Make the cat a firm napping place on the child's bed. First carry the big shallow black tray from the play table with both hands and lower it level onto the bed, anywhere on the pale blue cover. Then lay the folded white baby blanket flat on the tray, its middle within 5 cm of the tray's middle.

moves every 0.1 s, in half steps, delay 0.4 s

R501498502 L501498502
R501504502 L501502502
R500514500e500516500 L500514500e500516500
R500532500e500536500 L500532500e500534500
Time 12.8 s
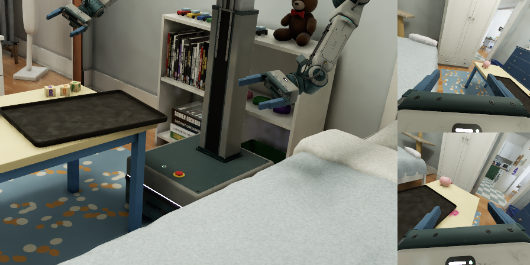C523 R374605750453523415417457534110e452548856 L547606588410515459457475586110e632542673

R500550500e501552497 L500552500e498554501
R500564500e504564494 L500564500e492564503
R501564502e504562494 L500562500e494564502
R501560502e503560497 L501558502e496560501
R501554502e500556500 L501552502e500554500
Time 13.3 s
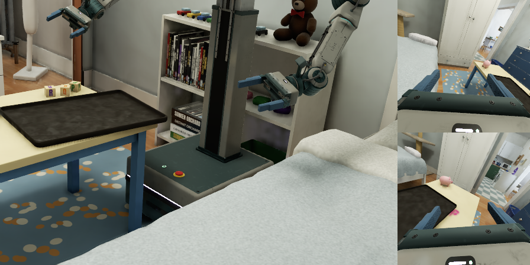C523 R374608750453523415417457534110e453552855 L547609588410515459457475586110e631547673

R501552502e500554500 L501552502e500554500
R500552500e500554500 L501552502e500554500
R500548500e499552503 L500548500e502550499
R500538500e494544508 L500538500e509542497
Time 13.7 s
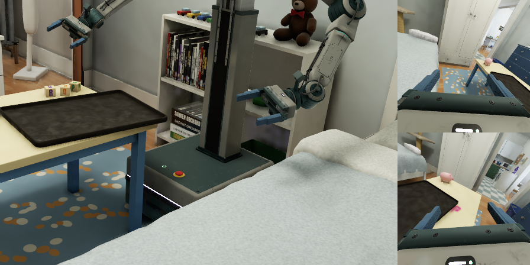C523 R374619750453523415417457534110e453562855 L547620588410515459457474586110e630557673

hold
R501508502
L501500502
hold
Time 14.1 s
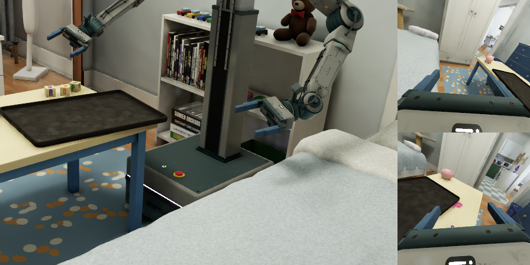C523 R374627750453523415417457534110e453571855 L547629588410515459457474586110e631566673

hold
hold
R510502505497500492500 L494500513508500504500
R523506511494500483496 L488502527516500509500
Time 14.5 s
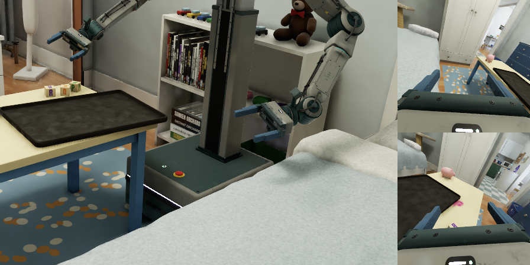C523 R374629750453523415417457534110e452572856 L547631588410515459457475586110e632567673

R538512519491498473500 L481504544527500516500
R548514522488498466493 L476504555532502521497
R553516526487498462500 L474504562537502523500
R558518527486498458500 L474502566540502524496
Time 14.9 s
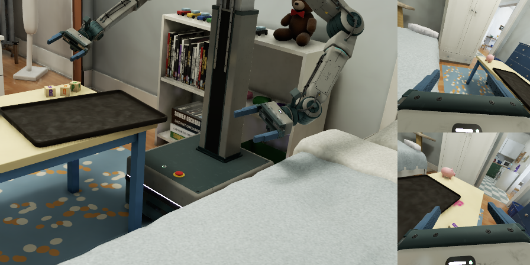C523 R375630751454524415415460535110e453572856 L546631590410515460457471585110e632567673

R560518528487498456500 L474502566542502524500
R560518528486496454495 L474502566544502523500
R561518530487496456500 L475502563544502523500
R561518530485496456497 L474500562544502523497
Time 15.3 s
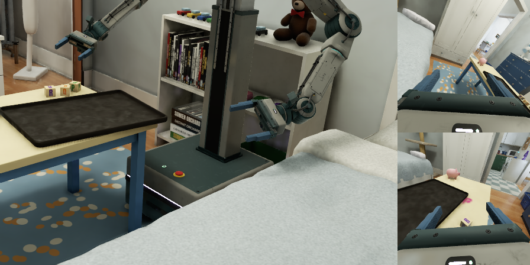C523 R383632755460527412409480536103e455569860 L542632599408511463462449578109e631570679

R563518529485498456500 L476498559544502523500
R562518527485498455497 L478498558544502523500
R562516527485498455500 L480500558544502523500
R560516528487496456497 L481500555544504523500
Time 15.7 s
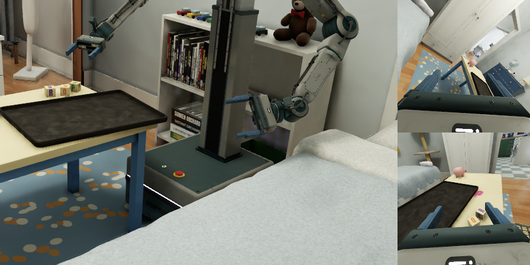C523 R393636759469529410406507535095e458565863 L538633610406508466471427562103e631572685

R560516528487496456500 L480498553544504523500
R560516528487496456500 L481498551545504521496
R562516527485498455500 L481498551545502521500
R562516527485498455495 L483498550545502521495
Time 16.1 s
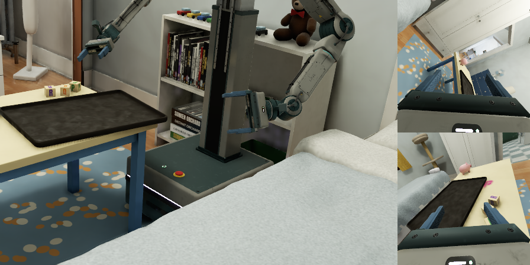C523 R403639764477528407412534532089e462564865 L534633619405503468483411542103e630574692

R560518526485498456500 L483500548545502521500
R556520523487498456497 L484500546545504521500
R551524521487498456500 L483500544546504518500
R548528517487496456497 L485500543546504518500
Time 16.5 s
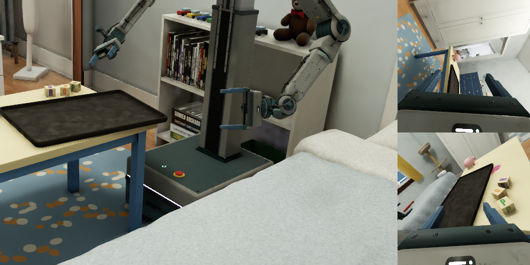C523 R413641769485525404423558527084e466563866 L531632628405500470495402517098e629576698

R545534514485496456500 L487500542546504518500
R542540511485496456500 L486502541544504519496
R537548504485498455500 L486504541546504518500
R534556501486498454496 L488504538546502518495
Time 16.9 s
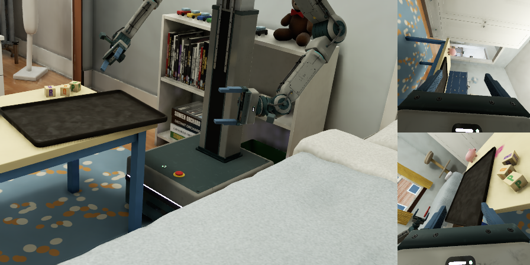C523 R422645772492520402440577521078e471565864 L528633635404497471506401491098e627577704

R530562494487498456500 L487504536546502518500
R527564491488496458500 L487506536546504518500
R520564489489498461500 L486506534546504518500
R515560489490498463497 L488508534546504516497
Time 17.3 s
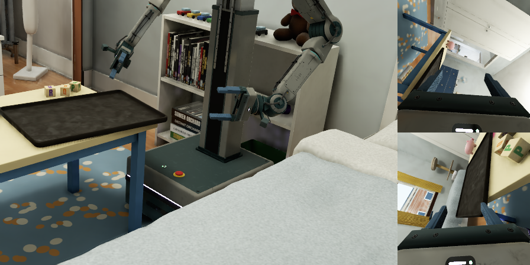C523 R429653774498513401462591513074e475573857 L526633642404494471516408465094e625579709

R513552489490498470500 L488508532546504516500
R512544492491498473500 L488510532546504516500
R511534494493498479500 L488512532548504515500
R509528495496498482500 L489512529545504514500
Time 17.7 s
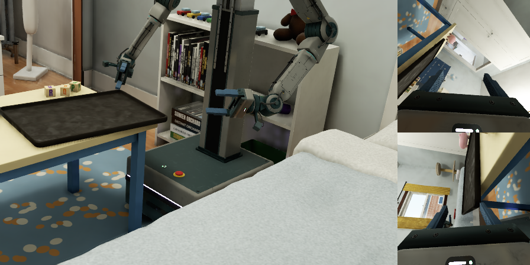C523 R433664772501506400484598505071e475583846 L524634648405492471524422442090e622580715

L493508522531504511500
R501508497 L497504510517502507500
R502502499499500498500 L499500503
hold
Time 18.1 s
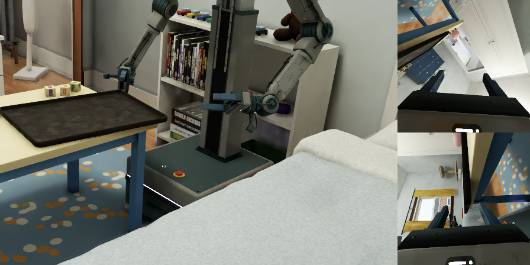C523 R435670771503500400497600500071e472589836 L522636653405491471529443423090e620581719

hold
hold
hold
hold
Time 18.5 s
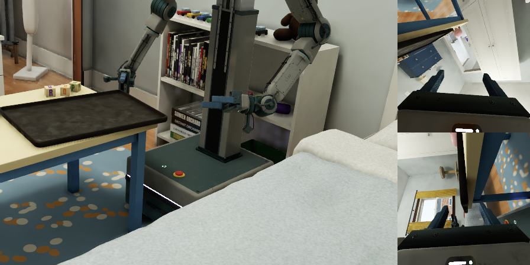C523 R435672771503500400500600500071e472590834 L522637654405491471530450419090e619582720

R499496498
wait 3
R499500479500500500497 L497504510515502506497
R500500458500500500493 L494510519530504509496
R501500430 L490516527542504513500
R502500419500500500490 L488518527547504514500
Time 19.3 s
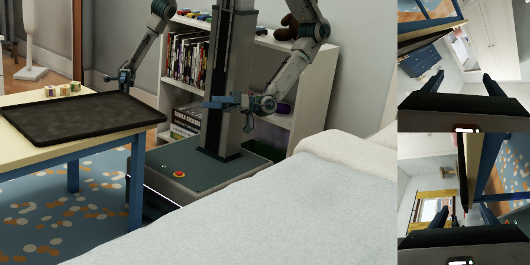C523 R435671771503500400500600500071e472590835 L521637654405491471530450419090e619582720

R501500417 L486518528548504515500
R502502425 L486518528548504515500
R502502438 L486520528547504514500
R502500451500500500460 L488522527547506514496
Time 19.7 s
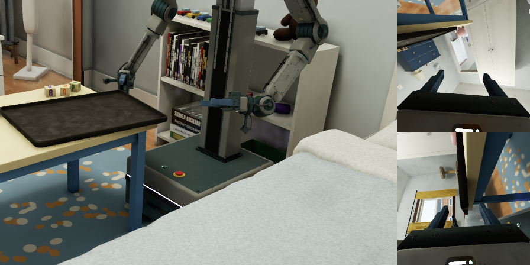C523 R435672762503500400500600500062e473592831 L520639658405490471531468410090e616583723

R502500468502500499460 L488522527549506513500
R499498485500500500460 L488524527549506513500
L489524529549504513500
R499498498500500500500 L486526528547504514500
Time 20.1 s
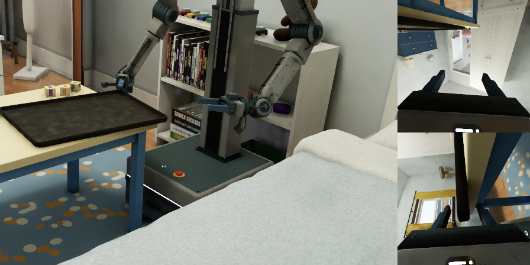C523 R435672751503500400500600500040e475594826 L518643662405490471530496405082e613584727

L486526528547504514500
L486528528546504512496
L486528528548504511500
R502496495 L486528528548506511495
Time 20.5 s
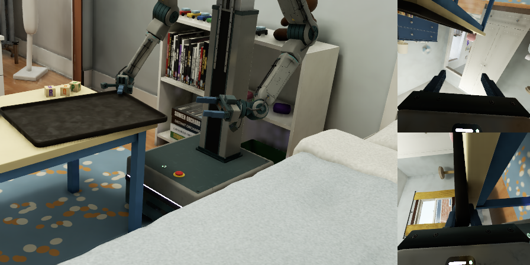C523 R435672749503500400500600500020e475595825 L516647667405491470527525407082e609586730

R513496487500502500500 L486530526549506513500
R528496478500506500500 L486530528548506511500
R545496466500510500500 L486532528548504511500
R559496457500514500500 L484532529548504511500
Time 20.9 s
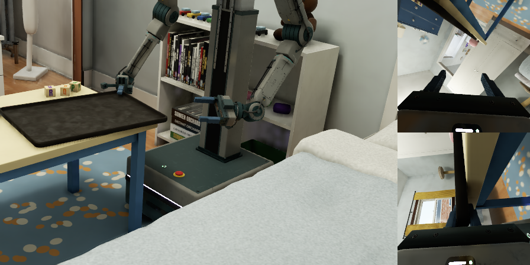C523 R435672749503500400500600500020e475595825 L514651672405493470522551417078e605587732

R564496451500516500500 L484532529548504511500
R567496450500516500500 L484532529548504511496
R567496448500516500500 L485532530548504511500
R568496445500516500500 L483532531548504511495
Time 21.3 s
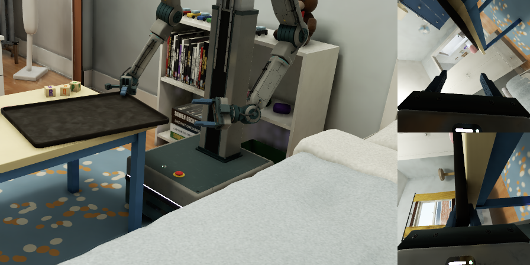C523 R441672745498500400500600500020e482595825 L511657677404494471516573434077e600589734

R568498445498516501500 L483534531547504509500
R565498444500516500500 L483532531547504509500
R564498446500516500500 L482530529545504508500
R562496447500516500500 L484528529541504507500
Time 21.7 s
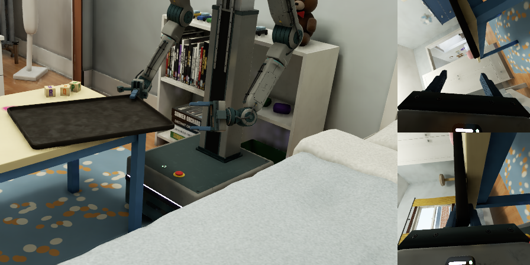C523 R452672737488500401500600500020e494594821 L509662681404496472509589456072e596590735

R557496449500514500500 L488524525536504507500
R552496453500512500500 L488520521531504504500
R541498461500510500500 L491516518527502504500
R533498468500508500500 L492514513520502504500
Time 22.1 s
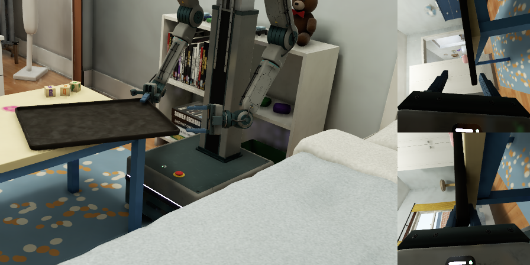C523 R463672728478500402500600500020e505593814 L506668686404498473503598481072e591592736

R520498478 L495508510513502502500
hold
hold
hold
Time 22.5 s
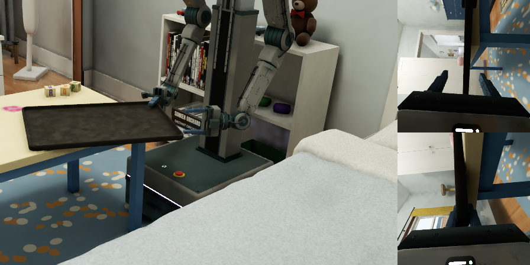C523 R471672721471500404500600500020e512592808 L504671690403500474500600497072e589593736

hold
L481500494500500500495
L460500488500500500491
L435500482
L419500479500500500488
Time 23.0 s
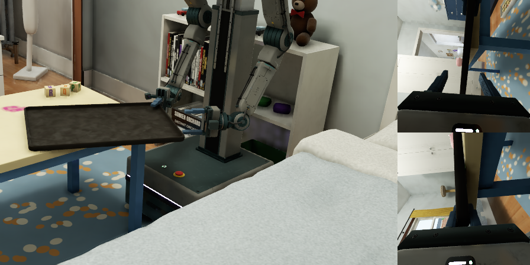C523 R472672720470500405500600500020e513592807 L504671690403500475500600500072e589593736

L414500477
L416502478
L423500480
L432500481
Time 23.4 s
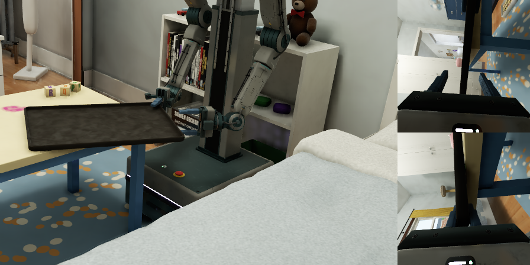C523 R472672720470500405500600500020e513592807 L495671688403500475500600500072e583595734

L444500485500500500495
L456500490
L472500493
hold
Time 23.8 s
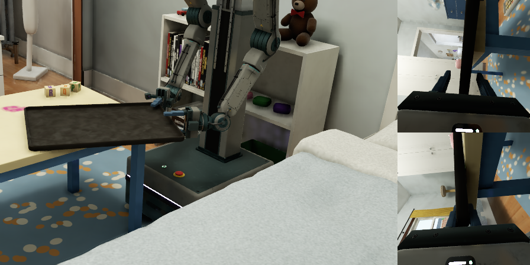C523 R472672720470500405500600500020e513592807 L482672684403500475500600500060e574598732

hold
L500498500500500500460
L500498500500500500460
L500498500500500500466
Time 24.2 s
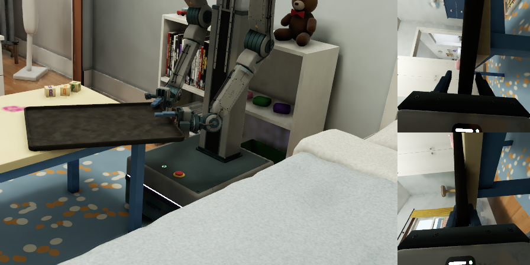C523 R472672720470500405500600500020e513592807 L476672683403500475500600500055e570599730

hold
hold
hold
hold
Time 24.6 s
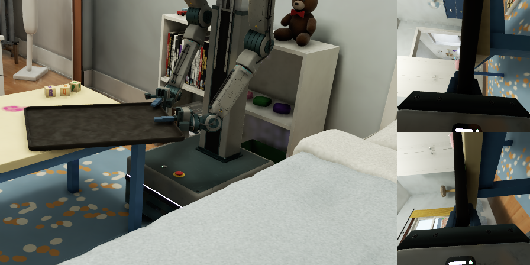C523 R472672720470500405500600500020e513592807 L476672683403500475500600500020e570599730

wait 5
L502494499
hold
hold
hold
R499480496 L503476497500498500500
R497462491500494500500 L506458492500494500500
R493448468499486503500 L512444473499486503500
R490446446498476505500 L522440454498476505500
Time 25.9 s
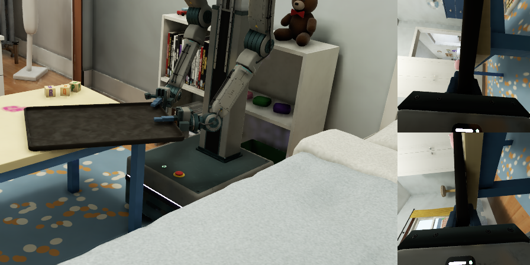C523 R472672720470500405500600500020e513592807 L476672683403500475500600500020e570598730

R485450425496470506500 L526444434496470508500
R480456410496468506500 L522450423495468510500
R475460401496468506500 L518456416497466510500
R470462394496466506500 L515456413494466508500
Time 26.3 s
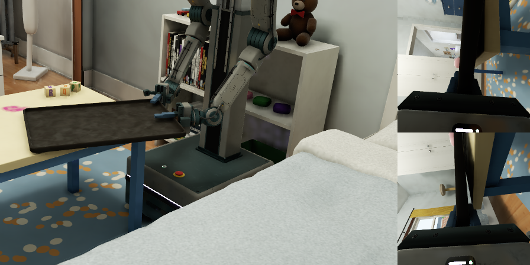C523 R472666716477502403503600502020e516590810 L478666679405504468504600502020e575596736

R465462391494466506500 L510456412494466508500
R462460388493468504500 L506454411494466508500
R457460386493468504500 L499454411494468508500
R455458386495470504500 L493452411494470508500
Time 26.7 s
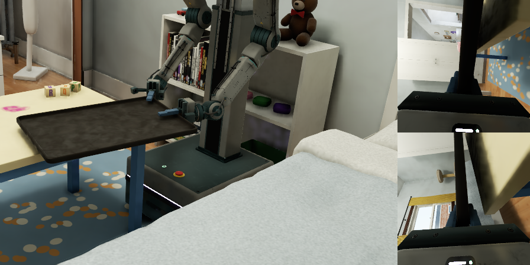C523 R468660700498503400502600503020e510594804 L482660666414504449504600502020e576595738

R452458385493472504500 L487452413492472507500
R451456388493472504500 L484450415492474507500
R449456388493474504500 L482450415492474507500
R449454388493474504500 L478448417492474507500
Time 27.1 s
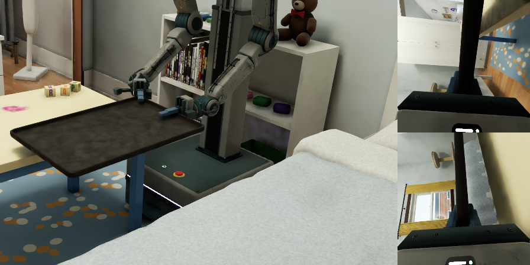C523 R461654682519502402502600503020e498600792 L482655651427505431503600503020e573596738

R452452390492474503500 L479446419492476507500
R454448389492476503500 L479442419490476508500
R458444390492476503500 L481440420489478506500
R463440390492476503500 L484434421489478506500
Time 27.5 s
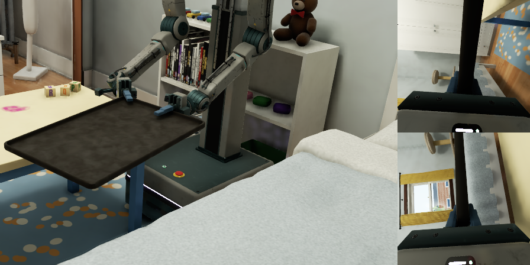C523 R453648663537503407501600503020e483602775 L479649637441505419503600504020e567598734

R469434390492476501500 L490428421489478506500
R473428391492476501500 L494422422489478506500
R483422394492478501500 L501416423489478504500
R492416397492478501500 L507408428489478504500
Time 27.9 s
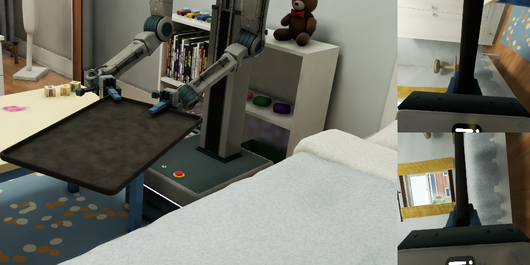C523 R446641645551503414500600503020e468599757 L476641623455505411502600504020e560599729

R503408402492480501500 L517402431489480504500
R512402405492480501500 L525396437489480504500
R522398410492482501500 L532390440489482504500
R529396416491484499500 L540388444488484502500
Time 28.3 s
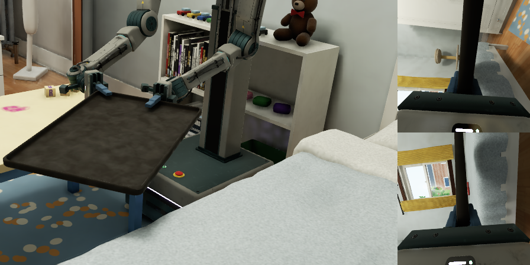C523 R442630628563503423500600503020e454590738 L475631610469505405502600505020e554601724

R534396425491486499500 L542390450488486502500
R536400433491488499500 L544394455488488502500
R534410444491490499500 L541404465488490502500
R533420453491492499500 L536414471488492502500
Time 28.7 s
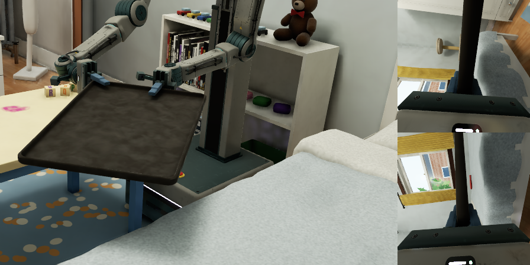C523 R445616613573503432499600504020e447577722 L480616600481505402501600505020e552601719

R526434464491494499500 L530426477487494500500
R520446472493496498500 L524438483489496499500
R513462483 L516456492
hold
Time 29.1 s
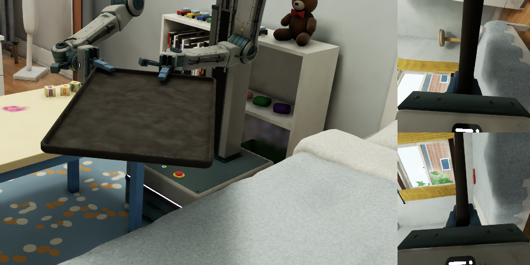C523 R450602602579503438499600503020e445568712 L486603593490505401500600505020e553602714

L503480503
hold
hold
hold
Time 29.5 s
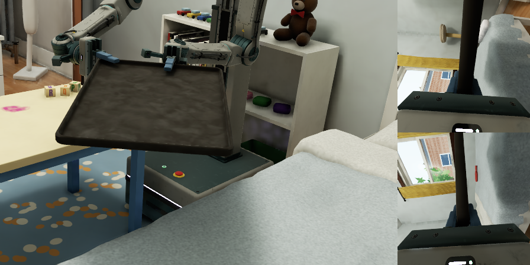C523 R453596598581502441499600503020e444562708 L489597590493505400500600505020e554603711

R501494502 L502488506
R501500502e497508499 L502494506e506510498
R501510502e497518499 L502504506e506520498
R499524503e498534501 L500516506490504501500e506534498
R499534503e498544501 L499528504e506544498
R499546503e496546499 L499538504e506550498
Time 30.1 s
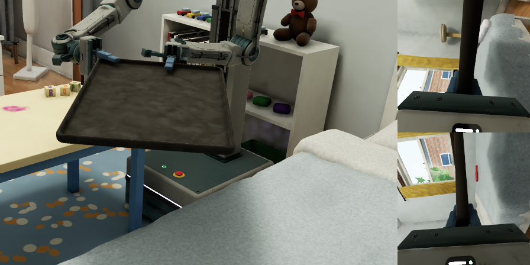C523 R453596598581502441499600503020e444562708 L489596590493504400500600504020e554603711

R499556503e490540495 L499548504e508554497
R499558504e487536492 L500552506e508554499
R499552504e492542494 L500544506e506552500
R499546504e495546498 L500540506e506552500
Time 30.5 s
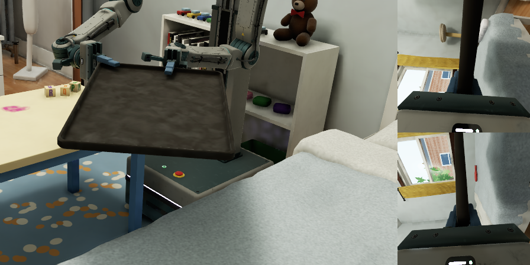C523 R453601598581502441499600503020e444569708 L489602590493504400500600504020e554609711

R499544504e497548497 L500538506e506552498
R501542504e497550499 L502536506e508552497
R501542502e498550501 L501536504e508552497
R501540502e500554500 L501534504e506552498
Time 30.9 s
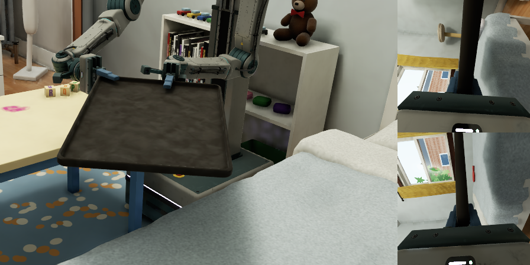C523 R453612598581502441499600503020e443575707 L489612590493504400500600504020e554618711

R499544503e497550499 L499536504e506554498
R499544504e498554501 L500538506e506554500
R499544504e498554501 L500538506e506554500
R499542504e501554502 L500536506e506554500
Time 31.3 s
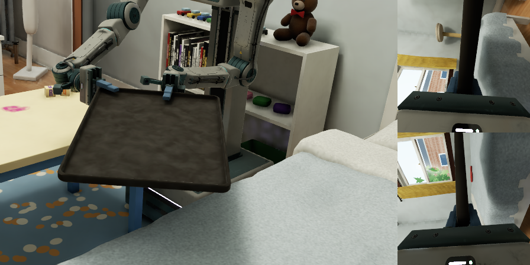C523 R453620598581502441499600503020e443584707 L489621590493504400500600504020e554626711

R501542502e500552500 L501534504e506552498
R501544502e497550499 L501538504e508552497
R501544502e497552499 L501538504e508554497
R499546503e497552499 L499540504e506554500
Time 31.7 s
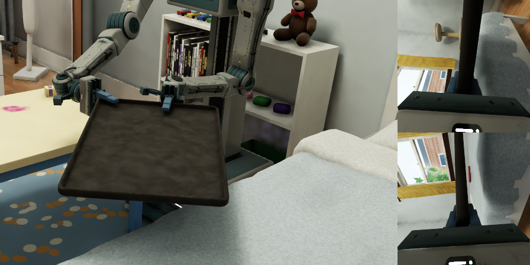C523 R453628598581502441499600503020e443592707 L489629590493504400500600504020e554635711

R499546504e498552501 L500540506e506554500
R499544504e498554501 L500536506e506552500
R499542504e501554502 L500536506e506552500
R499540503e501554502 L499534504e506552498
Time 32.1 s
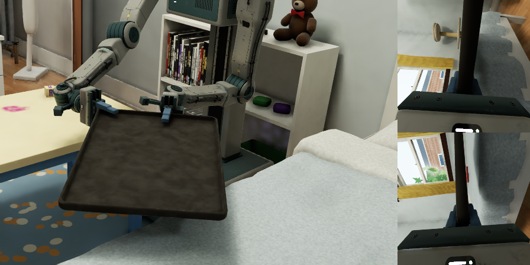C523 R453637598581502441499600503020e443601707 L489638590493504400500600504020e554643711

R501542502e500552500 L501536504e506552498
R501544502e497548499 L501538504e508552497
R501542502e498550501 L501536504e508552499
R499544503e498550501 L499536504e506552500
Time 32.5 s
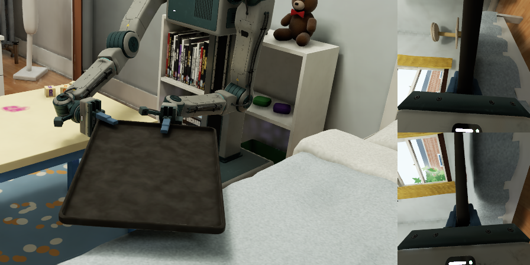C523 R453646598581502441499600503020e443610707 L489646590493504400500600504020e554652711

R499540503e503558503 L499532504e506554500
R499534503e509568508 L499526504e506554500
R501524502e509558508 L501518504e506544500
R501514502e506536504 L501508504e506528498
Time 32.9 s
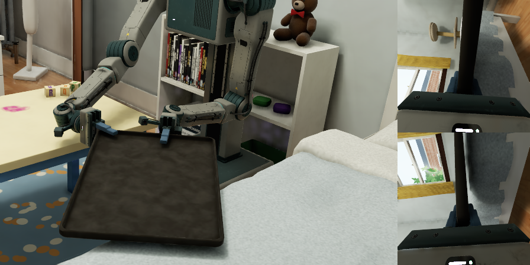C523 R453654598581502441499600503020e443618707 L489655590493504400500600504020e554660711

hold
hold
hold
R501496504500500500500
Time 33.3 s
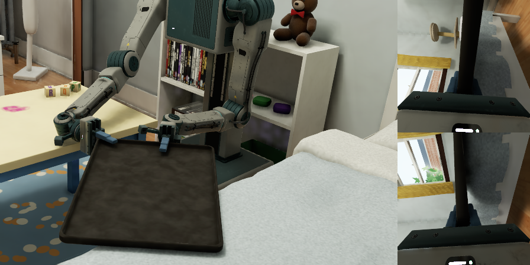C523 R453660598581500441500600501020e444627708 L489660590493501400500600501020e554668711

hold
hold
L499496504
R501496502500500500540
R501496502500500500540
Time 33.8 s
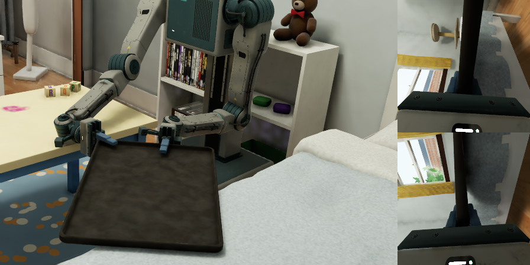C523 R453660598580500441500600501020e445628708 L489660590493501400500600501020e554668711

R501496502500500500540
R501496502500500500540
R501498504500500500527
hold
hold
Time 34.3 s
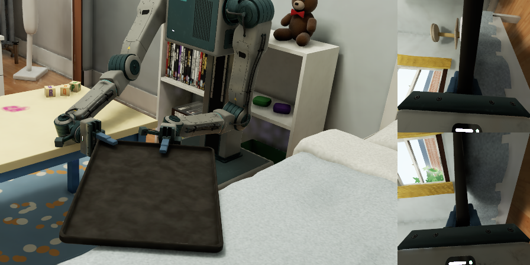C523 R453660598580500441500600501027e445628708 L489660590493501400500600501020e555668711

hold
hold
hold
hold
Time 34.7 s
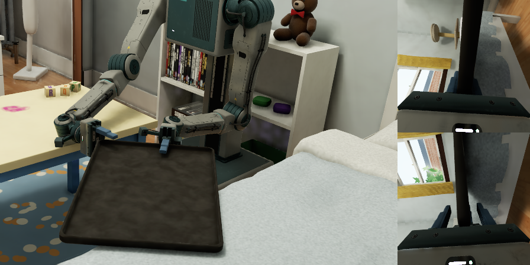C523 R453660598580501441500600501065e445628708 L489661590492501400500600501020e555668711

hold
L500494500
L504494482
L509496459
L516496429496504501500
R499496504 L519496407
R491494511498502501500 L522494397494502502500
R481492524 L523492395491502503500
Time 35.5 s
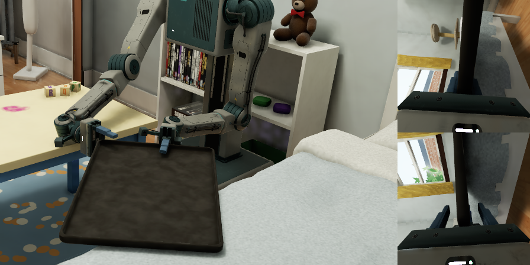C523 R453660598580500441500600501065e445628708 L490661589492500400500600500020e556668709

R465482535499504503500 L523492395484502508500
R452464546498504507500 L521488394475502513500
R440444552499508515500 L520476396468502517500
R430424554497512522500 L519460401462504519500
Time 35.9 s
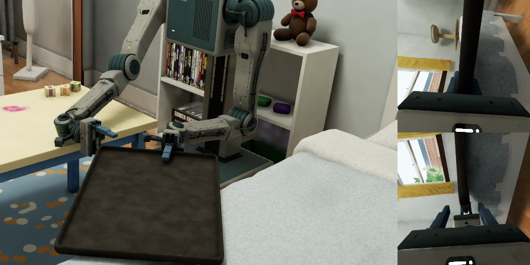C523 R452660599580501440500600500065e445630710 L492661575490500401500600500020e562668693

R424416556496514527500 L513450407458506519500
R423414558497516528500 L506446411458508521500
R423428566501516534500 L497450423460508520500
R426444576504516537500 L492454433462508519500
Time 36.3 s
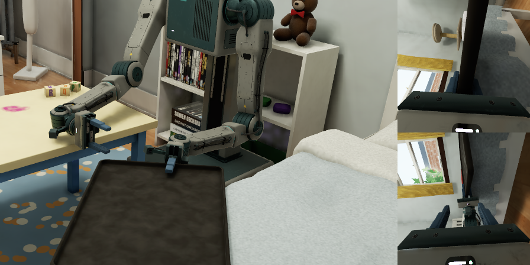C523 R444655606578505438494600500065e448640718 L496661557490492401496600492025e563665677

R428456581506516542500 L492454446463506517500
R428464588508516542500 L495460460468506513500
R432466586508516542500 L498466475474504511500
R435468583507516540500
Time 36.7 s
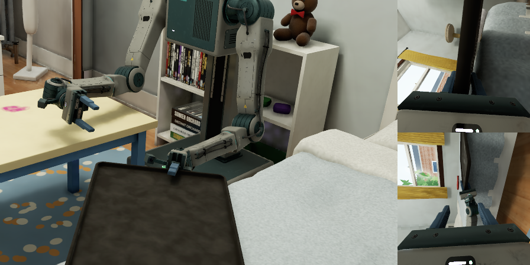C523 R431642615570518431477597501065e447646726 L497656543489476404488597477035e559661664

R443470574506514536500
R450474564507510532500
R459480552505508526500
R468482543505506520500
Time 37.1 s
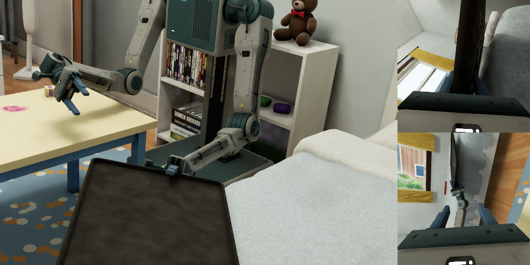C523 R420636629556536426455589509065e445650734 L495652535488466407482593469041e556659658

R480488528502504512500 L503484503482500502500
R491492516 L503484503480500503500
hold
hold
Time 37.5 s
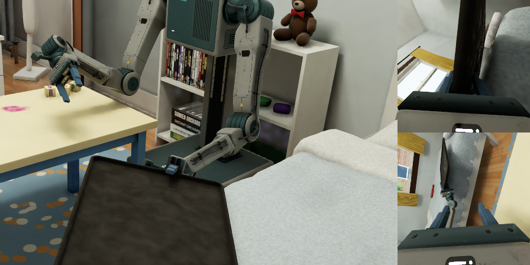C523 R411633639544548424440579515065e441652738 L495652535488465407481593468041e556659658

hold
R499496504
hold
hold
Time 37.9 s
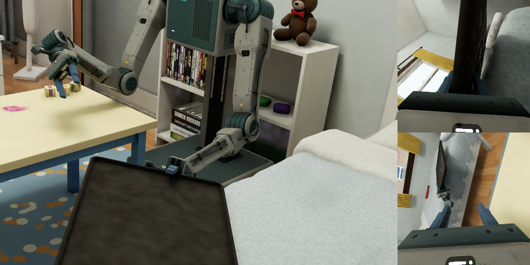C523 R410632641541550424438576517065e440652739 L495652535488463408481592465043e555658658

R499496504 L504482505
R500494506 L504478507
L505478509486498503500
R500494506 L504480507484498503500
hold
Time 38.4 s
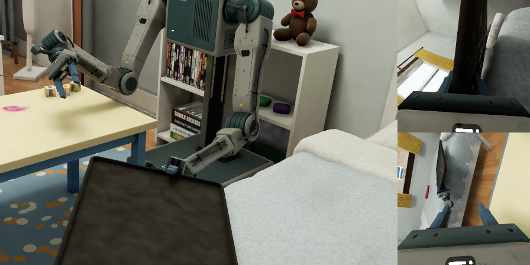C523 R409632641541550424438576517065e440652739 L495652535488462408481592465043e555658658

hold
hold
hold
L503492501495500498500
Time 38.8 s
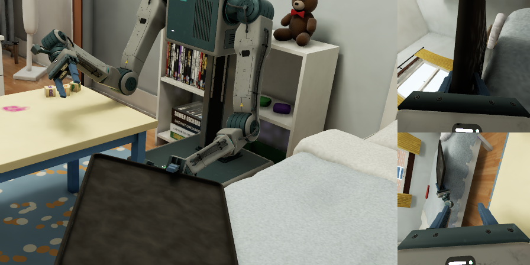C523 R409632642541550424438576517065e440652739 L495651535488461409480591464043e556658658

L500502500506500492500
L499512498516502486500
L497516497522504484500
L497524497538506483500
L497522499538504483507
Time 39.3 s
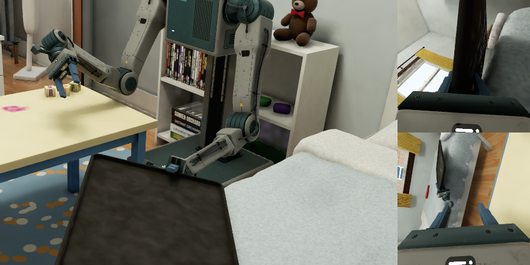C523 R409632642541550424438577517065e440652739 L495651535488463408481592465043e556659658

L496518499534506482500
L494512500525504485500
L490506495514496491500
L487506487507484496500
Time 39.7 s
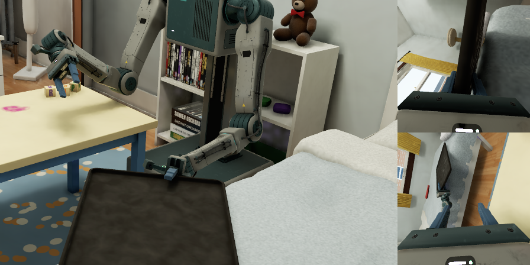C523 R409632642541550424438576517065e440652739 L495656534484484403492599485030e560659659

L483504481502474499500
L482498477500470500500
L483496481498470501500
L485496482498476501460
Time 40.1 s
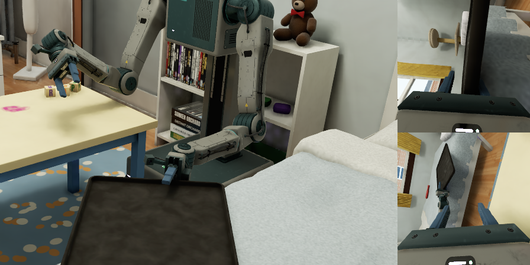C523 R409632642541550424438576517065e440652739 L494659533483500401500600500042e559658658

L489496487498484501460
L493496492500492500460
R501498502
L499494498501498502469
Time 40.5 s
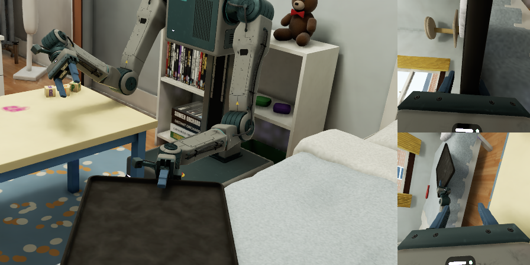C523 R409632642541550424438576517065e440652739 L491659530499500400500600500042e547656655

hold
hold
L503490501
R501496502
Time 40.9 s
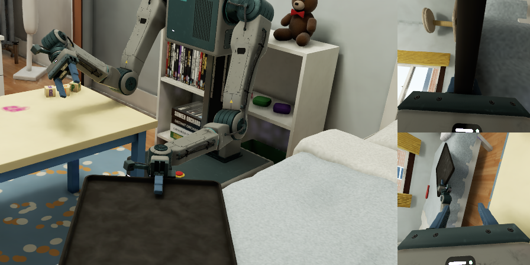C523 R409632642541550424438576517065e440652739 L490660528505501400500600501016e544656655

hold
hold
hold
L501490502496500501500
L503480501496500508500
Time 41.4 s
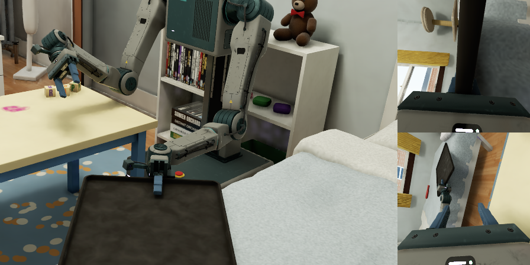C523 R409632642541550424438577517065e440652739 L490660528505502400500600502016e544655654

L505466502496500518500
L510450503495500529500
L511440502494500538500
L511434502494498538500
L511436502494498538500
L511440502493498536500
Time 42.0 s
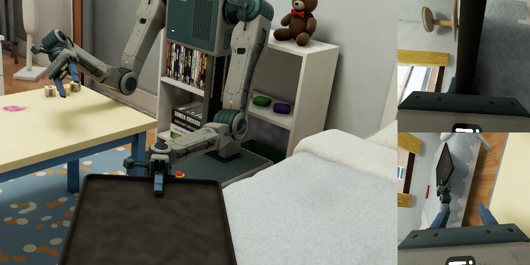C523 R409632642541550424438577517065e440652739 L490658528505502400496600502016e545656654

L511446502493498534500
L508454504493498528500
L506462504493500523500
L504472505494500515500
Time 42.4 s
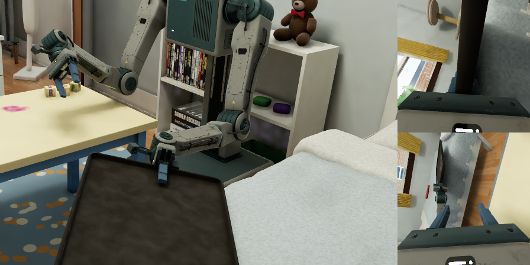C523 R409632642541550424438577517065e440652739 L492649528504503400476597502016e547655653

hold
hold
hold
hold
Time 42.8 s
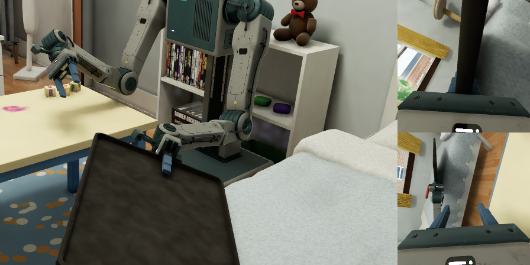C523 R409632642541550424438577517065e440652739 L494643528505503400462592500016e548655652

hold
L482488489494502506500
L464486476494502508500
L444482460495504510500
L435484450494508513500
L431486445494512513500
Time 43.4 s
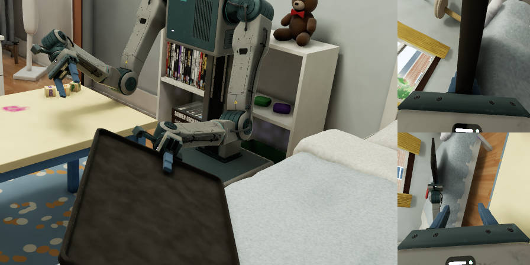C523 R409632642541550424438576517065e440652740 L493643528505503400461592500016e548655652

L430490444497510510500
L426490445
L426492445499512503500
L426494443497516503500
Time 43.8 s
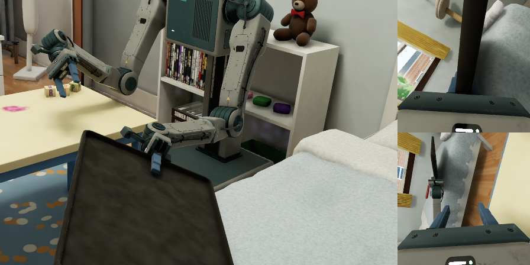C523 R409632642541550424438576517065e440652739 L484641520506501400458591498016e537649646

L428498442496520501500
L442508454497518492500
L455512467495514485500
L473514482495510479500
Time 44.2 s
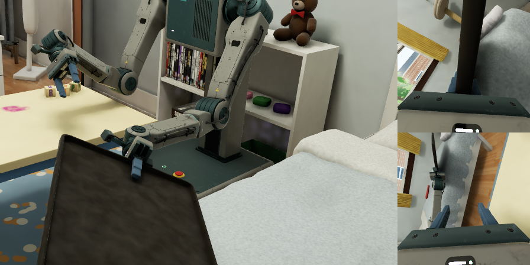C523 R409632642541550424438576517065e440652739 L472641511506502400458591499017e524638639

L484508491494508477500
L489490493495510474500
L492474494495512474500
L491458492495512474500
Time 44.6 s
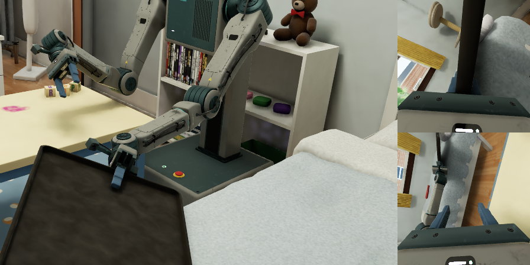C523 R409632642541550424438576517065e440652739 L464645504501502400467594502016e515627632

L493454492494512470500
L492448488494510470500
L487444481499510471500
L481434475504510473500
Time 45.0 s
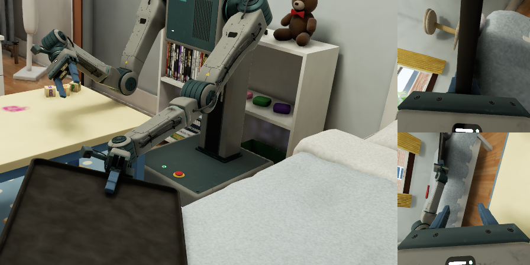C523 R409632642541550424438576517065e440652740 L462645501497505400482598505016e515624630

L478426472508512474500
L478420474512512475500
L482418477516514478500
L486422484514512480500
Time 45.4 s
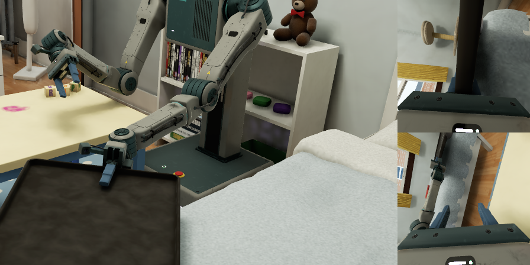C523 R409632642541550424438576517065e440652740 L460638498492507401498600508017e514620627

L487430487516512484500
L490442491514510487500
L494452496511510490500
L505468509506508492500
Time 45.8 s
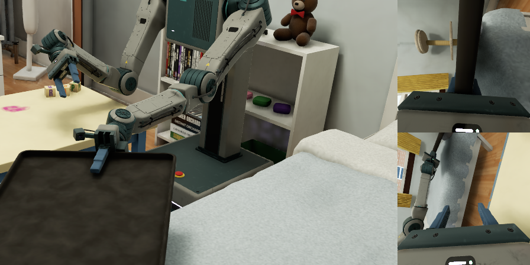C523 R409632642541550424438576517065e440652739 L456626493489518402511598517018e512611623

L517482524
L527490537
L538488544
L542490549
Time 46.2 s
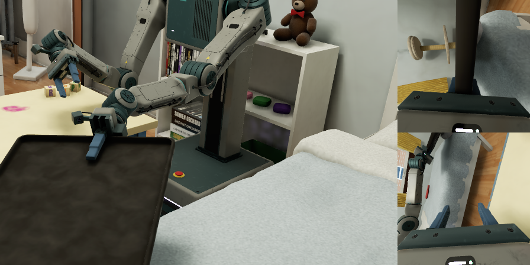C523 R409632642541550424438577517065e440652739 L456619491487527405518595524017e512606620

L544492548
L546494548
L546492548
L546492548
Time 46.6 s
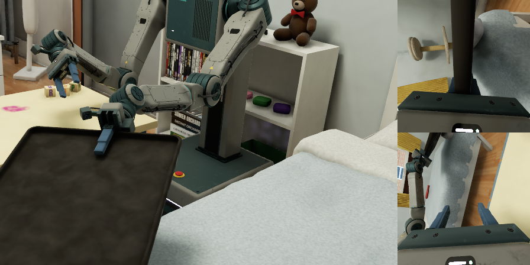C523 R409632642541550424438577517065e440652740 L461618497486527405519595524016e518619624

L546492548
L545492546
L545492546
L539494540
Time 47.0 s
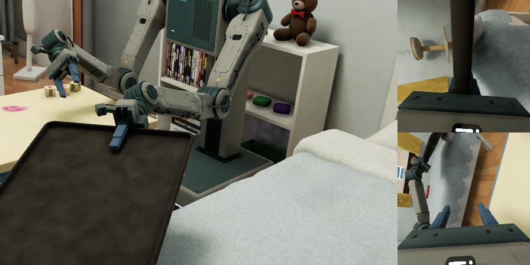C523 R409632642541550424438577517065e440652739 L468618505484527405519595524016e527629628

L535494535
L522494522
L513494513
hold
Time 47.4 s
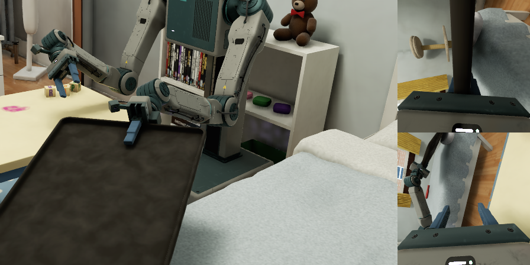C523 R409632642541550424438577517065e440652739 L474618512484527405519595524016e534636631

hold
hold
hold
L501496504
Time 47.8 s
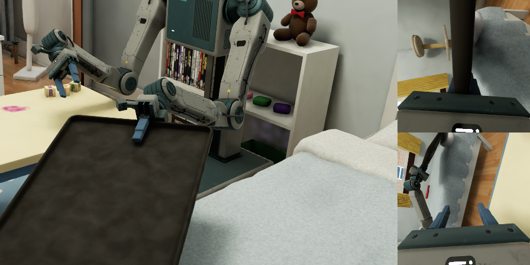C523 R409632642541550424438577517065e440652739 L477618514484526405519596523016e537638633

L501500502
hold
hold
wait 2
L512490517503496497500
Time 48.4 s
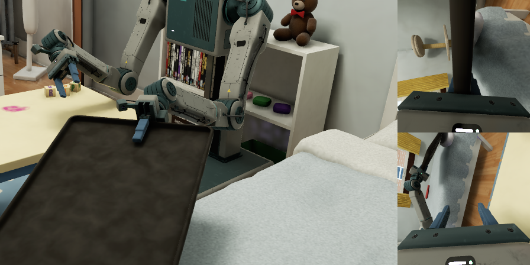C523 R409632642541550424438576517065e440652739 L477619514484526405519596523017e538639633

L523486530
L538488550501494497500
L547492562499492498500
L554498570497492499500
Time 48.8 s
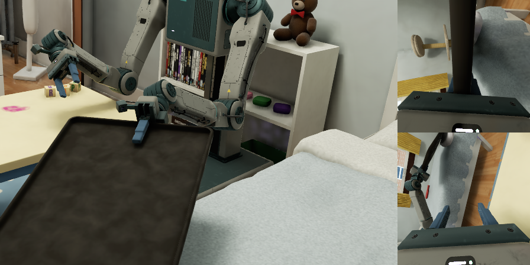C523 R409632642541550424438576517065e440652739 L477619514484526405519596523017e538639633

L557502574497492499500
L557502576497492499500
L557502576497492499500
L557502576500492500500
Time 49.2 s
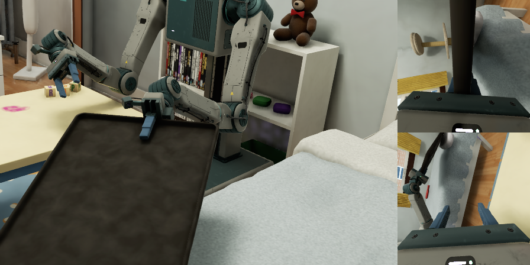C523 R409632642541550424438577517065e440652739 L483618522487526404518596524017e544644637

L557504576500492500500
L556504578500492500500
L556504578499492498500
L556504578499492498500
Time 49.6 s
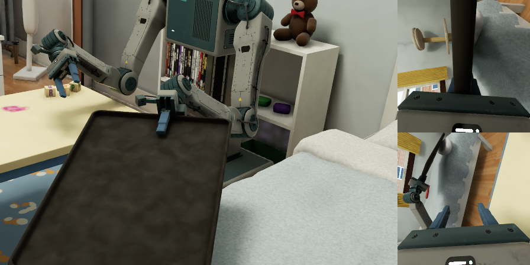C523 R409632642541550424438577517065e440652739 L492620534490524404516596522016e555650644

L556504576499492498500
L556504576
L556504576499494498500
L556504576499494498500
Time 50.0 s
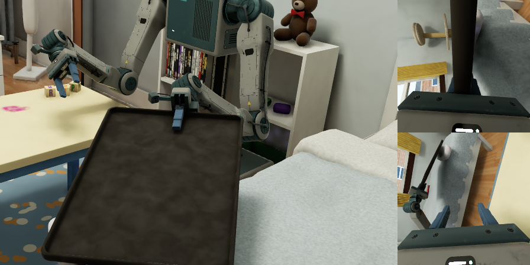C523 R409632642541550424438577517065e440652739 L501621546493523403514597522017e566654651

L556504578500494500500
L556504578500494500500
L557504576
L557504576499496498500
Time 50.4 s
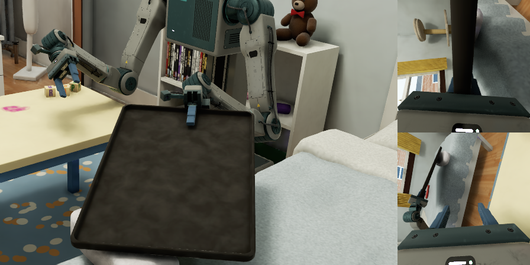C523 R409632642541550424438577517065e440652739 L510622559495522403513597521017e578656658

L557504576499496498500
L557506576
L557504574
L554504570501496497500
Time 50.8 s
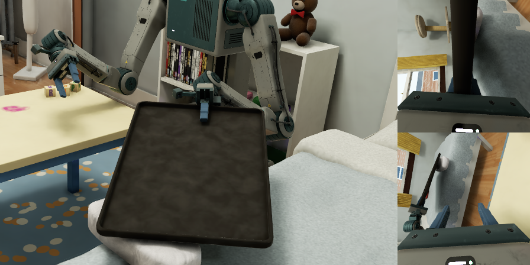C523 R409632642541550424438577517065e440652739 L519624571496520402512597520017e592656665

L549504564501496497500
L542504555
L534502545502496499500
L523500530
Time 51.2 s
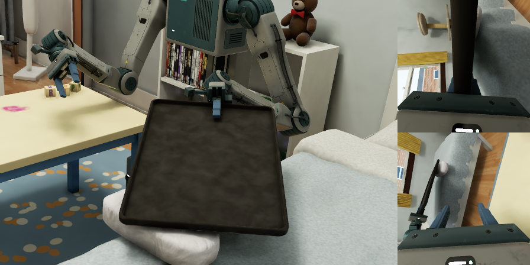C523 R409632642541550424438577517065e440652739 L528625583497519402511598519017e607651671

hold
L504496507503496497500
hold
hold
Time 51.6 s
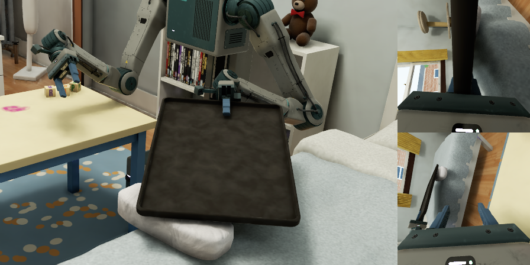C523 R409632642541550424438577517065e440652739 L535626592498518402510598518017e616647676

hold
L510504509499498498500
L516512516497496499500
L520522523494496502500
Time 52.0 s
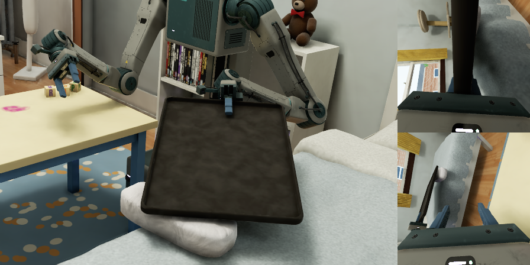C523 R409632642541550424438576517065e440652739 L535626593498519402510598518017e616647676

L523526524492496503500
L524530526491496505500
L523532524493496504500
L521532525494496506500
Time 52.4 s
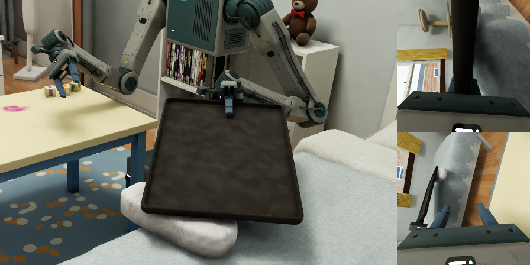C523 R409632642541550424438576517065e440652739 L537628594498517401509598517017e618647680

L520532523494496506500
L515534518492496513500
L506536513493496522500
L501534508493496528500
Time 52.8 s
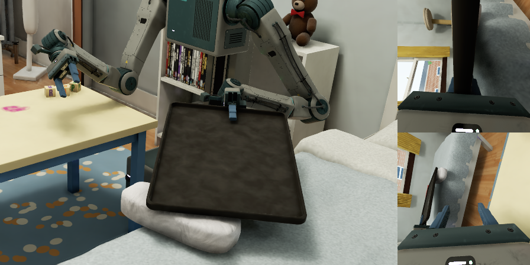C523 R409632642541550424438576517065e440652739 L540633597498511401505599511017e622646689

L496526506492496532500
L491516505493496534500
L488506502494498538500
L492498503494500538500
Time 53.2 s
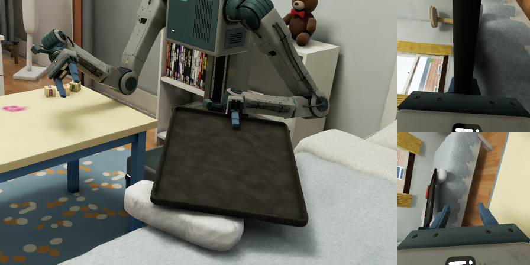C523 R409632642541550424438576517065e440652739 L542640600498506400495600506017e621647698

L498494501492500539500
L507482502492502539500
L515470499491500537500
L517466488491490530500
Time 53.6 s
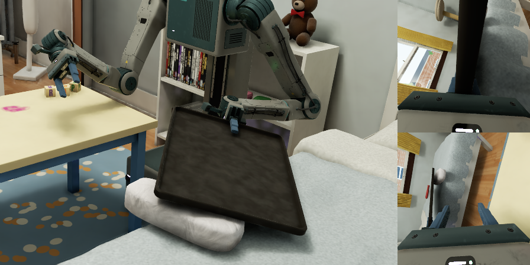C523 R409632642541550424438576517065e440652739 L541644600501504400475597504016e616651703

L514472474491480522500
L512482460493468511500
L511490452494460502500
L507494453495458498500
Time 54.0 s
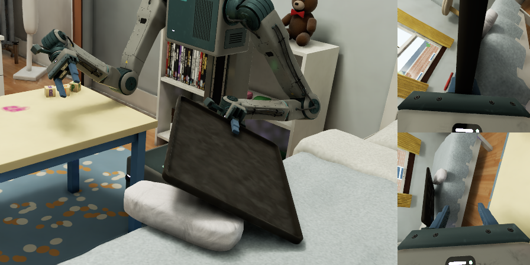C523 R409632642541550424438577517065e440652739 L542642600501503400456590503016e619649700

L505498460494458496500
L505500466496460493500
L506502473497458491500
L507502478499460490500
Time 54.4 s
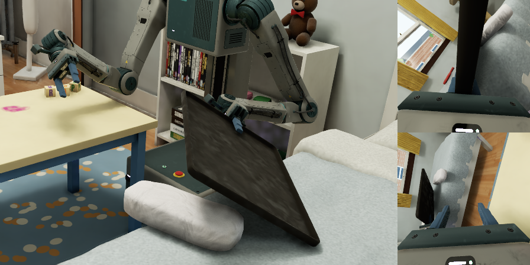C523 R409632642541550424438576517065e440652739 L544640593516504401451587496016e608656695

L506502481498460488500
L507502483499460490500
L506502485499460490500
L506502487499464490500
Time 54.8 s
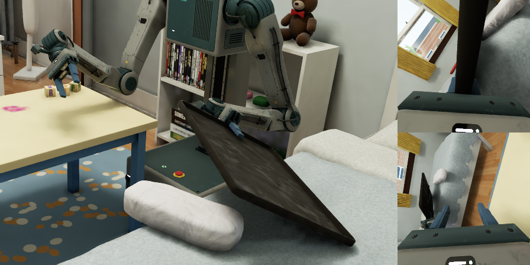C523 R409632642541550424438576517065e440652739 L544642587536504407457589487016e593662691

L505502490499468490500
L505500490499474492500
L504498492497476492500
L503496497
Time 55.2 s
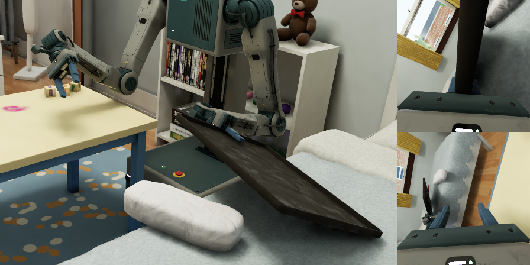C523 R409632642541550424438576517065e440652739 L545644583555504416466592482016e580665686

L503494501494488496500
hold
hold
L504500505497494492500
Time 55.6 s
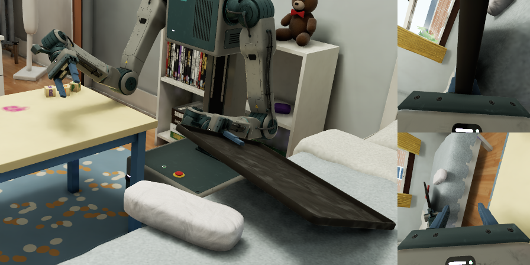C523 R409632642541550424438576517065e440652739 L545645581564504424471594481016e574665682

L504512505502494487500
L504526505507494478500
L502532506511492475500
L502536506512492475500
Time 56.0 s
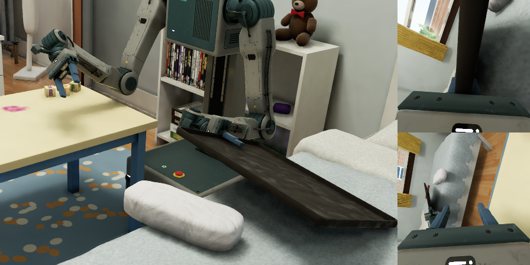C523 R409632642541550424438576517065e440652739 L546645581566504425472594481016e574665681

L502536506512492475500
L504534505511494475500
L504532505509494476500
L501524504506494481500
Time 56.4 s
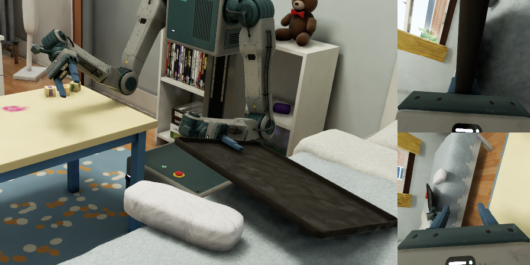C523 R409632642541550424438576517065e440652739 L546651581567503426483598489016e573666684

L501518502503496484500
L497506499499500490500
L494500494497504492500
L488494489498508494500
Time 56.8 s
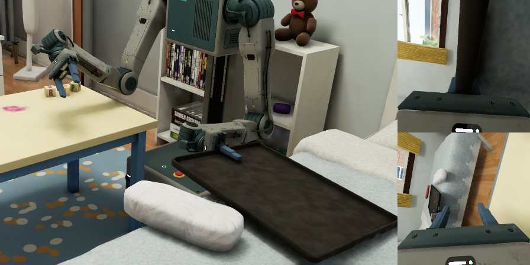C523 R409632642541550424438576517065e440652739 L546658581568502426496600499016e573666685

L485494486498512494500
L484492484496516495500
L484492484496518495500
L485492486496518495500
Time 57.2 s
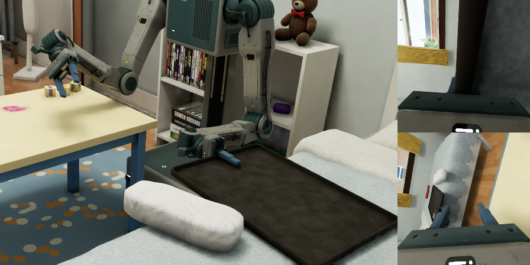C523 R409632642541550424438576517065e440652739 L545661581568501427500600501016e571666685

L482492485496520495500
L483492487496518495500
L482490485494520496500
L485492486495518498500
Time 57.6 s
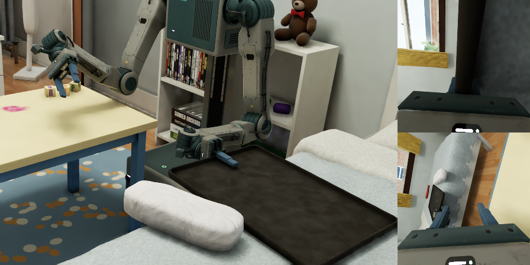C523 R409632642541550424438576517065e440652739 L543661578564501423500600501016e571666685

L488492489496516495500
L491490492494514496500
hold
hold
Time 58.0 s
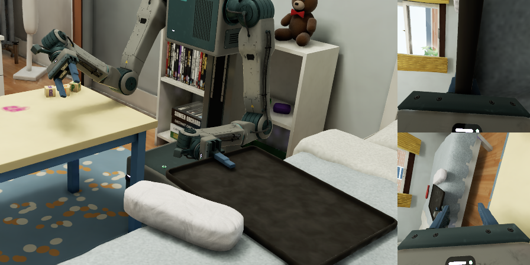C523 R409632642541550424438576517065e440652739 L540661576559501419500600501016e572666685

hold
L498492501
hold
hold
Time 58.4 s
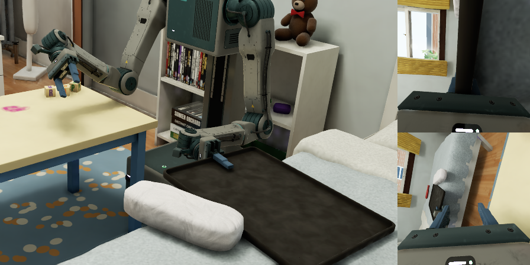C523 R409632642541550424438576517065e440652739 L539661575556501417500600501016e572666684

L501492502496504499530
L501490504498500501500
hold
hold
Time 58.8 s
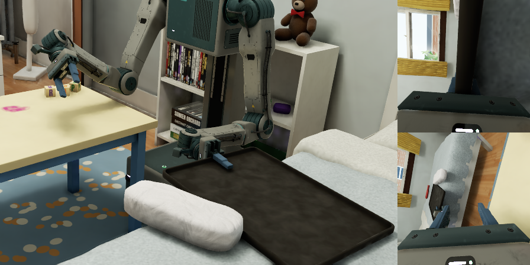C523 R409632642541550424438576517065e440652739 L539661575555501417500600501016e572666685

hold
L500500506
L494498519498504501500
L485498537498508501500
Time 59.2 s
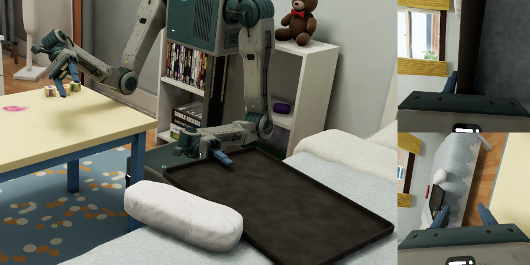C523 R409632642541550424438577517065e440652739 L539660575556501417500600501046e572666684

L477496556500514500500
L471496569500518500500
L467496577500520500500
L467496577500520500500
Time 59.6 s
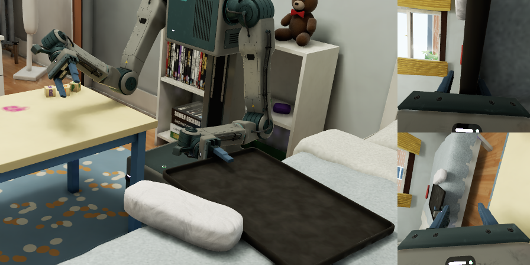C523 R409632642541550424438577517065e440652739 L538660577554500416500600500046e573666687

L469496572499518498500
L476496561500516500460
L490496546508510510460
L504494530516504522460
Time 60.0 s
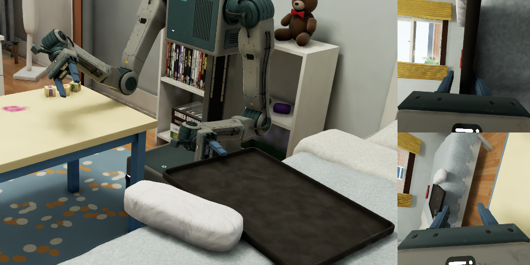C523 R409632642541550424438577517065e440652739 L533660589545501411499600500046e572668702

L513492521524498532464
L518490517527496535500
L518490517529494536500
L518490517529494536500
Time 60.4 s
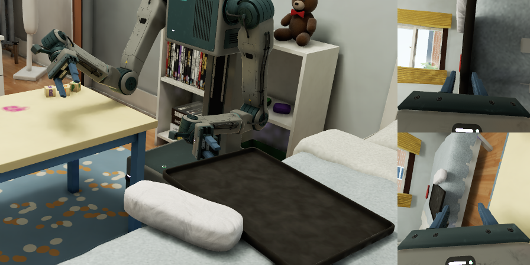C523 R409632642541550424438577517065e440652739 L531659597539506408495600504015e572667712

L517492518529496535500
L515492514522496528500
L518494498515496520500
L525494479508496512500
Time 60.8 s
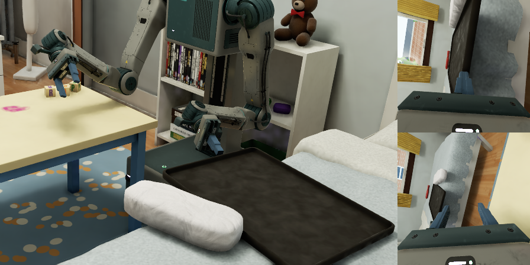C523 R409632642541550424438577517065e440652739 L534658600538528412475595519000e575667710

L531496460503492508500
L536496450499488509500
L502498499500500500510
L502496499500500500505
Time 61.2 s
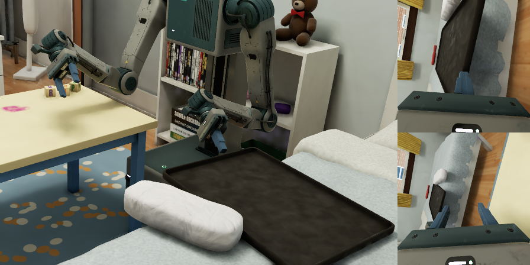C523 R409632642541550424438577517065e440652739 L537658600535542416462588528000e581666702

hold
hold
hold
L501498502497500499500
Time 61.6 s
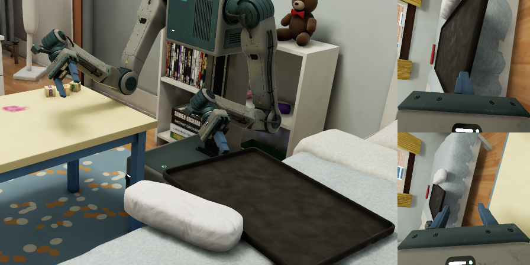C523 R409632642541550424438577517065e440652739 L537657600535543416461588529000e583666701

L499500503493500492500
L499504503487498487500
L499506503485498482500
L499506503483496481500
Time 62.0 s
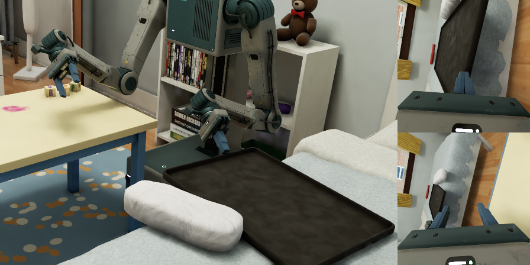C523 R409632642541550424438577517065e440652739 L537657600535542416461588529000e583666701

L499506503483496481500
L499506503481496481500
L500506500484498484500
L503502497490500489500
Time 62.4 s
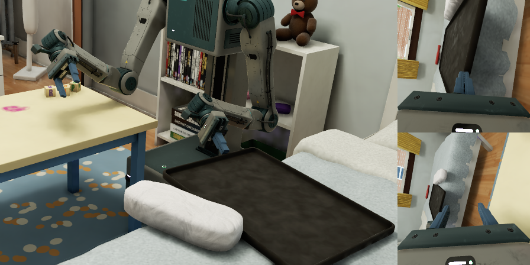C523 R409632642541550424438577517065e440652739 L537658600539533414469593521000e579666706

L508498491
L509498489499500498500
L510496486
L511496483500498500500
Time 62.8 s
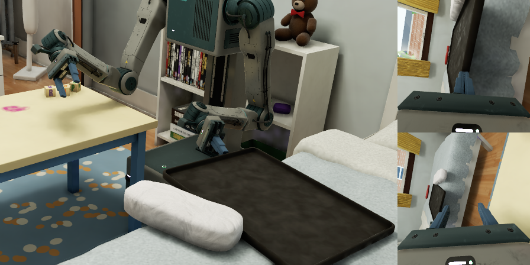C523 R409632642541550424438577517065e440652739 L537659600543521412478597512000e576667710

L513494481
L513494481
L511492483
L510492486500498500500
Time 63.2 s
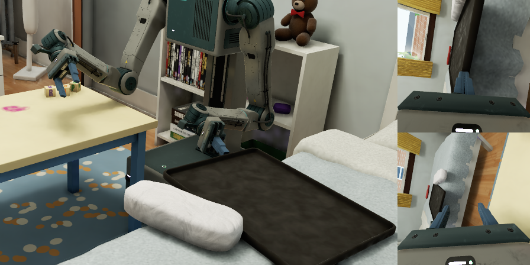C523 R409632642541550424438577517065e440652739 L538659599543520412479597512000e577667708

L510490486
L510492486
L511494483
L511494483
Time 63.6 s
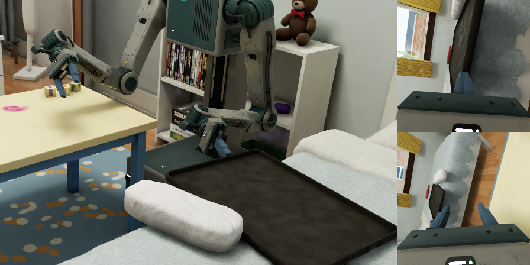C523 R409632642541550424438577517065e440652739 L539659596544520413479597512000e580666705

L509496484498498501500
hold
hold
L504498494
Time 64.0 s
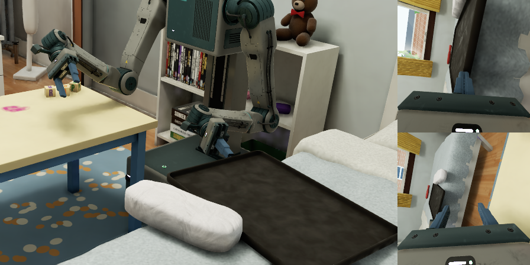C523 R409632642541550424438577517065e440652739 L541658594545520413479597512000e581666702

hold
hold
hold
L509498484501500502500
L514498474501498502500
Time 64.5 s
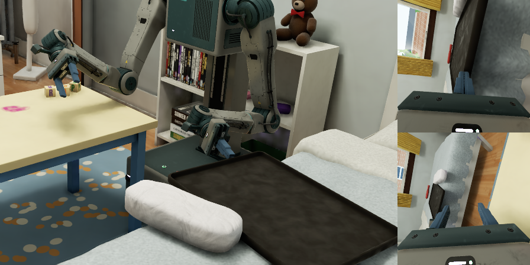C523 R409632642541550424438577517065e440652739 L541658593546520413478597511000e582666700

L520498466501496504500
L523498463
L524498460499496504500
L524496458499496503500
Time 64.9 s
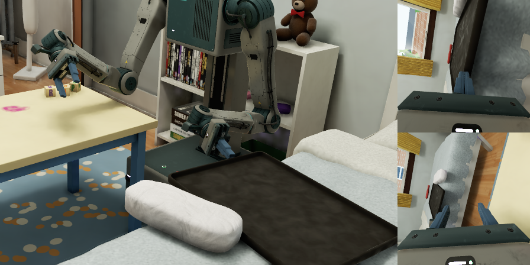C523 R409632642541550424438577517065e440652739 L542658593546520413478597511000e583666698

L524498458499494504500
L526498457
L525498456499496504500
L525498456499496503500
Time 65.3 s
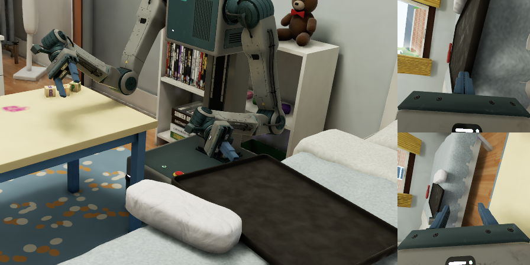C523 R409632642541550424438577517065e440652739 L545658587548521415476597511000e586664691

L526498457499494504500
L526496457
L526498457501496502500
L525498456499496503500
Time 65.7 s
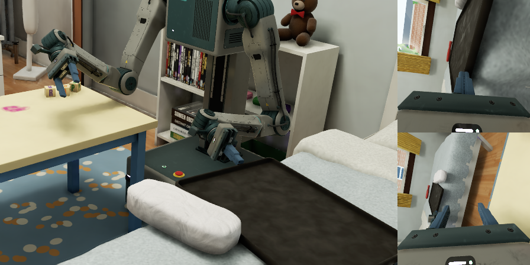C523 R409632642541550424438577517065e440652739 L548658582550522416474596510000e589662684

L525498456499496503500
L524498458499496504500
L524498458
L523498463501498502500
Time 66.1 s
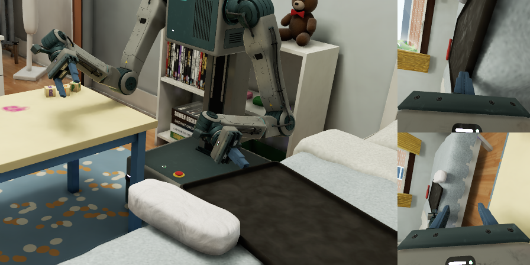C523 R409632642541550424438577517065e440652739 L552658576552523418472596509000e592660677

L518498473501498502500
hold
hold
hold
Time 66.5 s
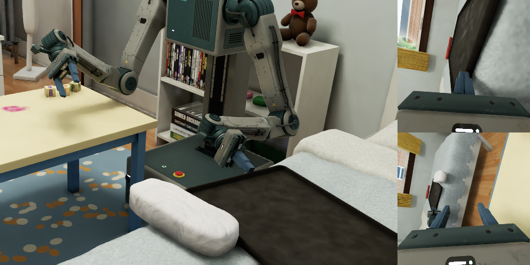C523 R409632642541550424438577517065e440652739 L555658570554524419470595508000e594657671

hold
hold
L494486508
L483470518498502501500
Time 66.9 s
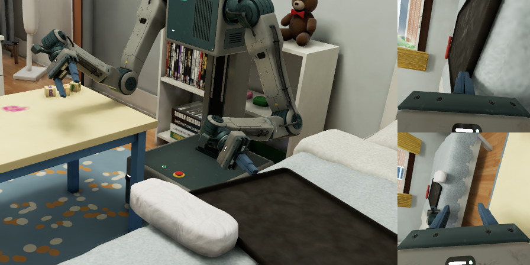C523 R409632642541550424438577517065e440652739 L556658568554524420469595508000e595656669

L463446521496510501500
L444426515494520502520
L427412502492530503500
L419408492491536503540
L420410487491538503540
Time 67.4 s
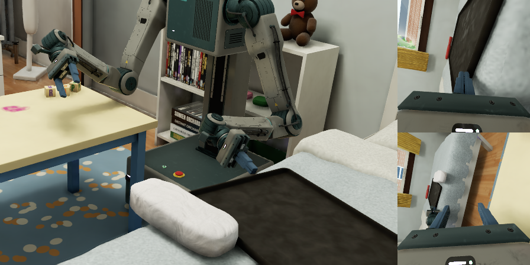C523 R409632642541550424438576517065e440652739 L554654570553524419469595508000e594657670

L425418485491536503540
L437428488491532503540
L448442490492526503522
L466460495
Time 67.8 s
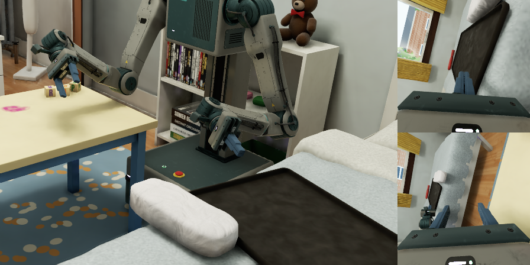C523 R409632642541550424438577517065e440652739 L542640569537521410469595509016e591657669

hold
hold
hold
hold
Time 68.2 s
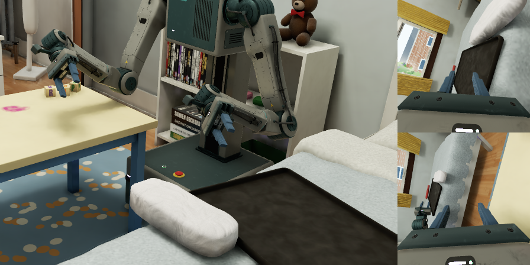C523 R409632642541550424438576517065e440652739 L532630567522517404469595510050e589657665

hold
hold
hold
hold
L500498500
L500498500500502500500
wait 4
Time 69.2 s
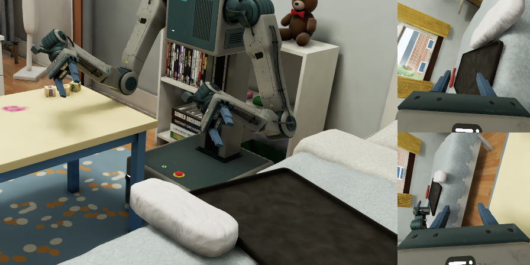C523 R409632642541550424438577517065e440652739 L531630567521517404469595510060e589657665

L498494501497500499500
L496486495494500496500
L491474486488502489500
L487460475483504482500
L480444465477506476500
L473430457471508470500
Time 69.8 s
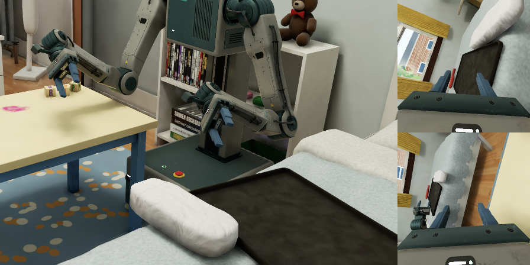C523 R409632642541550424438576517065e440652739 L531630566520517404470595510060e589657665

L463418453466508461500
L454404450460510450500
L443396450457508441500
L431388452451508432500
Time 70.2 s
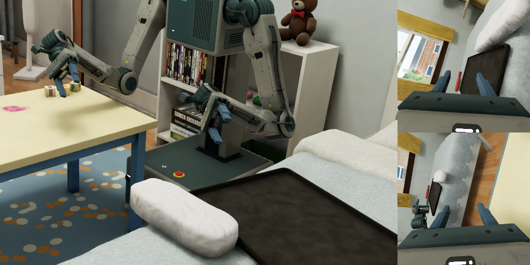C523 R409632642541550424438576517065e440652739 L529623562519505402480598501060e586656662

L415386455450506422500
L399390458449504412500
L385398461447502402500
L371412462449500393500
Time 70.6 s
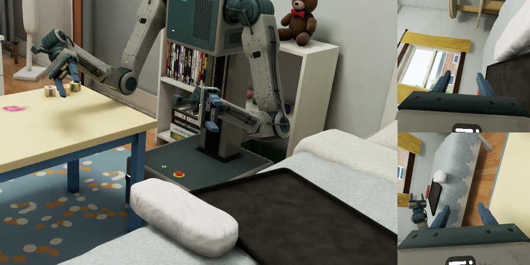C523 R409632642541550424438576517065e440652739 L521608553512479403507598480060e579656656

L357430460450496384500
L348454457452492377500
L343482450454490370500
L347512442456488365500
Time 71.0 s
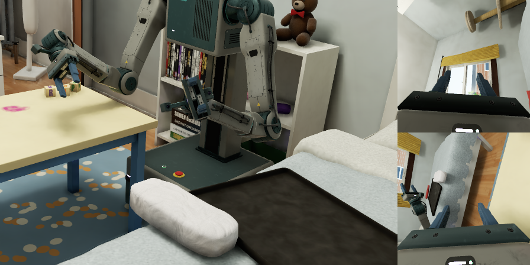C523 R409632642541550424438576517065e440652739 L505591546492450414551573454060e569653648

L359540432461488361500
L377568424467488359500
L401588415472488357500
L431606409478488355500
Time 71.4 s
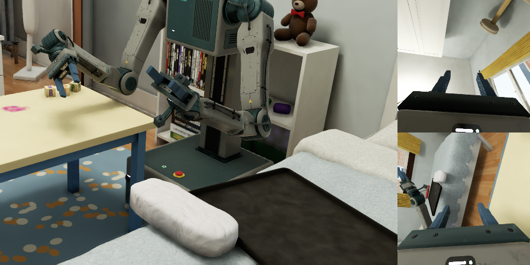C523 R409632642541550424438576517065e440652739 L480584538458446427583509445060e558647639

L463614409483488358500
L496616413490490360500
L528612421498490363500
L557600432506492369500
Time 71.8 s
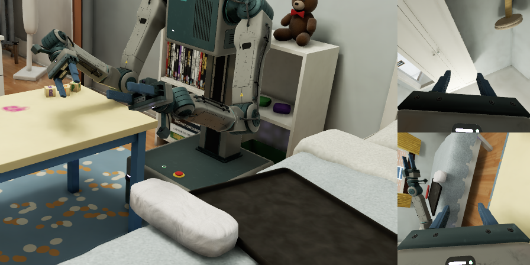C523 R409632642541550424438576517065e440652739 L460595525431478431564436457060e547638630

L581586445512492375500
L597566461518492384500
L608548476523492393500
L613530489526492402500
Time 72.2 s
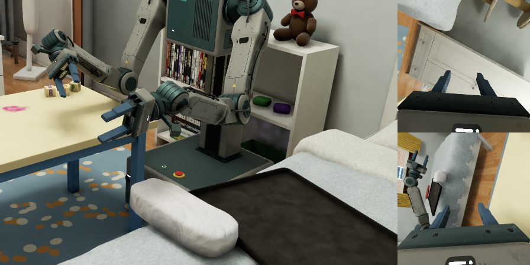C523 R409632642541550424438576517065e440652739 L459614510437528427500407464060e538626622

L611514502529492412500
L606500513530492420500
L596490520529490431500
L586482523526490440500
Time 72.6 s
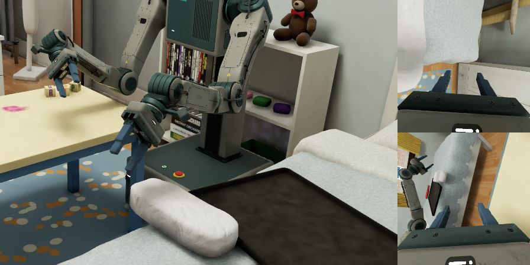C523 R409632642541550424438576517065e440652739 L474626503472566430446429455060e531615617

L572478526524492452500
L559476524521492461500
L545478521518494471500
L531482517512494479500
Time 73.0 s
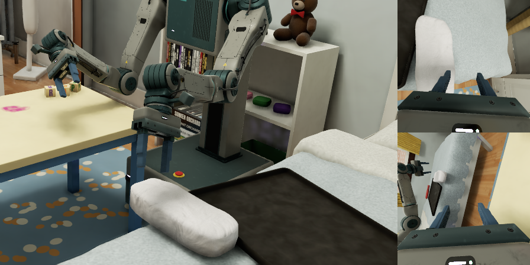C523 R409632642541550424438576517065e440652739 L491627505509581442424468443060e527606613

L519486513508498487500
hold
hold
hold
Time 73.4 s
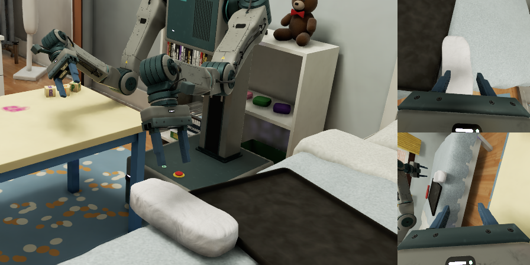C523 R409632642541550424438576517065e440652739 L501624508529583453422492438060e524601612

hold
hold
hold
hold
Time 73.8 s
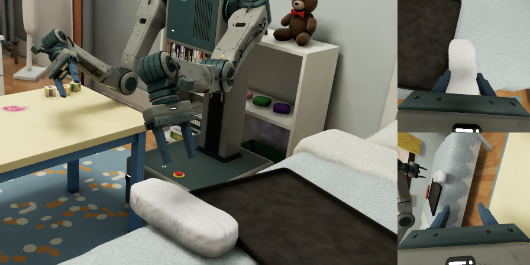C523 R409632642541550424438576517065e440652739 L502623509533583455422497437060e524601612

L499494504
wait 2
L501496502
hold
L501496502500500500540
L502512499498500501540
L505534496496500501540
L508562491496500501540
L510578486497500503500
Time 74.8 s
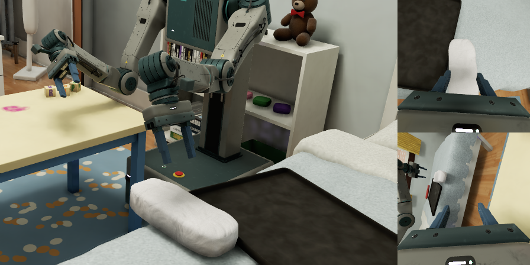C523 R409632642541550424438576517065e440652739 L502623509533583455422497437060e524601612

L510582486497500503500
L510578486495502504500
L508568491
L506556492496502501500
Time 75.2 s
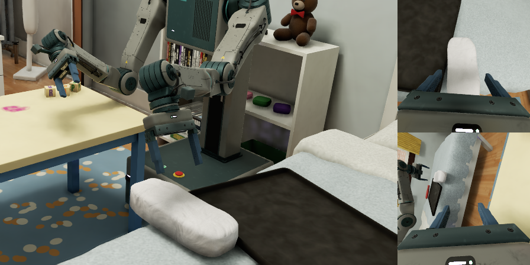C523 R409632642541550424438576517065e440652739 L503632507532583454422495437100e525603613

L502534495
L502516499498500501500
hold
hold
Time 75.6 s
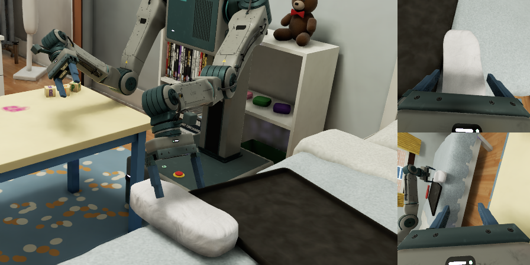C523 R409632642541550424438576517065e440652739 L505644505530582452422493438110e527606613

hold
hold
L501500502
L501502502
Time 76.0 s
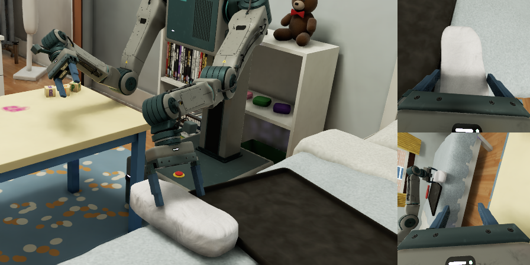C523 R409632642541550424438576517065e440652739 L505647504530582451422492438110e527606613

L501506502
L501508504
L501510504
L502512506
L502514506
L504514505
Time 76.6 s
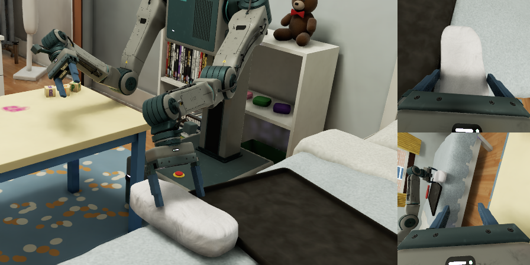C523 R409632642541550424438577517065e440652739 L505647504530582451422492438110e527606613

L504516505
L504518505
L504520505
L504522505
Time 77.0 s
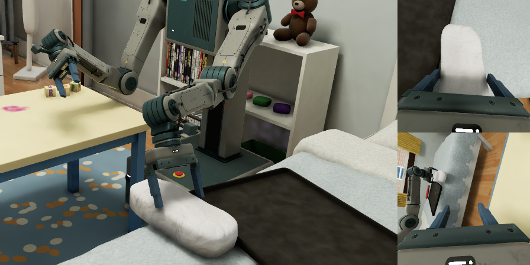C523 R409631642541550424438577517065e440652739 L505648504529582450422490438110e527607614

L503522503
L503522503
L506524504
L506524506
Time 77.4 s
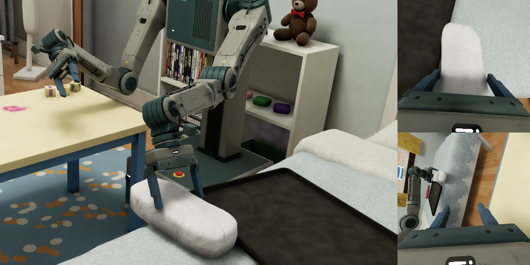C523 R409631642541550424438577516065e440652739 L505649504530581450422490438110e527607614

L506526506
L506526506
L506528506
L509528508
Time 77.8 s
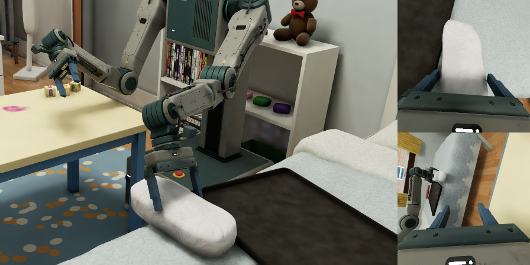C523 R409631643541550424438577516065e440652739 L504650504529581449422489438110e527607614

L509528508
L507530508
L505528509
L504518507
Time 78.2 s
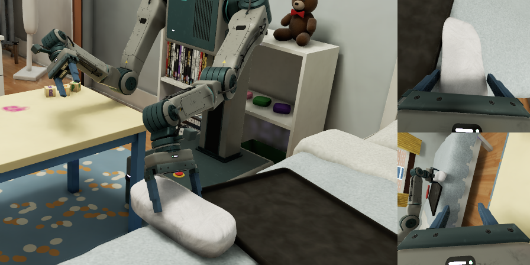C523 R409631643541550424438577516065e440652739 L504652504528581449422488439110e527607614

hold
hold
hold
hold
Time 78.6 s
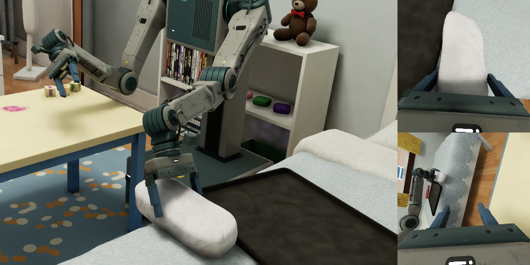C523 R409632642541550424438577517065e440652739 L505655504529582450422490438110e526607614

hold
L501504504502500499493
hold
hold
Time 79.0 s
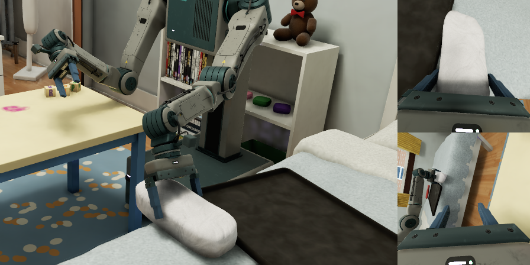C523 R409631642541550424438577517065e440652739 L505655504530582451422491438110e526607614

L503502501500500500504
hold
L503500501500500500504
L503500501499500498504
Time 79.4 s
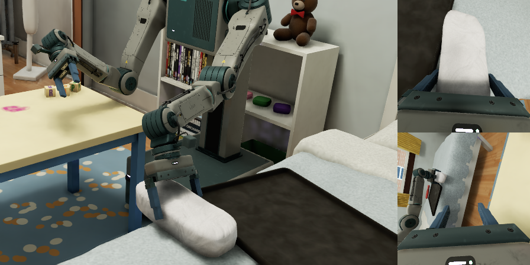C523 R409632642541550424438577517065e440652739 L505656505530582451422492438110e526607614

L503500501499500498504
hold
hold
L501498504500500500504
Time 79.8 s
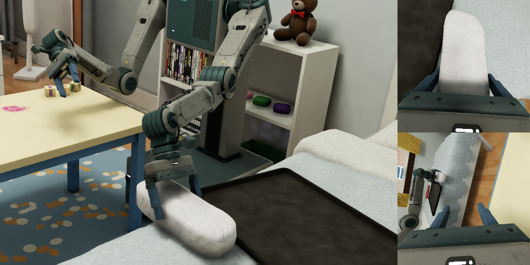C523 R409632642541550424438577517065e440652739 L505656504530582451422491438105e526607614

L501498504500500500504
L503498503500500500504
L503498503500500500504
L503498503500500500504
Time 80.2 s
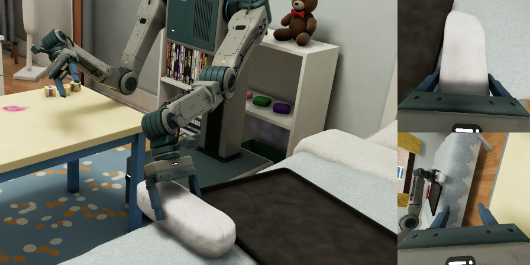C523 R409632642541550424438577517065e440652739 L505656504530582451422492438102e526607614

L503498503501500497504
L503498501501500497504
L501498502501500497504
L501498504500500500504
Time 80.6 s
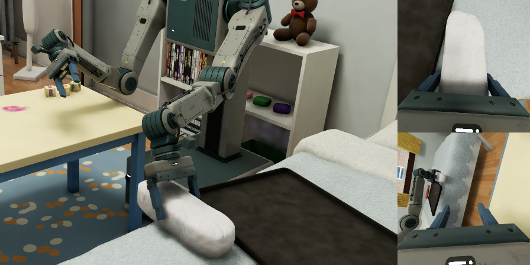C523 R409632642541550424438577517065e440652739 L505656504530582451422491438097e526607614

L501498504500500500504
L501498504500500500504
L503492503500502500504
L501474504501504497504
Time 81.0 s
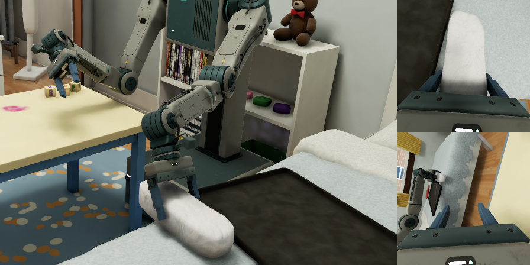C523 R409632642541550424438577517065e440652739 L505656504530582452422492438092e526606614

L503450503505510496504
L507416502508516493504
L522402503510518492504
L556414502508514493504
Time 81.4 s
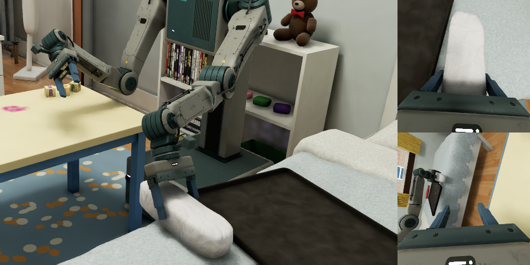C523 R409632642541550424438577517065e440652739 L505656504530582451422492438088e526607614

L589442501504506494504
L618470500501502496504
L628486499499498498504
L631494500497498499504
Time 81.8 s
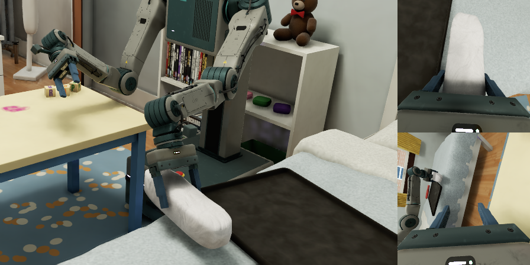C523 R409632642541550424438577517065e440652739 L507645504529583453417498445084e530607613

L631498500497498499504
L631498500497498499504
L633498499
L633498499499496498504
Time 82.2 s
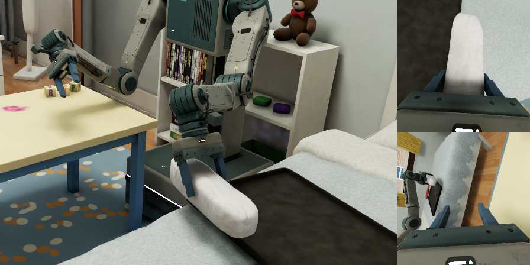C523 R409632642541550424438576517065e440652740 L525640504530583453416500446080e545613612

L631498500
L631498500499496498504
L627504501497498499500
L616518505497498499504
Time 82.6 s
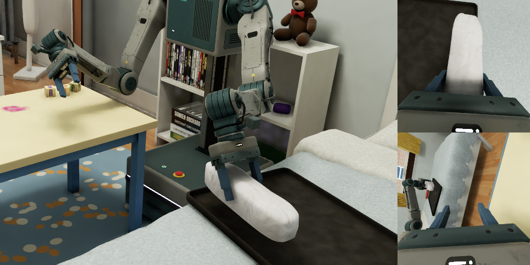C523 R409632642541550424438577517065e440652740 L547640503530583453416499445077e563616612

L597536511
L567550515499500498504
L542556517
L523552518500500500504
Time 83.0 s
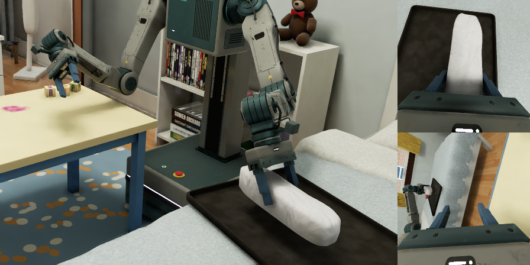C523 R409632642541550424438577517065e440652740 L568641503532582453417500444075e579615614

L513542514
L508524512
L503508508498500501504
hold
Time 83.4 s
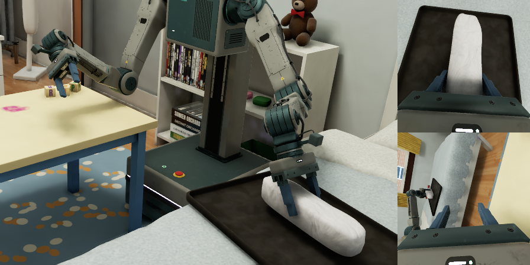C523 R409632642541550424438576517065e440652740 L579650505532582453417500444073e587617618

L501504504501500497500
L501504504503500497504
hold
L501504504
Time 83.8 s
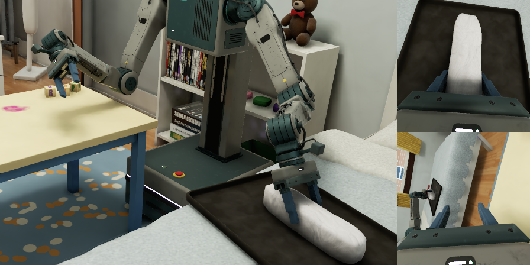C523 R409632642541550424438577517065e440652740 L581654506532582452418499443071e589618619

L501496502500500500500
hold
L501496502500500500504
hold
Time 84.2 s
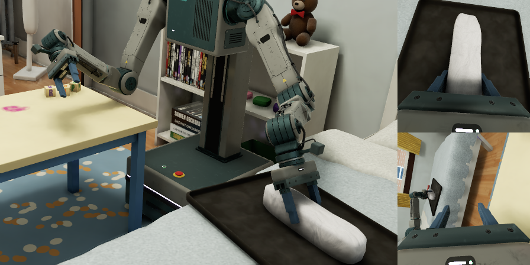C523 R409632642541550424438577517065e440652740 L581654506532582452418499443071e589618619

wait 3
L499496503500500500504
hold
L501496502500500500540
L501496502500500500540
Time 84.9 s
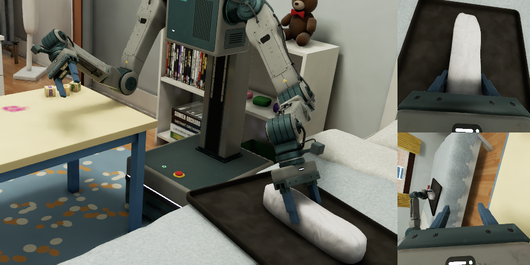C523 R409632642541550424438576517065e440652740 L581654506532582452417499444069e589618619

L501496502500500500540
L501496502500500500540
L501496502500500500540
L499494503500500500521
hold
L499496503
L501498502
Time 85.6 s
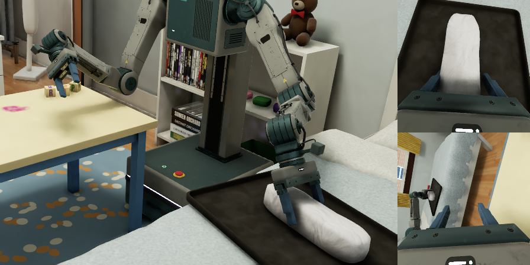C523 R409632642541550424438576517065e440652740 L581654506532582452417499444109e589618619

L501500504
L501502504502500499500
L501500504
L499496504
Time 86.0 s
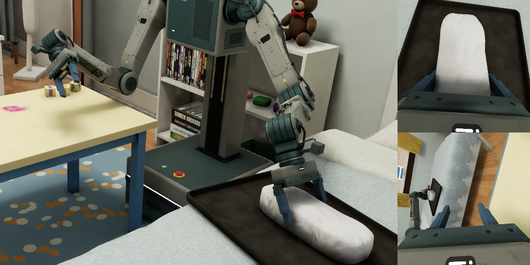C523 R409632642541550424438576517065e440652740 L581654506532582452417499443110e589618619

L499494504
L499492504
L499490504
L499488504
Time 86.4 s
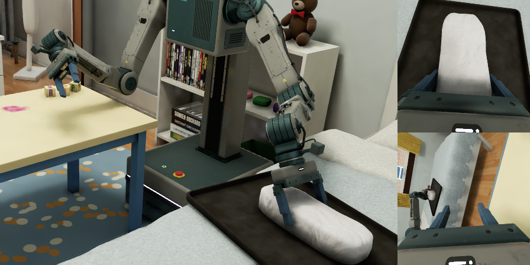C523 R409632642541550424438576517065e440652740 L581654506532582453417500443110e589618619

L499488504
L499488504
L499488504
L499488503
L499488503
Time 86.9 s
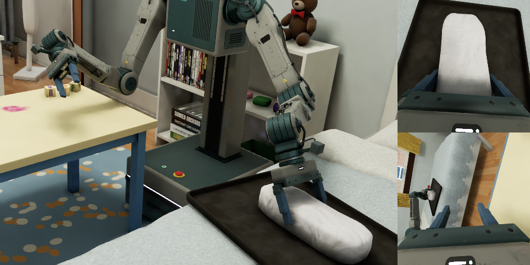C523 R409632642541550424438577517065e440652740 L580653507532582453417500444110e589618619

L499488503
L499488504
L499488504
L499488504
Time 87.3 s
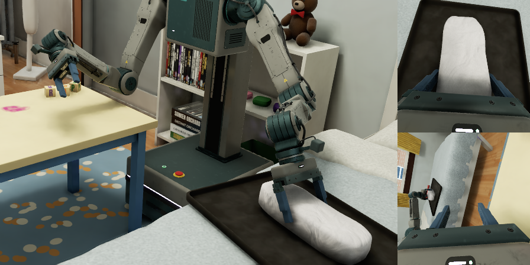C523 R409632642541550424438576517065e440652740 L580652507532582453418500443110e589618619

L499488503
L499488503
L499488504
L499488504
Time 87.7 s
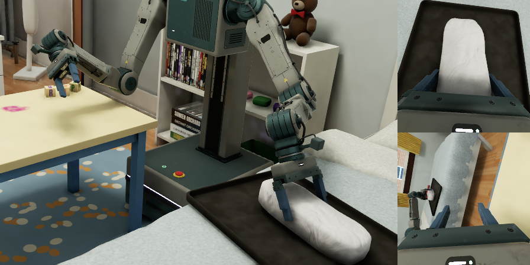C523 R409632642541550424438576517065e440652740 L580651507532582453417500444110e590618619

L499488504
L499486504
L499484504
L498480505
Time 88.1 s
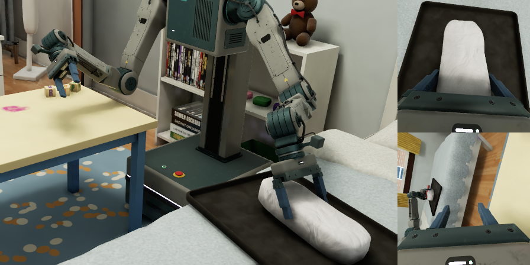C523 R409632642541550424438576517065e440652740 L580650507532582453417500444110e590617619

L498480505
L498478505
L498480505
hold
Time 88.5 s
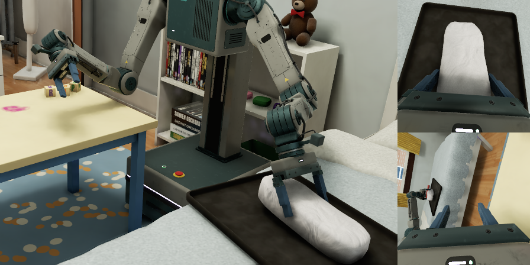C523 R409632642541550424438576517065e440652740 L580648508532582453417500443110e590617619

L499490504
hold
hold
hold
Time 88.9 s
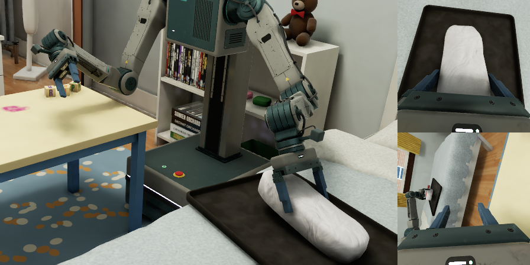C523 R409632642541550424438576517065e440652740 L579646508532582453418500443110e591616619

hold
hold
hold
hold
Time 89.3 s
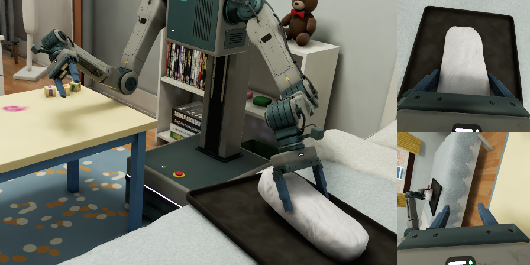C523 R409632642541550424438576517065e440652740 L579645508532582453418500443110e591616619

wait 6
L499494503497500499500
L499494503495500498500
L499494503489500493500
L501494502486500490500
L501492502481500487500
L501492502478500484500
L501492502475500483500
L501492504475500483500
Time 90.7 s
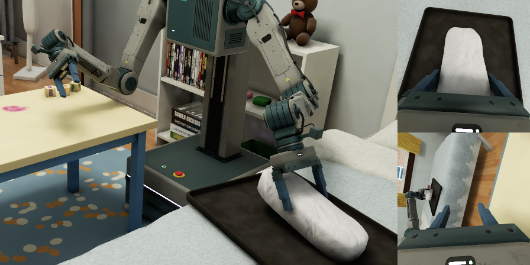C523 R409632642541550424438576517065e440652740 L579645508534580450417500443110e592618620

L499492503475500483500
L499492503475500483500
L499494503475500483500
L501494502478500486500
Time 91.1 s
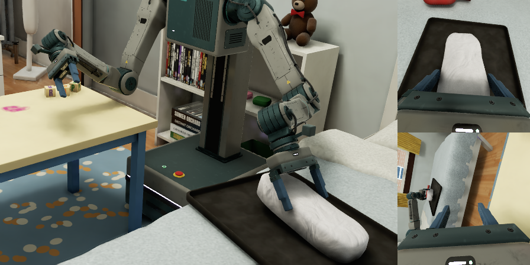C523 R409632642541550424438576517065e440652740 L579645508540570441417500444110e594621623

L501494502481500487500
L501492502
hold
L499494503497500499500
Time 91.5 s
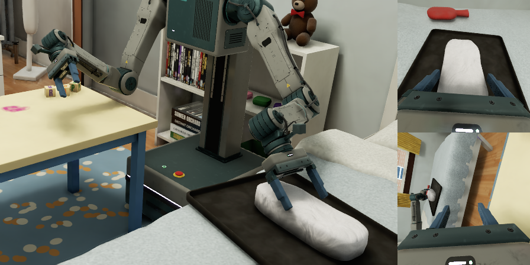C523 R409632642541550424438576517065e440652740 L579644508546557432417500444110e595625626

hold
hold
L501496502
L499490504
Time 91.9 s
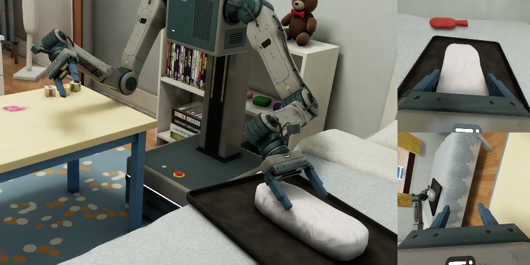C523 R409632642541550424438576517065e440652740 L579644508549550429418500443110e595626627

L498472507
L492448513503500501500
L481426519505502502500
L464420529506504504500
L438432542505508502500
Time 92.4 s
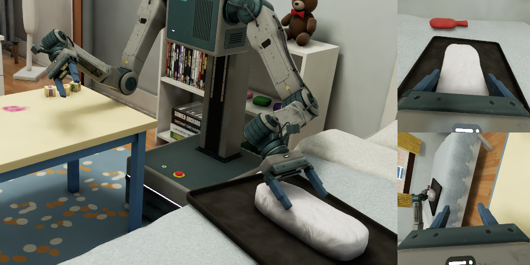C523 R409632642541550424438576517065e440652740 L579643509549550429418500443110e595626627

L418448551503512501500
L405458556500514500500
L401464557500514500500
L401466557501514502500
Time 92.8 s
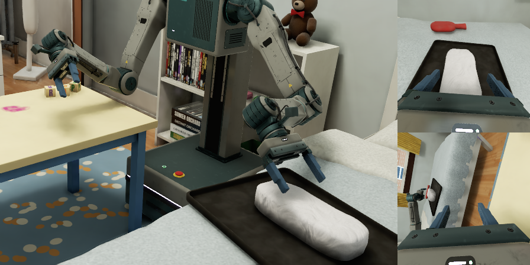C523 R409632642541550424438576517065e440652740 L574632513546553429416500445110e597623626

L405466556501514502500
L412468551501512502500
L421472546502512499500
L429476541502510499500
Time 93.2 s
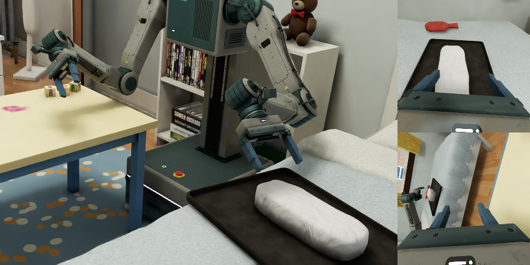C523 R409632642541550424438576517065e440652740 L558626522540553426412500452110e591628627

L440478535500510500500
L451482529
L463486523500506500500
L477490514
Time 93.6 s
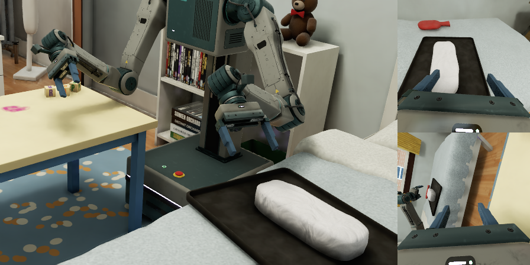C523 R409632642541550424438576517065e440652739 L544621529535554424409500459110e583633628

hold
hold
hold
hold
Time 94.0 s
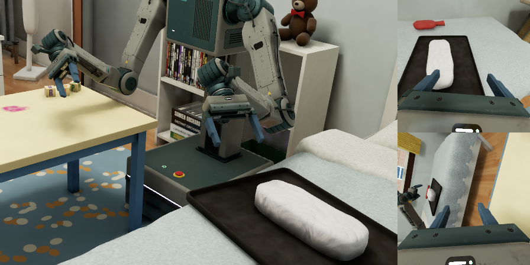C523 R409632642541550424438576517065e440652739 L537619533532554422408500462110e577635629

hold
hold
hold
hold
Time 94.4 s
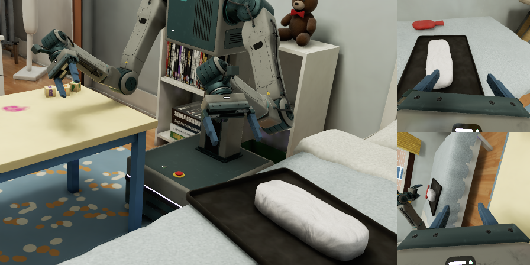C523 R409632642541550424438576517065e440652740 L537619534532554422407500462110e577635629

hold
hold
hold
hold
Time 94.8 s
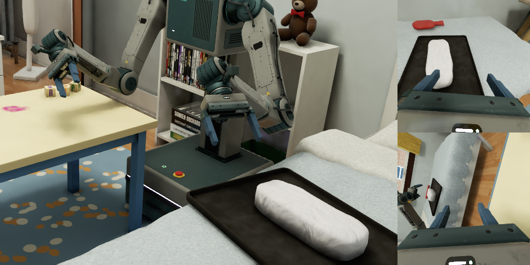C523 R409632642541550424438577517065e440652740 L537619534532554422407500462110e577635629

done
